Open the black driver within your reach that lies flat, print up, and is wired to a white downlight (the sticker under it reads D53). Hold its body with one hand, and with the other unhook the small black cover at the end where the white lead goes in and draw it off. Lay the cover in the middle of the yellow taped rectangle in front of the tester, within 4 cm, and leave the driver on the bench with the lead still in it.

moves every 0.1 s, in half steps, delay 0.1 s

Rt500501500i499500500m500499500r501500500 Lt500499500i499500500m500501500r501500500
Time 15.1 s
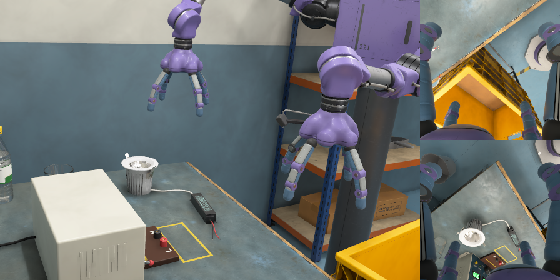C519 R482596610500600500562500421196t500390679i609500679m500609679r391500679 L573607489500600500438500579195t500610679i610500679m500390679r390500679

R501502499499502499500t500512500i488500500m500488500r512500500 Lt500488500i488500500m500512500r512500500
R501504496497504497500 L499502501501500501500i488500500m500512500r512500500
R504508490493510493500t500510499i490500499m500490499r510500499 L497506503503502503500t500490500i489500500m500511500r511500500
R508512483489516489500t500506499i490500499m500490499r510500499 L497510506504504504500t500494500i489500500m500511500r511500500
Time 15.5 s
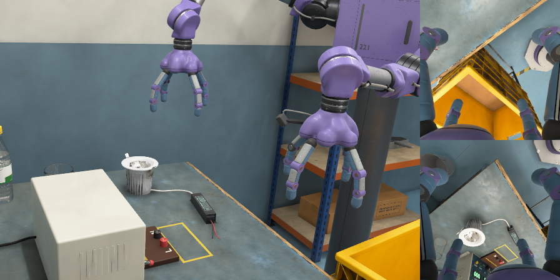C519 R483596609502600499560498420176t500402679i598500679m500598679r402500679 L573607490499600501439499579177t500598679i598500679m500402679r402500679

R511520477484522485500t500505500i489500500m500489500r511500500 L494514509506504508500t500495500i489500500m500511500r511500500
R514526472479526482500t500505500i488500500m500488500r512500500 L493516510507504510500t500495500i489500500m500511500r511500500
R515530467474530478500t500507500i487500500m500487500r513500500 L492520511509506511500t500493500i489500500m500511500r511500500
R520534466473532476500t500508500i488500500m500488500r512500500 L490522516511508514500t500492500i489500500m500511500r511500500
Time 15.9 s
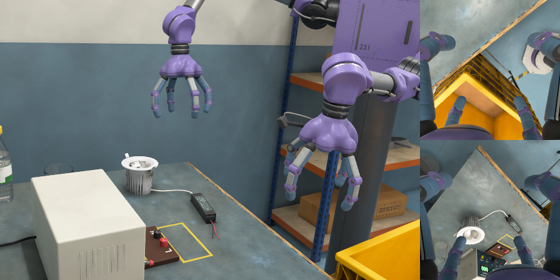C519 R486601603513598484543481412155t500409679i584500679m500584679r416500679 L571610492494600505441492581156t500591679i585500679m500415679r415500679

R520536466473534476500t500509500i488500500m500488500r512500500 L489524517513508518500t500492500i489500500m500511500r511500500
R518534465472534475500t500509500i488500500m500488500r512500500 L487524518513508521500t500491500i489500500m500511500r511500500
R520534466472534475500t500509500i488500500m500488500r512500500 L486526523513508521500t500491500i488500500m500512500r512500500
R520532466472534478500t500509500i489500500m500489500r511500500 L486524523514510523500t500491500i488500500m500512500r512500500
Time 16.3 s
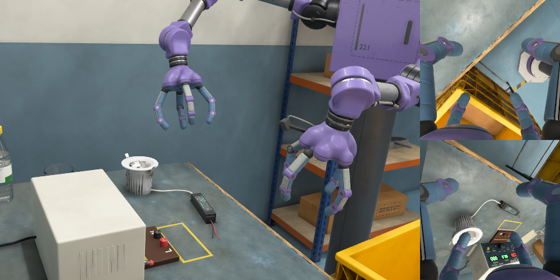C519 R490608595523589461515458411128t500421679i569500679m500569679r431500679 L568615496481597515449477583131t500580679i571500679m500429679r429500679

R521530467472534478500t500509500i495500500m500495500r505500500 L487522524514510525500t500491500i488500500m500512500r512500500
R522528469472534478500t500511500i496500500m500496500r504500500 L487520521513508527500t500489500i488500500m500512500r512500500
R520526472472534478500t500512500 L487520521513508527500t500488500i488500500m500512500r512500500
R520524474472536478500t500503500i492500499m500492499r508500499 L486516523513508527500t500488500i494500500m500506500r506500500
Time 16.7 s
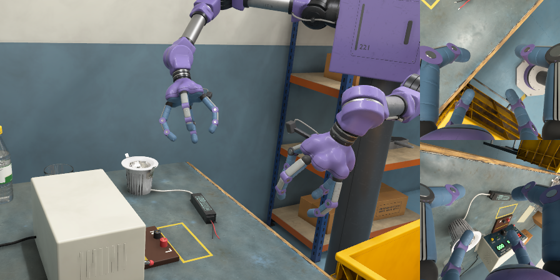C519 R495614587525575439484441421108t500434679i561500679m500561679r439500679 L565620501465590526460461583103t500567679i556500679m500444679r444500679

R518522476474536478500t500512498i477500495m500477495r523500495 L487514521510508527500t500488500i495500500m500505500r505500500
R520520477477536480500t500505499i494500499m500494499r506500499 L489510520509508528500t500498499i497500499m500503499r503500499
R521518481479538482500t500501501i508500502m500508502r492500502 L492510520509506528500t500490497i482500495m500518495r518500495
R523518486480540480500 L490508518509504528500t500496499i495500499m500505499r505500499
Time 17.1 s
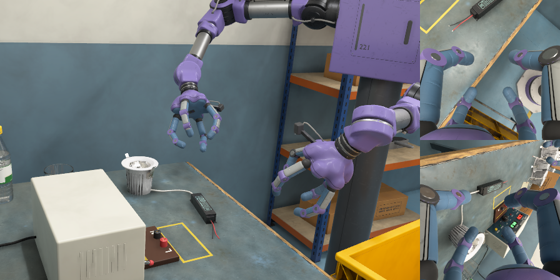C519 R498618582516559421455433440085t500444678i548500677m500548677r452500677 L561622506449579535475448582085t500556679i549500678m500451678r451500678

R521516490483540480500i508500501m500508501r492500501 L490508518509504528500t500486497i485500495m500515495r515500495
R524514493486540480500t500499500 L490506518507504527500t500500501i509500502m500491502r491500502
R527514493489542480500 L492506517507502527500t500502502
R527514493491540477500 L493506516506502525500
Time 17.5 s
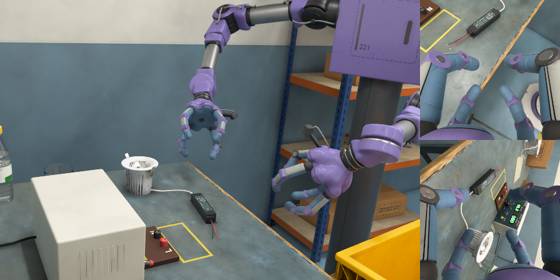C519 R503621579499549413431437465100t500440679i559500679m500559679r441500679 L559623511436565540489440579069t500547677i542500677m500458677r458500677

R525510491494538477500 L492506514504500524500
R524510487498536476500 L490508513503500523500
R523510483501532473500 L490510513503500520500
R520512477504532467500 L487512513502498516500
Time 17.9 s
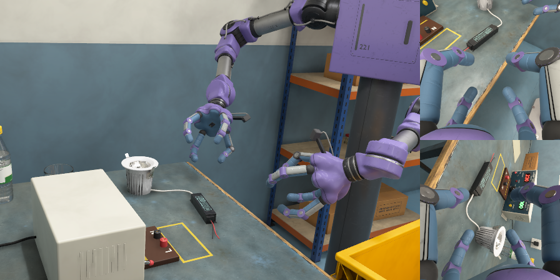C519 R506623578483547413415449489100t500440679i560500679m500560679r440500679 L556624514426552542500437578079t500550679i549500678m500451678r451500678

R514512472507528465500 L486514514501498513500
R505514469508524463500 L483516514501498510500
R500516463510522462500 L485518513501498507500
R495514459510518459500 L486514511500500506500
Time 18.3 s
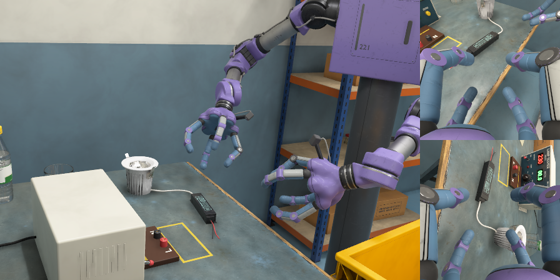C519 R509626571480557420404474506100t500440679i560500679m500560679r440500679 L553627516421545542504436577079t500550679i549500678m500451678r451500678

R493514456511514458500 L489510509
R488516455511512458500 L493506504
R486512455511510458500 L497504503
R483508455512508456500
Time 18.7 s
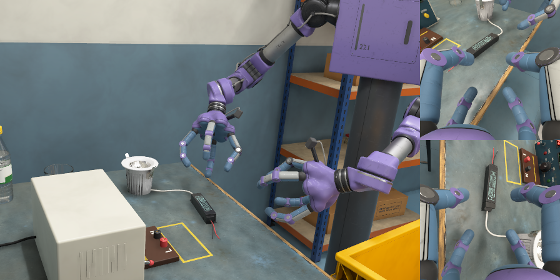C519 R507630561494568427402508516100t500440679i560500679m500560679r440500679 L551629518420544542506436577079t500550679i549500678m500451678r451500678

R481506459512506459500
R481504465511504463500
R481502470511504466500
R483500477511504472500
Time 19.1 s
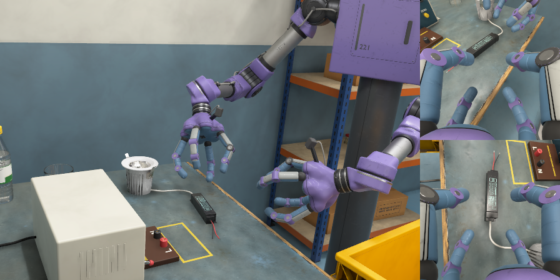C519 R504631554510573432408532520100t500440679i560500679m500560679r440500679 L551629518420544542506436577079t500550679i549500678m500451678r451500678

R486502480508502477500
R487506485507502482500
R491508489504502487500
R496510493503502494500
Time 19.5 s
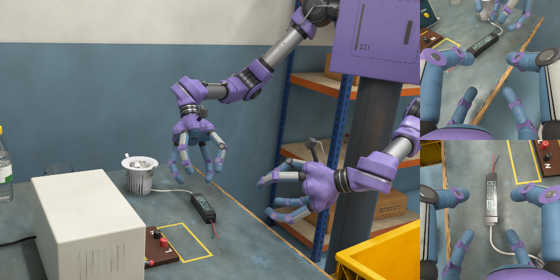C519 R502632550522574437415546524100t500440679i560500679m500560679r440500679 L551629518420544542506436577079t500550679i549500678m500451678r451500678

R500508497
R500504497500500500500
hold
hold
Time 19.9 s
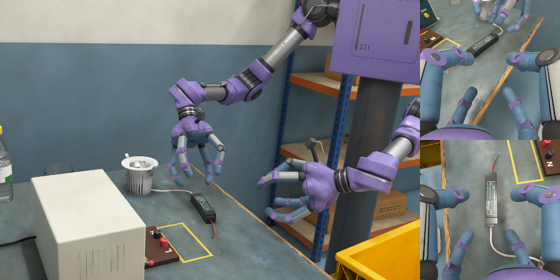C519 R501633549523574437416547525100t500440679i560500679m500560679r440500679 L551629518420544542506436577079t500550679i549500678m500451678r451500678

hold
R500508500t500511500i489500500m500489500r511500500
R500518497t500512500i488500500m500488500r512500500
R501528487t500513500i488500500m500488500r512500500
R504530479t500513500i488500500m500488500r512500500
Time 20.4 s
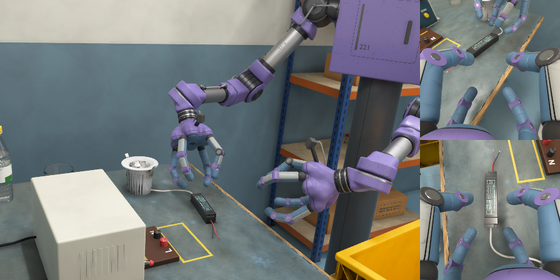C519 R501636549523574437415547525080t500451679i550500679m500550679r450500679 L551629518420544542506436577079t500550679i549500678m500451678r451500678

R507532479t500513500i488500500m500488500r512500500
R506528483t500511500i488500500m500488500r512500500
R503520489t500506500i495500500m500495500r505500500
R501514496t500503500i495500500m500495500r505500500
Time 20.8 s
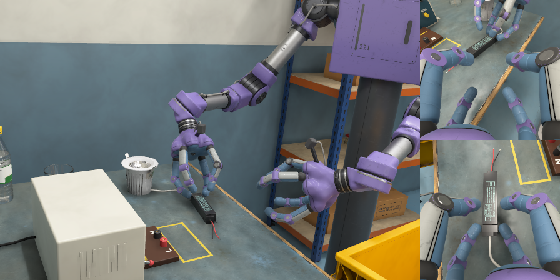C519 R502642544523574437416548525051t500466679i536500679m500536679r464500679 L551629518420544542506436577079t500550679i549500678m500451678r451500678

R500510503t500506498i492500497m500492497r508500497
R499508504t500501500i497500500m500497500r503500500
R499506504t500499500
R499504504
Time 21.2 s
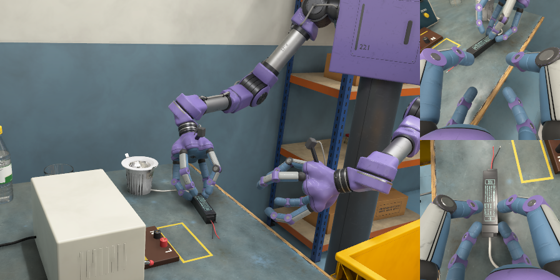C519 R502644545523574437415547525043t500469679i531500678m501532678r468498678 L551629518420544542506436577079t500550679i549500678m500451678r451500678

R497506506m498500500r500502500
R499506504
R500504503m497499500r501503500
hold
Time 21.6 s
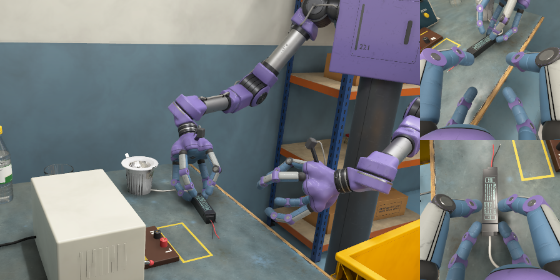C519 R502645545523574437415547525045t500468679i532500679m501533679r468499679 L551629518420544542506436577079t500550679i549500678m500451678r451500678

hold
Rr500503500
Rm496499500
Rr500504500
hold
Rr501504500
Rm496499500
Rm495499499
hold
R501502499501498499500r501504499 L499500501
R504502499501494499500 L497502503
R508502497500486500500 L494502503499500499500
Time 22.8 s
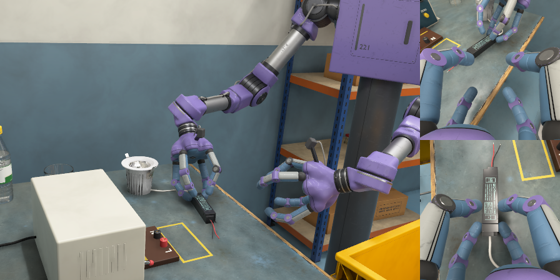C519 R502645545523574437415547525046t500468679i532500679m501533679r468500679 L551629518420544542506436577079t500550679i549500678m500451678r451500678

R514502494500480500500 L493502504
R518502490500472500500 L490502504500502497500
R523502489500468500500m495498500 L489506506499502496500
R525502486500466500500m495497500 L487506507
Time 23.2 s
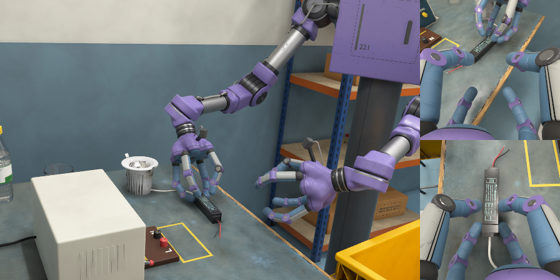C519 R505645545532574441413547512046t500468679i532500679m500533679r467500679 L549630519421545542505437577079t500550679i549500678m500451678r451500678

R525502486501464499500 L487506507497502497500
R525504483501462499500 L487506507
R527502481501464499500m496497499r502503500 L489506506500500497500
R530502481501466499500r503504500 L492510506500500497500
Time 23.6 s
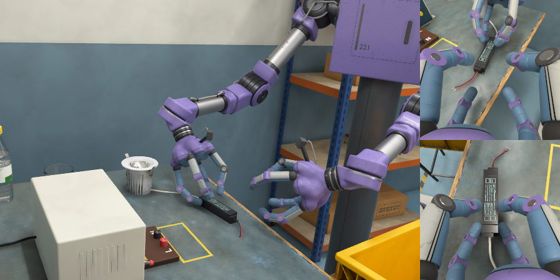C519 R510645542546575451412547489046t500468679i532500679m499533679r467500679 L546631521423547543505438578079t500550679i549500678m500451678r451500678

R528502483500468500500 L494510503
R525502486500472500500m497497499 L497508503499502499500
R520502489500478500500m497496499 L499506501
R514502491501484499500r503504499 L499504499
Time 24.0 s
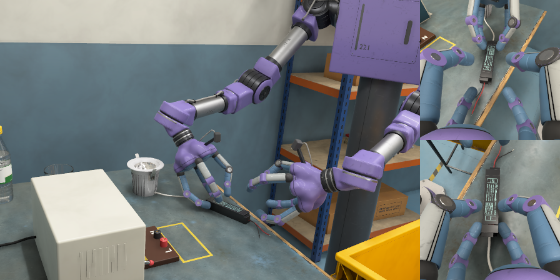C519 R516645540556575464418547468046t500468679i532500679m499533679r467500679 L545633522424548543505438578079t500550679i549500678m500451678r451500678

R510502496501490499500 L500504500
R506502497m497495498
Rr503504498
hold
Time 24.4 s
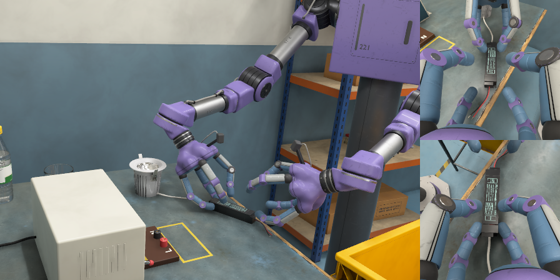C519 R518645539559574468420547463046t500468679i532500679m500533679r467500679 L545634522424549543505438578079t500550679i549500678m500451678r451500678

hold
L497512503501496501500t500494500i496500501m500504501r504500501
Rr504504499 L493522504500494503500
L483528511501494504500t500496500i495500500m500505500r505500500
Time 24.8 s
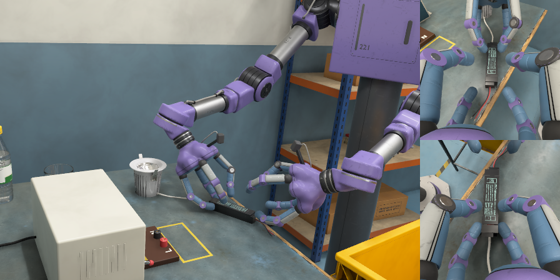C519 R518645539559575468420547463046t500468679i532500679m500533679r467500679 L545634522423548542504438578077t500548679i549500679m500451679r451500679

Rm497495498 L473526516501496504500t500494498i491500497m500509497r509500497
L472526517t500500499i499500500m500501500r501500500
L476524516501498501500t500501501
L483516511t500503501i503500501m500497501r497500501
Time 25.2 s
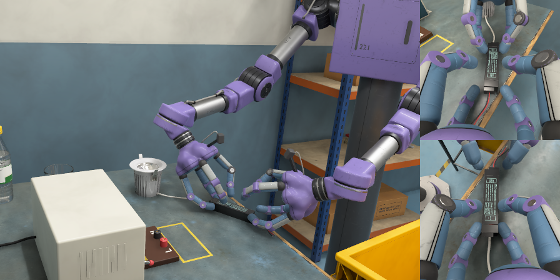C519 R518645539559575468420547464046t500468679i532500679m500533679r467500679 L540640525421546541504437578063t500542678i541500678m500459678r459500678

L489510506
L494504500499498499500
hold
Rr504504499
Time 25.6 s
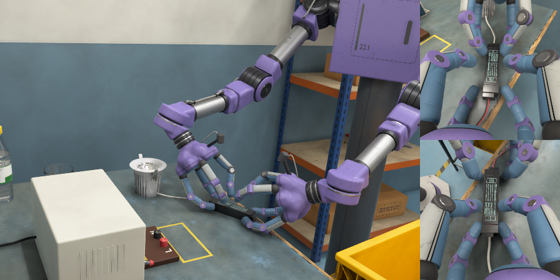C519 R518645539559575468420547464045t500468679i532500679m500533679r467500679 L537643527420545540503437577069t500545679i544500679m500456679r456500679

hold
Rm497494499 L500502500t500494500i494500500m500506500r506500500
L501506499500498500500t500488500i488500500m500512500r512500500
Rr505504498 L503510497t500488500i488500500m500512500r512500500
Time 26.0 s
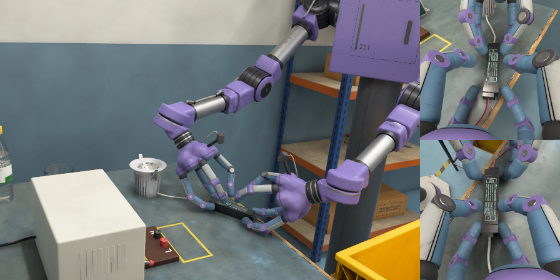C519 R518645539559575468420547463046t500468679i532500679m500533679r467500679 L537643527420546540503437578066t500543679i543500679m500457679r457500679

L504512499500498500500t500488500i488500500m500512500r512500500
Rm497494498 L503508497500496500500t500498499i497500498m500503498r503500498
L503510500t500492495i487500492m499514492r515499492
Rm497494497r505505498 L501510499499498501500t500484489i475500484m498527483r528498483
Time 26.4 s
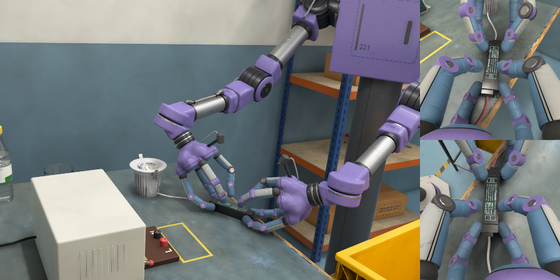C519 R518645539559575468420547464045t500468679i532500679m500532679r468500679 L538645526420546538501437577040t500529679i530500679m502469679r468502679

L501510499t500478486i468500479m497535477r536497477
L501508499500496500500t500485491i479500486m494531480r532494480
L501504496t500495497i488498493m492526483r529491482
L501504499t500500501i495498498m492519488r522490487
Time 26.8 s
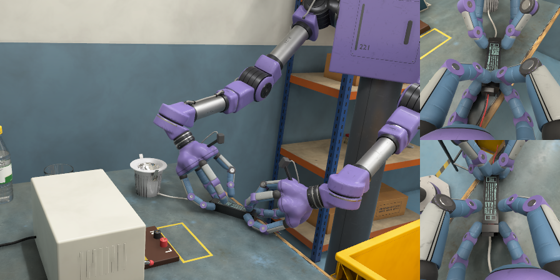C519 R518645539559574468420547463045t500468679i532500679m501532679r468500679 L538647526419546537500437578014t500513668i510502666m508478673r476510674

Rr503505499 Lt500506503i502497502m492512493r515490492
Rm495495498 Lt500511505i510497506m492504498r507490497
Lt500514507i517497509m492496502r498491501
Lt500502501i502498502m492509496r511491495
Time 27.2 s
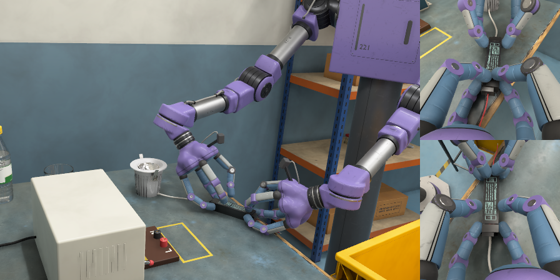C519 R518645539559574468420547463045t500468679i532500679m501532679r468500679 L538647526419545537500437578021t500519671i513502668m508478673r476509674

Rm494495498 Lt500486492i481500488m492523485r527492484
Lt500481489i474500483m493528481r532493480
Lt500488493i482500488r529492481
Lt500497499i489497494m491523485r526491484
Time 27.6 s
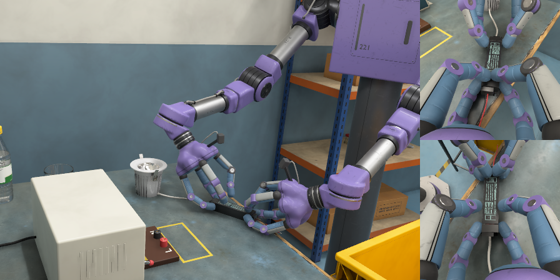C519 R518645539559574468420547463045t500468679i532500679m501532679r468500679 L538648526419546536500437578014t500513668i512503667m509479673r476509674

Rm494495498 Lt500504502i497497499m491515491r518490490
Lt500496497i487497491m491525482r528490481
hold
Rm493495498
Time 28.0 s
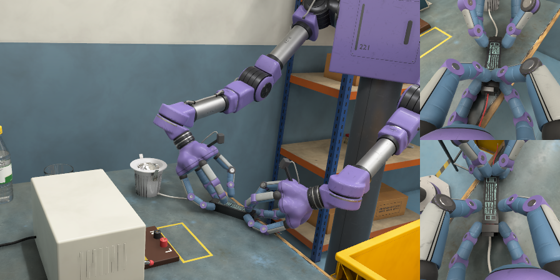C519 R518645539559574468420547463045t500468679i532500679m501532679r468500679 L538647526419545536500437578015t500514669i512503667m509479673r476510674

Rr503505498 Lm491525483
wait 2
Lt500497498i489497493m491523484r526490483
Rr503506499 Lt500503501i496497498m491516490r519490489
Lt500508504i504496502m491508495r511490494
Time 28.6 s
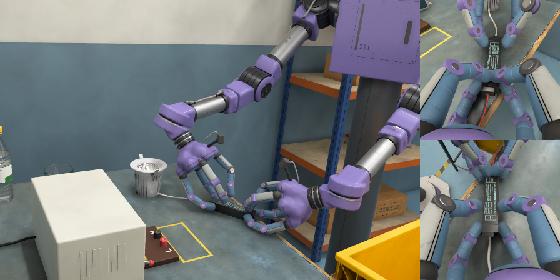C519 R518645539559574468420547463045t500468679i532500679m500532679r468500678 L538647526419546537500437578014t500513668i512503667m509479673r476510674

Rm493494498 Lt500512507i511496507m491500500r503490499
Lt500510506i512497507m491499501r502490500
Lt500495498i494499497m492514492r517491491
R500502500 Lt500482489i476500483m492528481r531492480
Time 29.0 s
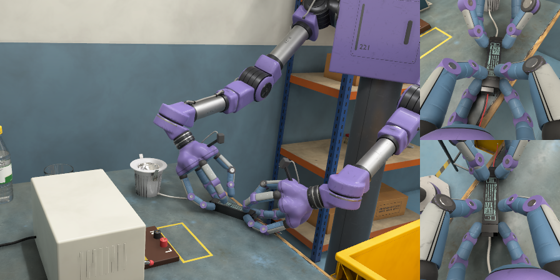C519 R518645539559574468420547463045t500468679i532500679m500532679r467500679 L538647526419546536500437578028t500525675i520500673m508477674r474508675

hold
Lt500493495i485498490m491526482r529491481
Lt500501500i493497496m491519487r523490486
Lt500497498i487498492m491525482r528490481
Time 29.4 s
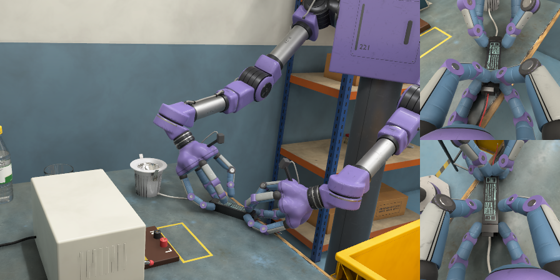C519 R518645539559574468420547463045t500468679i532500679m500532679r467500679 L538648526419546536500437578013t500512667i511502667m509479673r476510674

hold
hold
Li487497492m491525483
hold
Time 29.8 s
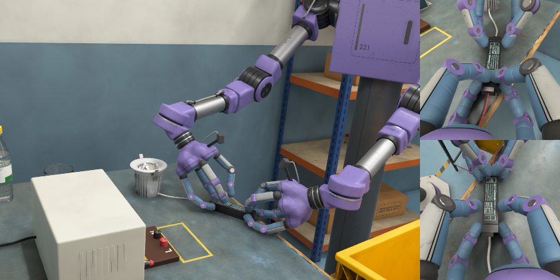C519 R518645539559574468420547463045t500468679i532500679m500532679r467500679 L538647526419545537500437578014t500513668i511503667m509479673r476510674

hold
Rm493494497r504505499 Lt500500501i492497496m491519487r523490486
Lt500505503i500497501m491512493r515490492
Lt500510506i508497505m491504498r507490497
Lt500514507i515497508m491496502r499490501
Rr504506499 Lt500512505i515498507m491495502r498491501
Lt500495497i494500496m492511493r515492492
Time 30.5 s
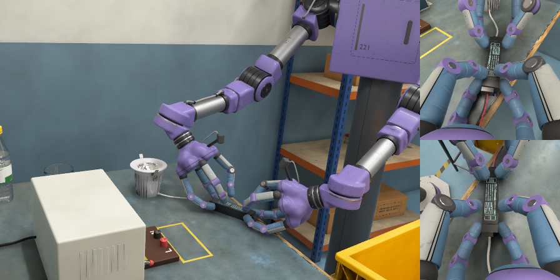C519 R518645539559574468420547463045t500468679i532500679m500532678r467500679 L538647526419545536500437578029t500525675i522500673m507477675r473507676

Lt500481489i474500484m493526483r530493482
Rr505506498 Lt500480488i473500482m493528480r532493479
Lt500490494i484499489m491526482r529492481
Rm493494498 Lt500498499i490497494m491522485r526491484
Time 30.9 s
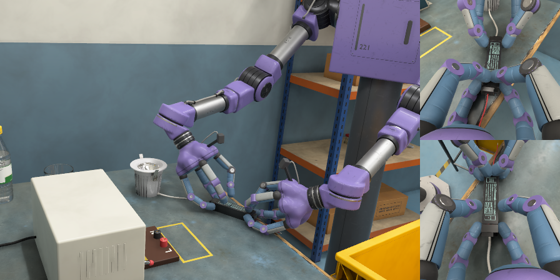C519 R518645539559574468420547463045t500468679i532500679m500532678r468500679 L538648526419546536500437578013t500512667i511503667m509479673r476509674

Lt500504502i497497499m491515491r519491489
Lt500509505i505497503m491507496r511490495
Lt500513506i512497507m491499500r502490499
Rr504506498 Lt500509505m491501500r503491499
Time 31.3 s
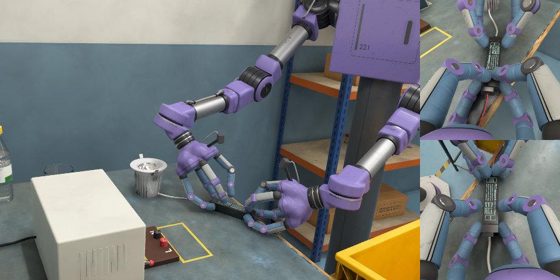C519 R518645539559574468420547463045t500468679i532500679m500533679r468500679 L538647526419546536500437578021t500519671i513501668m509478673r476509674

Lt500494497i492499496m491516491r519492490
Lt500482489i476500483m492528481r531493480
Lt500484490i477500484
Lt500493496i485498490m491525483
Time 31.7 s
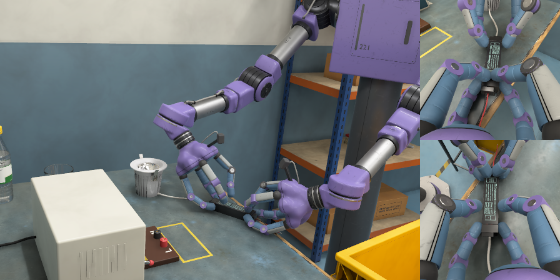C519 R518645539559574468420547463045t500468679i532500679m500532679r468500679 L538648526419546536500437578014t500513667i511503667m509479673r476510674

Lt500501502i494497497m491518489r522490487
Lt500506504i501497501m491511494r515490492
Rm494494498 Lt500511506i509497505m491503498r507490497
Lt500515507i516497509m491495502r498490501
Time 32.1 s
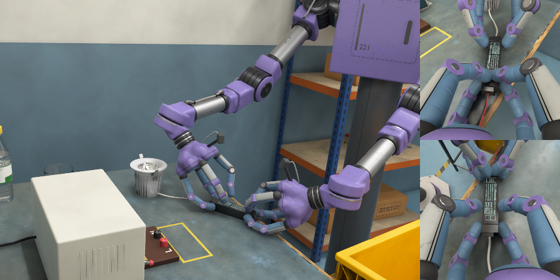C519 R518645539559574468420547463045t500468679i532500679m500532679r468500679 L538647526419546536500437578018t500516670i512502668m509479673r476510674

Lt500502500i502498501m491508495r511491494
Lt500486492i482500488m492523485r527492484
Rr505506498 Lt500481489i474500483m493528481r532493480
Lt500488493i483500489m491526483r529491481
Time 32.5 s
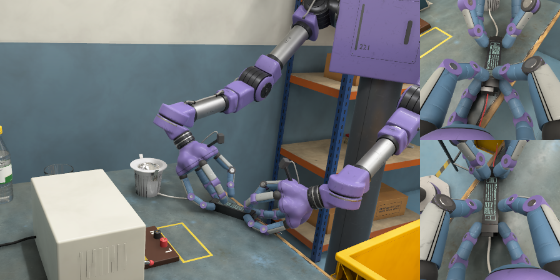C519 R518645539559574468420547463045t500468679i532500679m500532679r468500679 L538648526419546536499437578016t500515669i512502668m509479673r476509674

Lt500498499i490498494m491522486r526490484
Lt500504502i497497499m491515491r519490489
Lt500509505i505497504m491507497r511490495
Lt500513506i512497507m491499500r502490499
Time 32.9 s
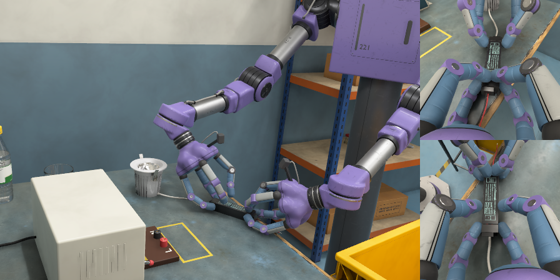C519 R518645539559574468420547463045t500468679i532500679m500532679r468500679 L538648526419546536500437578016t500515669i512502667m509479673r476510674

Lt500509505i511497506m491500500r503491499
Lt500494497i492499495m491516491r519492490
Lt500482489i476500483m492528481r531493479
Rm494494497 Lt500484490i478501485r530492480
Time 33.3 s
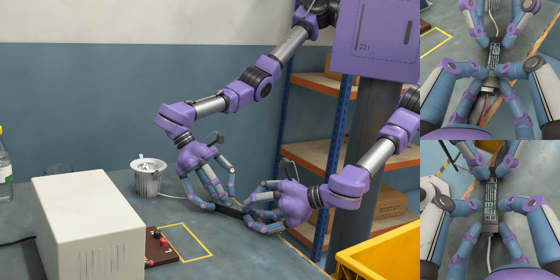C519 R518645539559574468420547463045t500468679i532500679m500532679r468500679 L538648526419546536499437578016t500515669i512502668m509479673r476509674

Lt500493496i486498491m491525483
Lt500500501i492498496m491519488r524490486
Lt500505503i500497501m491512493r517490491
Lt500510505i507497505m491504497r509490496
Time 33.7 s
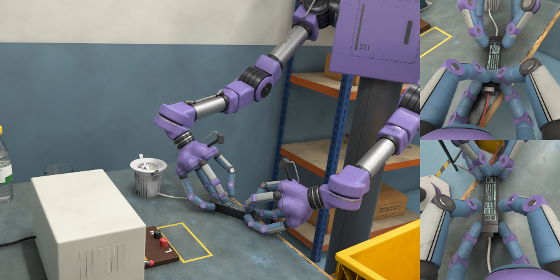C519 R518645539559574468420547463045t500468679i532500679m500532679r468500679 L538648526419546536500437578014t500513669i511502667m509480673r476510674

Lt500514507i515497508m491496501r500490500
Lt500505503i505498503m491505497r508491496
Lt500489494i486500491m492520488r524492486
Rm494494498 Lt500481489i475500483m492528482r532493480
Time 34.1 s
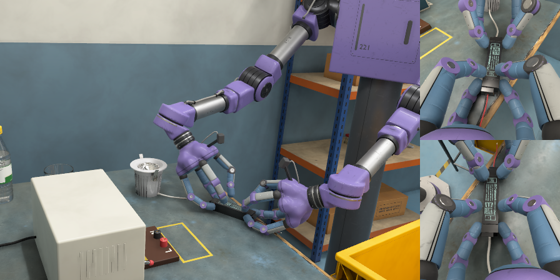C519 R518645539559574468420547463045t500468679i532500679m500532679r468500679 L538647526419546536500437578027t500524674i520500672m508477674r474507675

Lt500487492i481500487r530492481
Lt500496498i488498493m491523485r527491483
Lt500503501i496497498m491516490r520490488
Lt500508504i504497503m491508496r512490494
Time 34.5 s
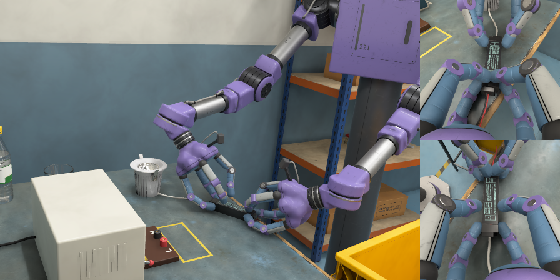C519 R518645539559574468420547463045t500468679i532500679m500532679r468500679 L538648526419546536500437578013t500513668i511502667m509480673r476510674

Rr505507498 Lt500512506i511497506m491500500r504490498
Lt500512506i514497507m491497501r500491500
Rm494493498 Lt500497499i496499498m491513493r516491492
Lt500483490i477500485m492527482r531493481
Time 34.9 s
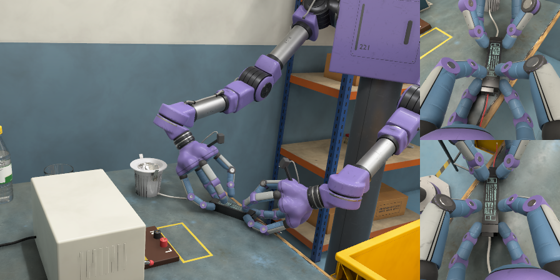C519 R518645539559574468420547463045t500468679i532500679m500533679r468500679 L538647526419546536500437578029t500526675i522500673m508477674r473507675

Lt500482489i476500484r531493480
Lt500491495i484499490r529491481
Lt500500501i492497496m491519488r524490486
Lt500506503i500497500m491512493r517490491
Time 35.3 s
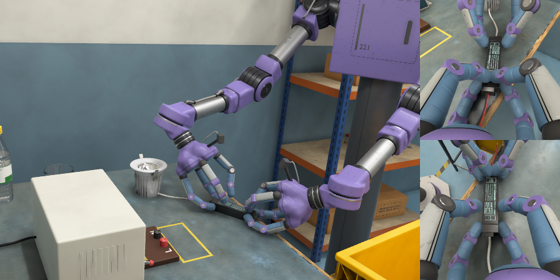C519 R518645539559574468420547463045t500468679i532500679m500532679r468500679 L538648526419546536500437578013t500512668i511502667m509480673r476510674

Lt500510505i507497504m491504497r509490496
Rm494493497 Lt500514507i515497508m491496502r500490501
Lt500505502i506498503m491505497r508491496
Lt500489494i486500492m492520488r524492486
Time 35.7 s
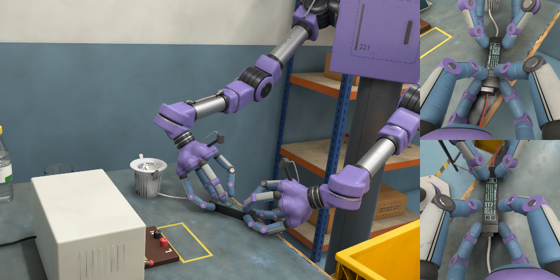C519 R518645539559574468420547463045t500468679i532500679m500532679r468500679 L538647526419546536500437578028t500525675i521500673m508477674r474507675

Lt500481488i475500483m492528481r531493479
Lt500486492i481500487m491526482r530492480
Lt500496498i488498492m491523484r528491482
Lt500503502i496497498m491516490r520490488
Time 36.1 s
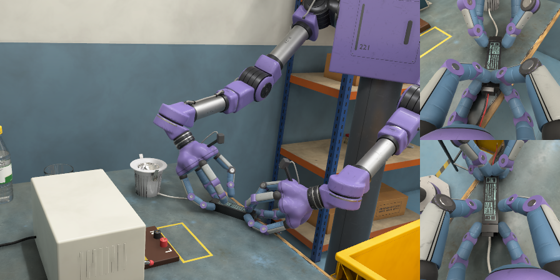C519 R518645539559574468420547463045t500468679i532500679m500532679r468500679 L538648526419546536500437578012t500512667i511502667m509480672r476510674

Lt500508505i504497503m491508496r512490494
Lt500513507i511497507m491500500r504490499
Rm494494497 Lt500516507i519497509m491492503r496491502
Lt500500499i500499500m491508496r512492494
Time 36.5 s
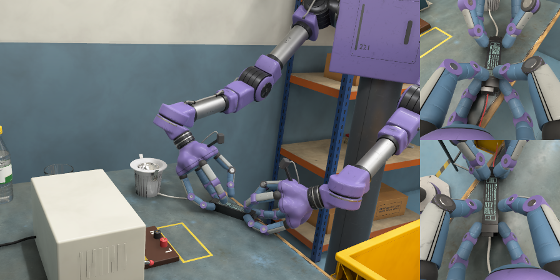C519 R518645539559574468420547463045t500468679i532500679m500532679r468500679 L538647526419546536500437578026t500523674i518500672m508477674r474508675

Lt500484490i479500486m492524485r527493483
Rm494493497r506506498 Lt500479488i472501481m493528481r532493479
Lt500488494i483501489m491526483r529492481
Lt500497499i490498494m491523485r528491483
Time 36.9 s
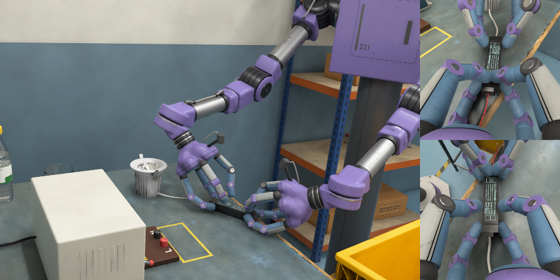C519 R518645539559574468420547463045t500468679i532500679m500532679r468500679 L538648526419546536500437578013t500512667i511502666m509480673r476510674

Lt500503502i497497499m491516490r520490488
Lt500508505i504497504m491508496r513490494
Lt500513506i512497507m491500500r504490498
Lt500512506i514497508m491497501r501491500
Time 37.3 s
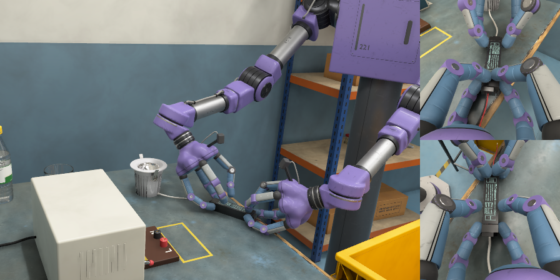C519 R518645539559574468420547463045t500468679i532500679m500532679r468500679 L538647526419546536500437578020t500518671i513501668m509479673r475509674

Lt500497498i496499497m491513492r516492491
Lt500482490i477500484m492527482r531493481
Rr505506497 Lt500483490i476501484m492527482r531493480
Lt500491495i485500490r529491481
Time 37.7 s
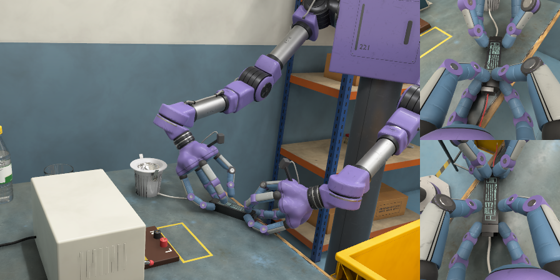C519 R518645539559574468420547463045t500468679i532500679m500533679r468500679 L538648526419546536500437578014t500513668i511502667m509480672r476510674

Lt500501500i493497496m491519488r524490486
Rr505506498 Lt500506503i500497501m491512493r517490491
Lt500510506i507497505m491504498r509490496
Lt500514507i515497508m491496502r500490500
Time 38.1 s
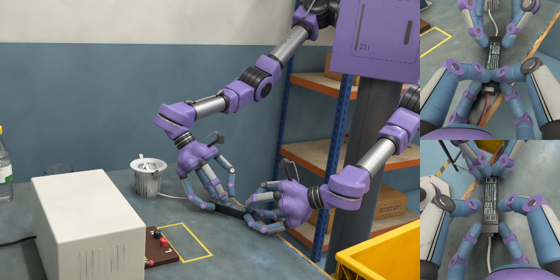C519 R518645539559574468420547463045t500468679i532500679m500533679r468500678 L538647526419546536500437578020t500518671i513501668m509479673r475509674

Lt500504502i506498503m491505497r508491496
Rm494493497 Lt500489494i486500491m492520488r524492486
Rt500502500i497500500m495495498r503505499 Lt500481489i475500484m492527482r531493480
R499502501t500505500i495500500m499499500r500501500 Lt500487492i481501488r530492481
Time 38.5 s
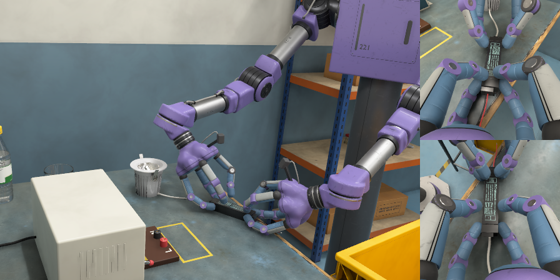C519 R518645539559574468420547463045t500468679i532500679m500532679r467500678 L538648526419546536499437578018t500516670i513501668m509479673r475509674

R499504501i495500500m499500500 Lt500495497i488498492m491524484r528491482
R496506501t500501500i498500500m499499500r501500500 Lt500502501i496497497m491516490r521490488
R496508501t500507496i488500494m499487495r513501495 Lt500507504i503497502m491509495r514490493
R496508501t500516490i475500485m499473486r527501486 Lt500512506i510497506m491501500r505490498
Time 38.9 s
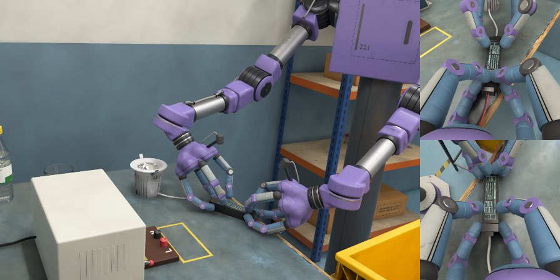C519 R517646539559574468420547463040t500472679i527500679m502532679r468498678 L538648526419546536500437578015t500514669i511502667m509480672r476510674

R497506503t500524485i465500476m498462476r538502476 Lt500514507i515497509m491495503r499491501
R497506503i469501478m497464476r536505476 Lt500499499i498499499m491511494r515491492
Rt500508495i481501487m492470480r530509480 Lt500484490i478500485m492526483r530492482
R501506499503500506500m491472481r529510481 L500504500t500481489i475501483m492528481r531493480
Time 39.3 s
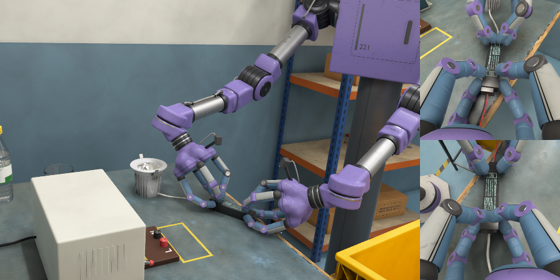C519 R516647539559574468420547463013t500488669i510498668m509521673r478490674 L538647526419546536499437578025t500522673i517499671m508478674r474508675

R504504499506500511500m490472482 Lt500490495i485500490m491525483
R506500500509500514500m490473482r529511481 Lt500499500i493498496m491520487r525491485
R507498499510500515500 Lt500505503i500497501m491513492r517491491
R506496497509500514500i483501488m489473483r528511482 Lt500510505i508497505m491505497r509491496
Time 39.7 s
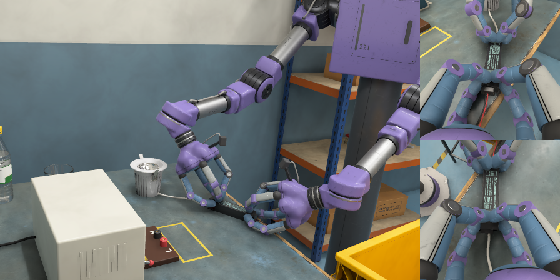C519 R516647539552580471416542465013t500488669i510499669m509521673r478490673 L539648526419546536500437578014t500513668i510502666m509479673r476509674

R504494499506500511500t500507496 Lt500514507i515497508m491497501r501491500
R503490500m489474483r527512483 Lt500506503i508498504m491504498r507491497
R501488499501500501500t500506496i484501489r526512483 Lt500491495i488500492m491519489r522492487
R500484497500498497500t500505497i485501490m489475485r525512485 Lt500482489i475500484m492528482r531493480
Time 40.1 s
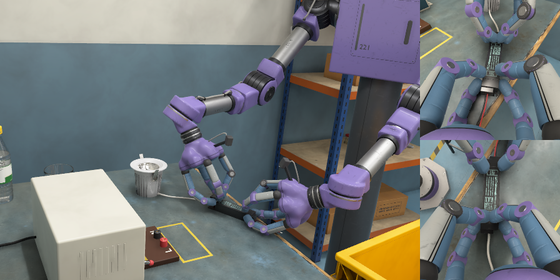C519 R517645539546585474413537467013t500489669i510499669m509521673r478490673 L538647526419546536500437578028t500524674i520499672m508477674r474507675

R500482500497498494500i486501490m489476485r524512485 Lt500485492i480501487m491526483
R499480501496500490500t500504498i487500491m488477486r524512486 Lt500495497i487498492m491523484r529491482
R497482503494500489500r523512486 Lt500502501i496497498m491516490r521490488
R497484500493500487500t500503498i488501492m488478487r522512487 Lt500508504i503497502m491509495r513490493
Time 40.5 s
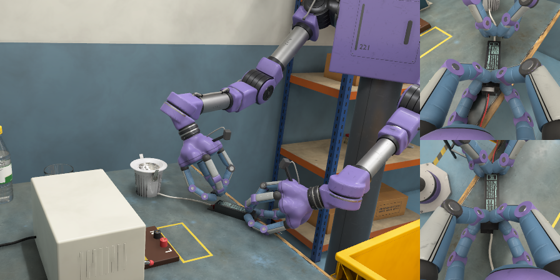C519 R517641539551582472415541466013t500488670i510499669m509521673r478490674 L538648526419546536500437578013t500513668i511502667m509480672r476510674

R499488501493500487500m488479488 Lt500512506i511497506m491501500r505490498
R499492501496500490500t500503498i489501493m488480488r521513488 Lt500513507i516497509m491495503r499490501
Ri490501493 Lt500498499i498499499m491511494r515491492
R499500499t500502498r520513488 Lt500484490i478500485m492526483r529492481
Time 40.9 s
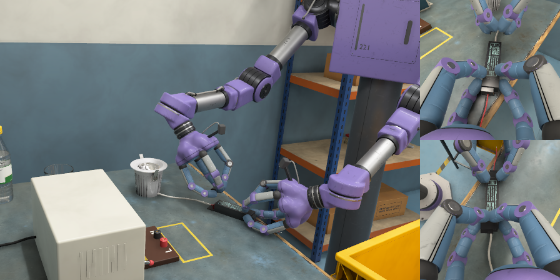C519 R517639539557576469419546464014t500488670i510499670m509521674r478490674 L538647526419546536499437578030t500526675i522499674m508477674r474507675

Lt500482489i474501483m492528481r531493480
Lt500490495i484500490m491525484
Rt500504498i488501492m487478487r523513487 Lt500500501i493498496m491519488r524491486
Rt500505497i486501490m487476485r524513485 Lt500506503i500497501m491512493r516490491
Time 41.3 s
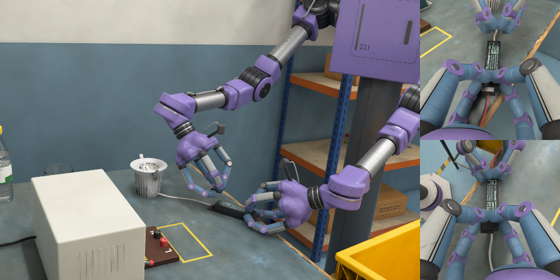C519 R516639539557576469419546464014t500488670i510499670m509521674r478490674 L538648526419546536499437578013t500513668i511502667m509480672r476510674

Rt500506497 Lt500510505i508497505m491504498r508490496
Rt500505497 Lt500514507i515497508m491496502r500490500
Ri487501491m487477486r524514486 Lt500508504i510498506m491500500r503491499
Rt500504498i488501492m487478487r523514487 Lt500492496i490500494m491516491r519492490
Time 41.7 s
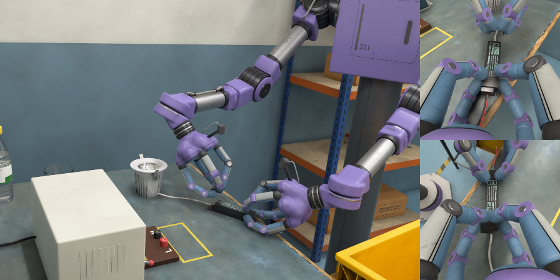C519 R516639539557576469419546464013t500488670i510499669m509521673r478490674 L538647526419546536499437578029t500525674i521499673m508477674r474507675

Rt500503498i489501492m487479487r522514487 Lt500480488i474501482m492528482r531493480
Lt500483491i477501485
Rt500502498i490501493m487480488r521514487 Lt500493496i487499491m491525484
Rt500502499r521514488 Lt500502501i495497498m491517490r521490488
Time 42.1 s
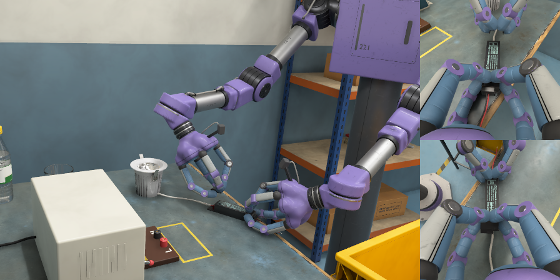C519 R516639539557576469419546464014t500488670i510499669m509521674r478490674 L538648526419546536499437578013t500512668i510502666m509480672r476510674

Rm486480489 Lt500507503i503497502m491510495r513490493
Rt500503498m486479487r522514487 Lt500512506i510497507m491502500r505490498
Ri489500493 Lt500515507i518497509m491494503r497491501
Ri490500493m487479487r521514487 Lt500500501i500499500m491509495r513491493
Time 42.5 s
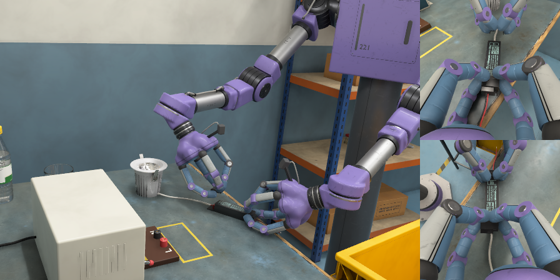C519 R516639539557576469419546464014t500488670i510499670m508522674r478490674 L538647526419546536499437578024t500522673i517500671m509478673r475508675

Ri490501493 Lt500484491i480500486m492524484r528492483
Lt500480489i474501483m492528482r531493481
R500498500r522514487 Lt500489493i483500489m492525484r528492482
R501492499i489501493m487478487 Lt500504501i498497498m492514491r517491489
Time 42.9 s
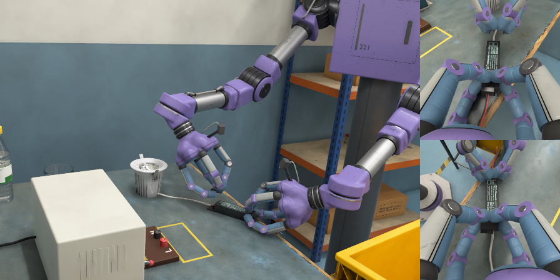C519 R517639539557576469419546464014t500488670i510499670m508522674r478490674 L538648526419546536499437578012t500512668i511502666m509480672r477510674

R500484494500504500500 Lt500523508i521497509m493490502r494491501
R497476486503512500500 L500498500t500530510i538497512m493473506r476491505
R496470473504518499500 L500496500t500530508i537499511m492470507r473492506
R495474459503526497500 L501498501501502499500i522500505m491469507r474495505
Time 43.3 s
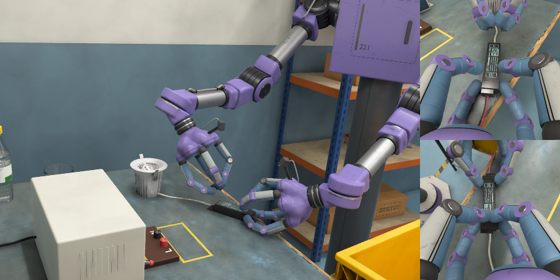C519 R516635537555577467417546469014t500488670i510499670m508522674r478490674 L538646526419545536500437578048t500538677i536499676m507470674r466505676

R493484451503532497500 L503502503t500507501i508501501m493472505r478494503
R491492449503536497500i490500493m486478487r522515487 L503504503501504501500m493473504r481493502
R490496448501538499500 L504506504m492475503r484492502
R486502446501538499500i490501493 L506506503m491478502r485492502
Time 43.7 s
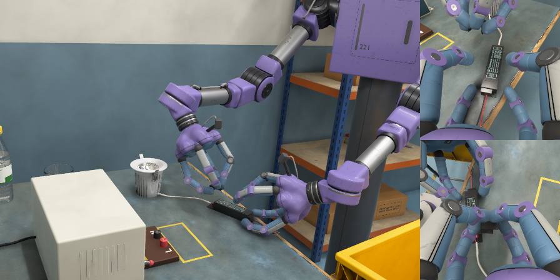C519 R514631526547577457413549491014t500488670i510499670m508522674r477490674 L537644525419545537501438578077t500550679i550500679m505453678r450503678

R484504448499538499500 L506506506501502499500m490481502r487492502
R481506448496538499500m486478486 L507508504503504497500m490484501
R478508448496538499500i490500493 L507508504m490486501r490494502
R476510448496538499500 L506508503m491488501r492496502
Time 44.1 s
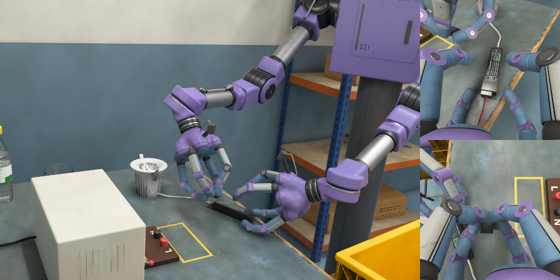C519 R510632515535575445415551515014t500488670i510499670m508522674r477490674 L537642526420546539502438578085t500550679i550500679m501445679r446499678

R474510446493538501500r523515486 L506506503503502500500m491490501
R471512449492538503500m486477486 L504506504m492493501r494497502
R470514451490538501500 L503504503m493495501r496498502
R469518452489538503500i489501493 L504498501504502499500m494497500r498499501
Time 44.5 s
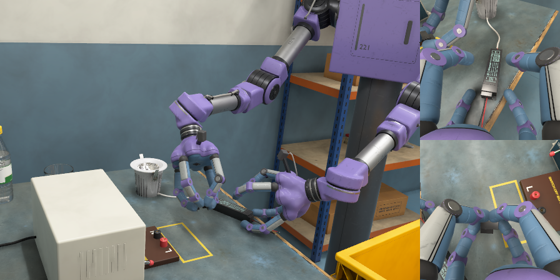C519 R504634503519573434422552535014t500488670i510499670m508522674r478490674 L536641526420545539503438578088t500550679i550500679m498442680r444497680

R469524455487536504500 L507492499m495499500r499500501
R470532462487532507500 L513478493503502500500m497501500r503502500
R473538470487528507500 L520464489501502501500m498504500r506503499
R484542479492520506500 L525460483500502500500m505507499r507503498
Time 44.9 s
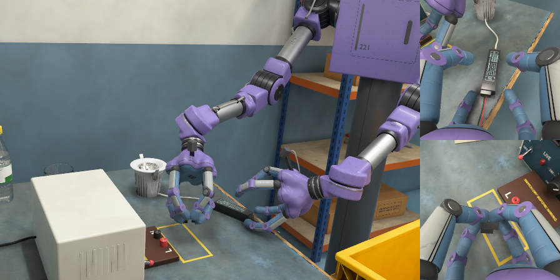C519 R496640493499566425432555549014t500488670i510499670m508522674r478490674 L539637525421545541505437577088t500550679i550500679m493442680r446498680

R490540490496512504500 L532466481m506507499
R494530497499506504500 L531468483500502500500m506505499
R500520500 L525472489
R501512501499502501500 L514478494m501502500
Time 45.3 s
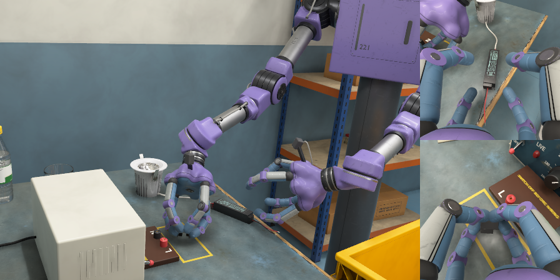C519 R494646491493565424434554552014t500488670i510499670m508522674r478490674 L545631522421546542505437578081t500550679i550500679m500449679r450500679

R501510501 L506486497
L500492497
hold
hold
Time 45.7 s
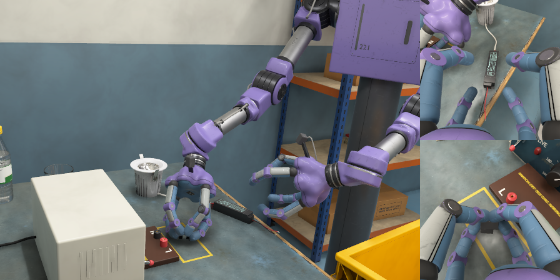C519 R494648492492564424434554552014t500488670i510499670m508522674r478490674 L546628521422546542505437578080t500550679i550500679m500450679r450500679

Rm486477485
Rt500502499i492501495m494481489r519508489
Rt500501499i497500498m496494497r506504497
Rt500499500i501500500m500501500r499500500
Rt500497500i503500500m499503500r497500500
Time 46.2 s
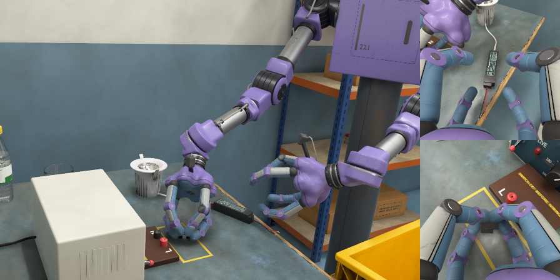C519 R494648492492564424434554552015t500487670i510499670m509522674r477490674 L546628521422546542505437578080t500550679i550500679m500450679r450500679

Rt500495500i504500500m499504500r496501500
Rt500479505i524500505m496521502r479504502
Rt500471507i532501507m492529503r471508503
Rt500475506i528501506m493520503r481508503
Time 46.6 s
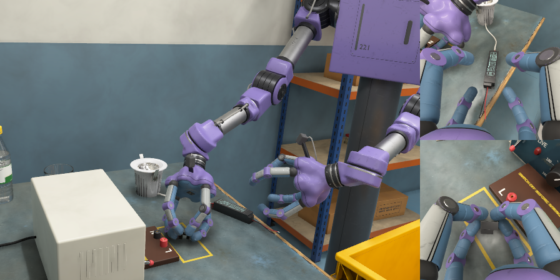C519 R494648492492564424434554552033t500478672i519499672m508530675r469491675 L546628521422546542505437578080t500550679i550500679m500450679r450500679

Rt500486503i517501503m495515503r486505503
Rt500494502i508500502m494512503r489506503
Rt500497501i504500501m493513503r488507503
R501514504i502500501m493514504r488508504
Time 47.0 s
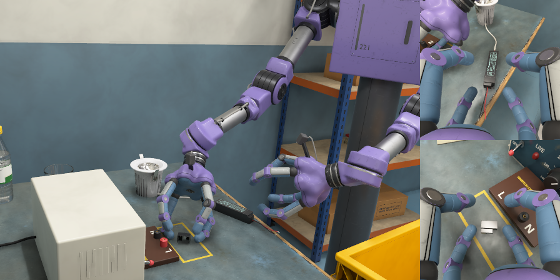C519 R494646491492564423434554552072t500452678i547500678m504544676r455495677 L546628521422545542505437578080t500550679i550500679m500450679r450500679

R500512503t500499500m493514504r487509503
R500510503m493514504r487509503
R501510501i501500500m494514503
R503510503r489508503
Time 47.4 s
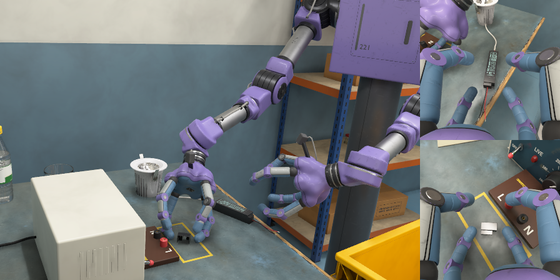C519 R494644490492564423434554552077t500451679i549500679m500548678r451499678 L546628521422545542505437578080t500550679i550500679m500450679r450500679

R501510501
R500508503m497511502
R500508503m498510502 L500500500
R501508501m499508502r493503501
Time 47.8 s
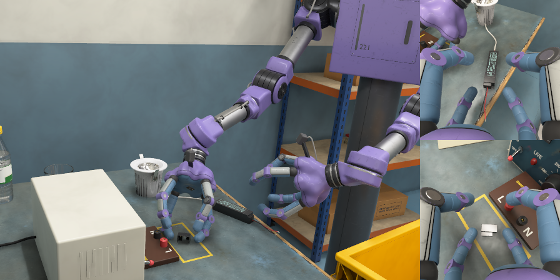C519 R494643490492564423434554552082t500451679i550500679m497553679r448502680 L546628521422545542505437578080t500550679i550500679m500450679r450500679

R501506501
R501498504m500506501r495502500
R500490511501498499500m501504501r496501500
R503476525503492497500m501501500r499499500
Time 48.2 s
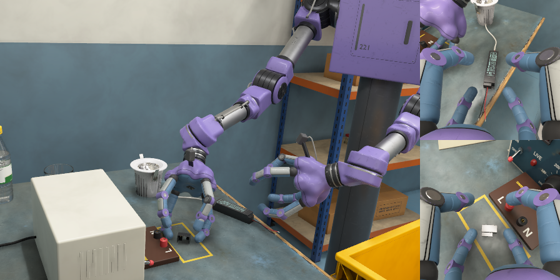C519 R494642490492564424434554552086t500451679i550500679m497556681r445504680 L546628521422545542505437578080t500550679i550500679m500450679r450500679

R509464540506484497500m502494499r505496499
R519462552508476497500m502492498r507496499
R526470559513468496500
R530478561513464496500m501496499
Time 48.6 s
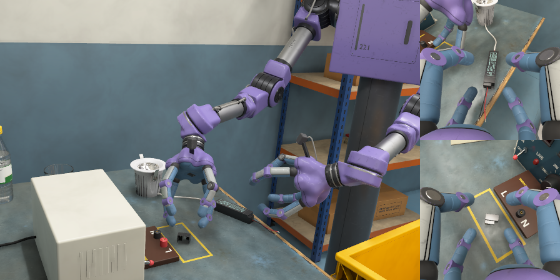C519 R496636498501567426430553547083t500451679i550500679m499553680r447501680 L546628521422545542505437578080t500550679i550500679m500450679r450500679

R531480559511462497500
R531486559510462499500
R530486558508462500500
R529490556508462500500
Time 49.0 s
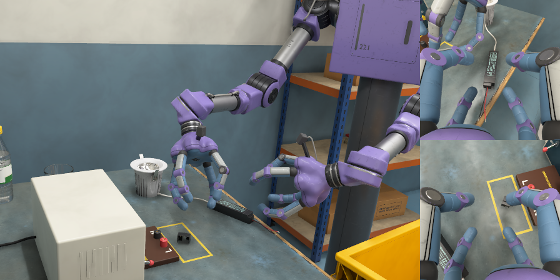C519 R504632511520573435419550532080t500451679i550500679m500550679r449500679 L546628521422545542505437578080t500550679i550500679m500450679r450500679

R529492554507462501500
R527494552507462501500
R527494552504460501500
R526496551503460503500
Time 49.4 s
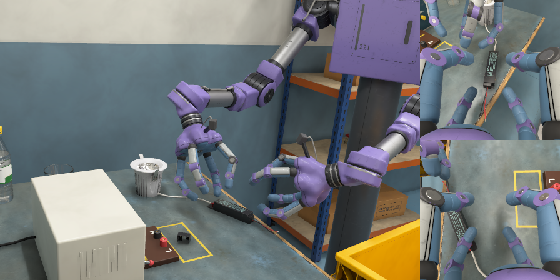C519 R511630523534577446412547511080t500451679i550500679m500550679r450500679 L546628521422545542505437578080t500550679i550500679m500450679r450500679

R524500547503462503500
R527506538501466501500
R527510530500470500500
R530516518500476500500
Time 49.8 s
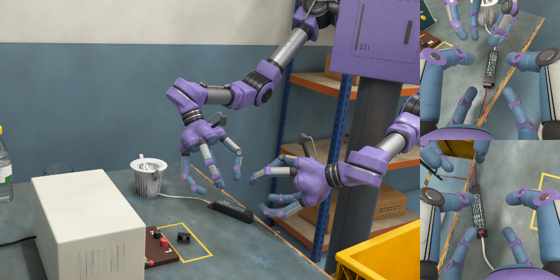C519 R517630533545579457411544488080t500451679i550500679m500550679r450500679 L546628521422545542505437578080t500550679i550500679m500450679r450500679

R530520507500482500500
R524518498500490500500
R513512496
R507506496
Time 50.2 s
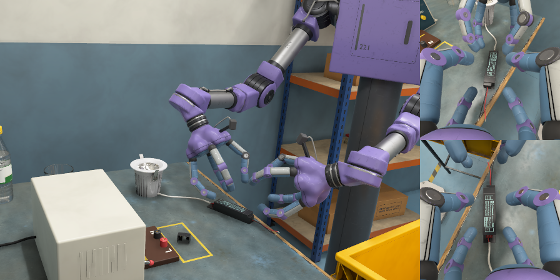C519 R523634536550579463413543476080t500451679i550500679m500550679r450500679 L546628521422546542505437578080t500550679i550500679m500450679r450500679

hold
hold
hold
R499508501t500504500i495500500m500495500r506500500
R500518500
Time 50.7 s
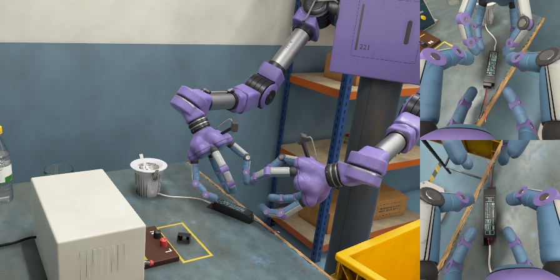C519 R524635535550579463413544476080t500451679i550500679m500550679r450500679 L546628521422546542505437578080t500550679i550500679m500450679r450500679

R507528496t500504500
R515532490t500506498i491500497m500490497r510500496
R518530487t500500501i499500500m500499500r502500499
R517524489t500499501r499500501
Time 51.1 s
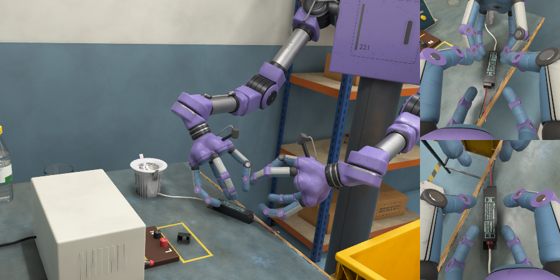C519 R525640534550578463413544476067t500456678i543500678m500543678r457500678 L546628521422546542505437578080t500550679i550500679m500450679r450500679

R511518491r496500502
R507510496
R503504497
R501502499
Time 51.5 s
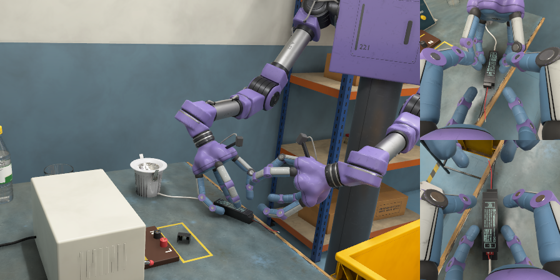C519 R528644532550579463413544476069t500456679i544500679m500544679r456500679 L546628521422546542505437578080t500550679i550500679m500450679r450500679

hold
hold
R497504503t500506500i495500500m500494500r506500500
R494508506t500512500i489500500m500488500r512500500
R492508506t500511500i489500500
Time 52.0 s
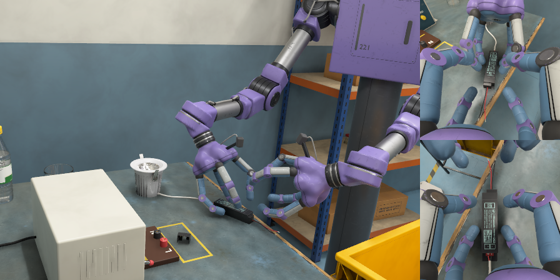C519 R528645532550579463413544476066t500457679i543500679m500543679r457500679 L546628521422545542505437578080t500550679i550500679m500450679r450500679

R493506504t500508497i489500496m500489496r512500496
R494506503t500502500i496500500m500497500r501500500
R496506504t500507497i491500496m499489495r512501495
R497504503t500514494i481500492m499478490r522501490
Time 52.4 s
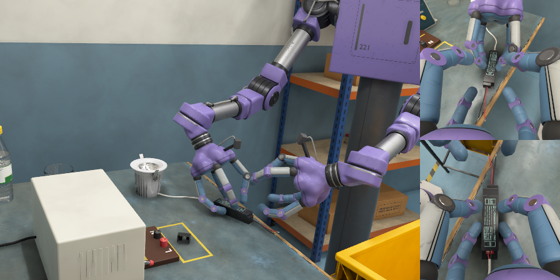C519 R526646533550579463413544476044t500469678i531500677m501532678r468499678 L546628521422546542505437578080t500550679i550500679m500450679r450500679

R499504501t500517491i477500487m498474486r527502485
Rt500492504i509500505m496504503r496504502
Ri513501507m495507504r495505503
Rt500487506i515501507m494507503r494506503
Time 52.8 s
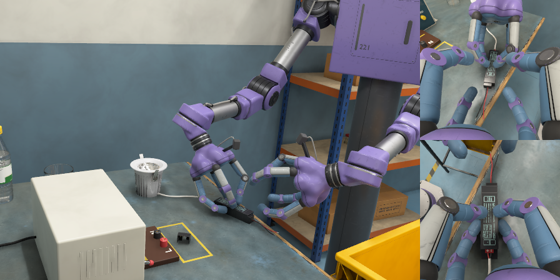C519 R526647534550578463413544476028t500479673i521500673m505527677r472494677 L546628521422546542505437578080t500550679i550500679m500450679r450500679

Rt500496502i505500502m495504502r496506502
Ri499500500m496502501r498506501
Rt500501499i498500499m496502500
Rt500501499r500505500
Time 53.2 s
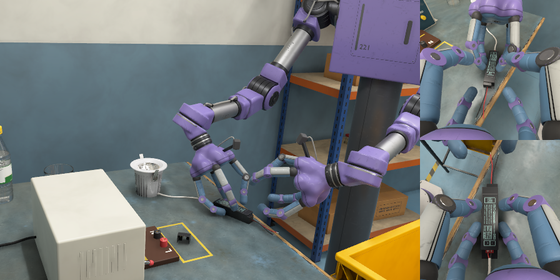C519 R526647533550579463413544476046t500467680i533500680m500533680r466499680 L546628521422546542505437578080t500550679i550500679m500450679r450500679

R496504501501504501500m497501500
R490504501501508501500m497500500r501504499
R483502503500514500500m497499500
R476502504500520500500r501504499
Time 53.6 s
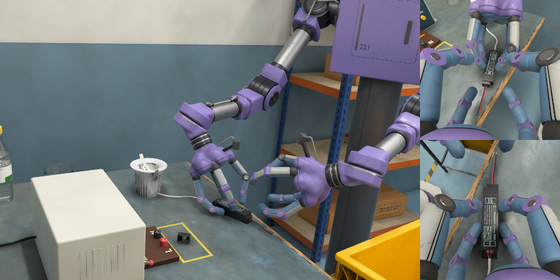C519 R525647533548579462412543480046t500468679i532500679m500534679r466500680 L546628521422545542505437578080t500550679i550500679m500450679r450500679

R469502506500528500500r502504499
R465502504500532500500m497499499
R462502504500534500500m498498499r503504499
R463502503500534500500
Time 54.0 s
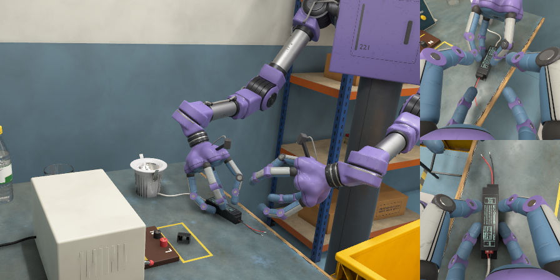C519 R518647534539579453410544498046t500468679i532500679m499533679r466500679 L546628521422545542505437578080t500550679i550500679m500450679r450500679

R463502503499532501500r503504499
R463502503499530501500m498498500r503504499
R470502502500528500500r504505499
R477502500500522500500m498497500
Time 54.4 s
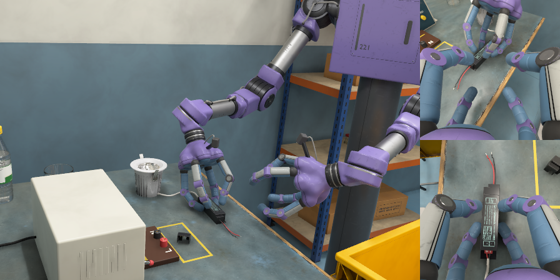C519 R510647534528579446412543517045t500468679i532500679m500533679r467499679 L546628521422545542505437578080t500550679i550500679m500450679r450500679

R484502502499514501500
R489502503499508501500
R496502501500504500500r504505498
R497502500500502500500m497498499
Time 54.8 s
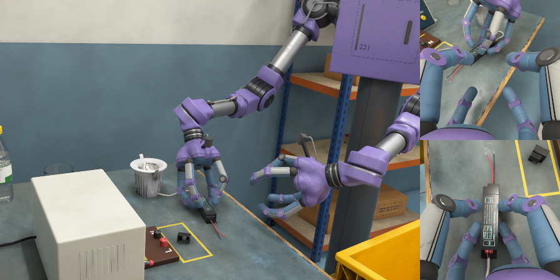C519 R506647534522579442414544528045t500468679i532500679m500532679r467499679 L546628521422545542505437578080t500550679i550500679m500450679r450500679

hold
Rm497498499r504506498
Rr505506498
hold
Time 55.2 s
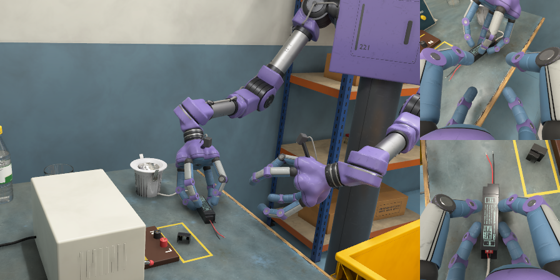C519 R506647534521579442415544529044t500468679i532500679m500532679r468499679 L546628521422546542505437578080t500550679i550500679m500450679r450500679

Rm497497499
Rt500497500i502500500m497500499r502506498
R501498499t500485500i514500500m497514499r488506498
R501496496t500483500i517500500m497520499r482506498
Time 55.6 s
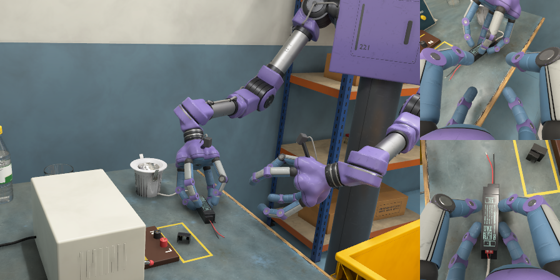C519 R506647534521579442415544529048t500466679i533500679m500533679r467500678 L546628521422546542505437578080t500550679i550500679m500450679r450500679

R503494494m497521499r481504499
R501496496m498517500r483502501
R501498496m499513501r487500501
R501498496r490500502
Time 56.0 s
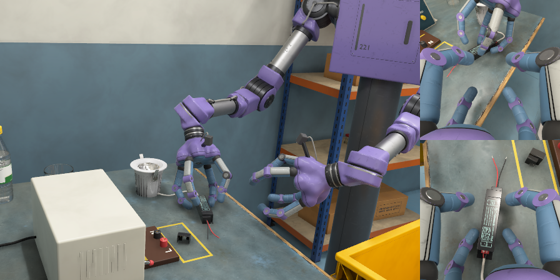C519 R506645533521579442414543528082t500451679i549500679m498552677r450504676 L546628521422545542505437578080t500550679i550500679m500450679r450500679

R503498494m500506502r492499502
R503498494m501504502r494498503
R503494497m501501502r497497503
R501484501m501499502
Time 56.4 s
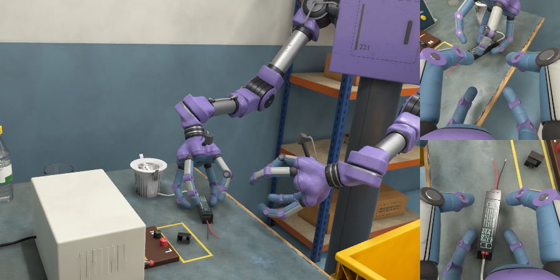C519 R507644533521579442414543529087t500451679i549500679m499557678r444502678 L546628521422546542505437578080t500550679i550500679m500450679r450500679

R497464511m501495501r502498501
R493444521m501493500r506499499
R493434533r507499499
R499430541499502499500
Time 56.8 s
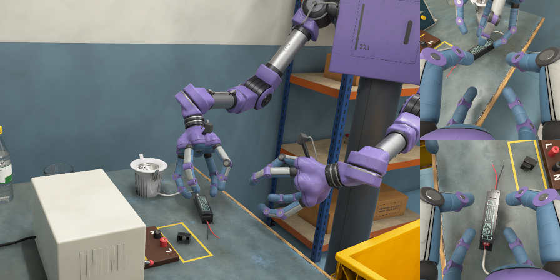C519 R506635536520579442414543529082t500451679i549500679m500552679r447500679 L546628521422545542505437578080t500550679i550500679m500450679r450500679

R510430544
R521432544r501500500
R526440537
R526452531501496499500
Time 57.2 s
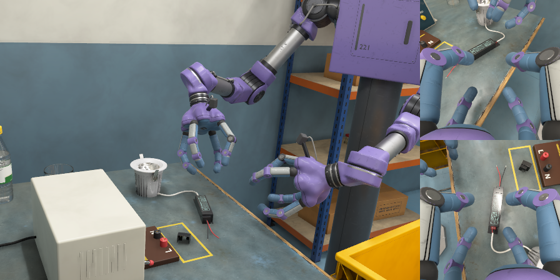C519 R509620545519579441415543529080t500451679i549500679m500550679r450500679 L546628521422545542505437577080t500550679i550500679m500450679r450500679

R521468521
R514480511
R509490506
hold
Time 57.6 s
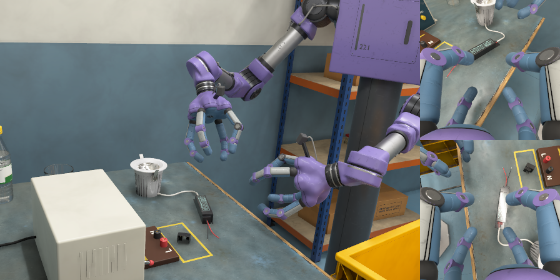C519 R513614549520579442414543529080t500451679i549500679m500550679r450500679 L546628521422545542505437578080t500550679i550500679m500450679r450500679

hold
hold
hold
hold
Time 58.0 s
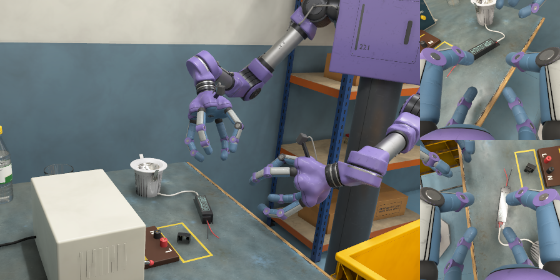C519 R513614549521579442415544528080t500451679i549500679m500550679r450500679 L546628521422546542505437578080t500550679i550500679m500450679r450500679

hold
hold
hold
hold
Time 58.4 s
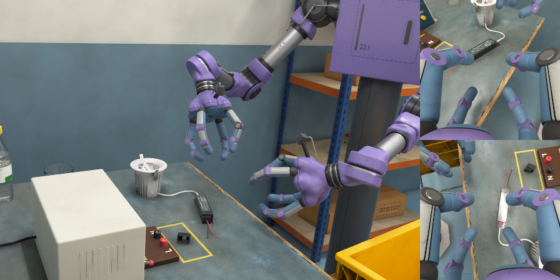C519 R513614549521579442415544528080t500451679i549500679m500550679r450500679 L546628521422546542505437578080t500550679i550500679m500450679r450500679

hold
hold
hold
hold
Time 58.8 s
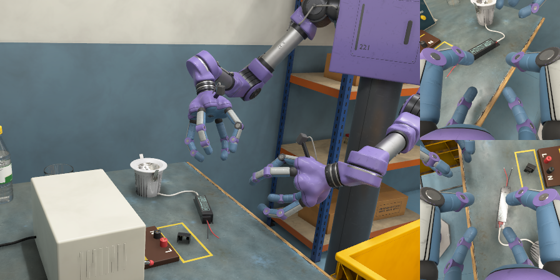C519 R513614549521579442415544528080t500451679i549500679m500550679r450500679 L546628521422546542505437578080t500550679i550500679m500450679r450500679

done
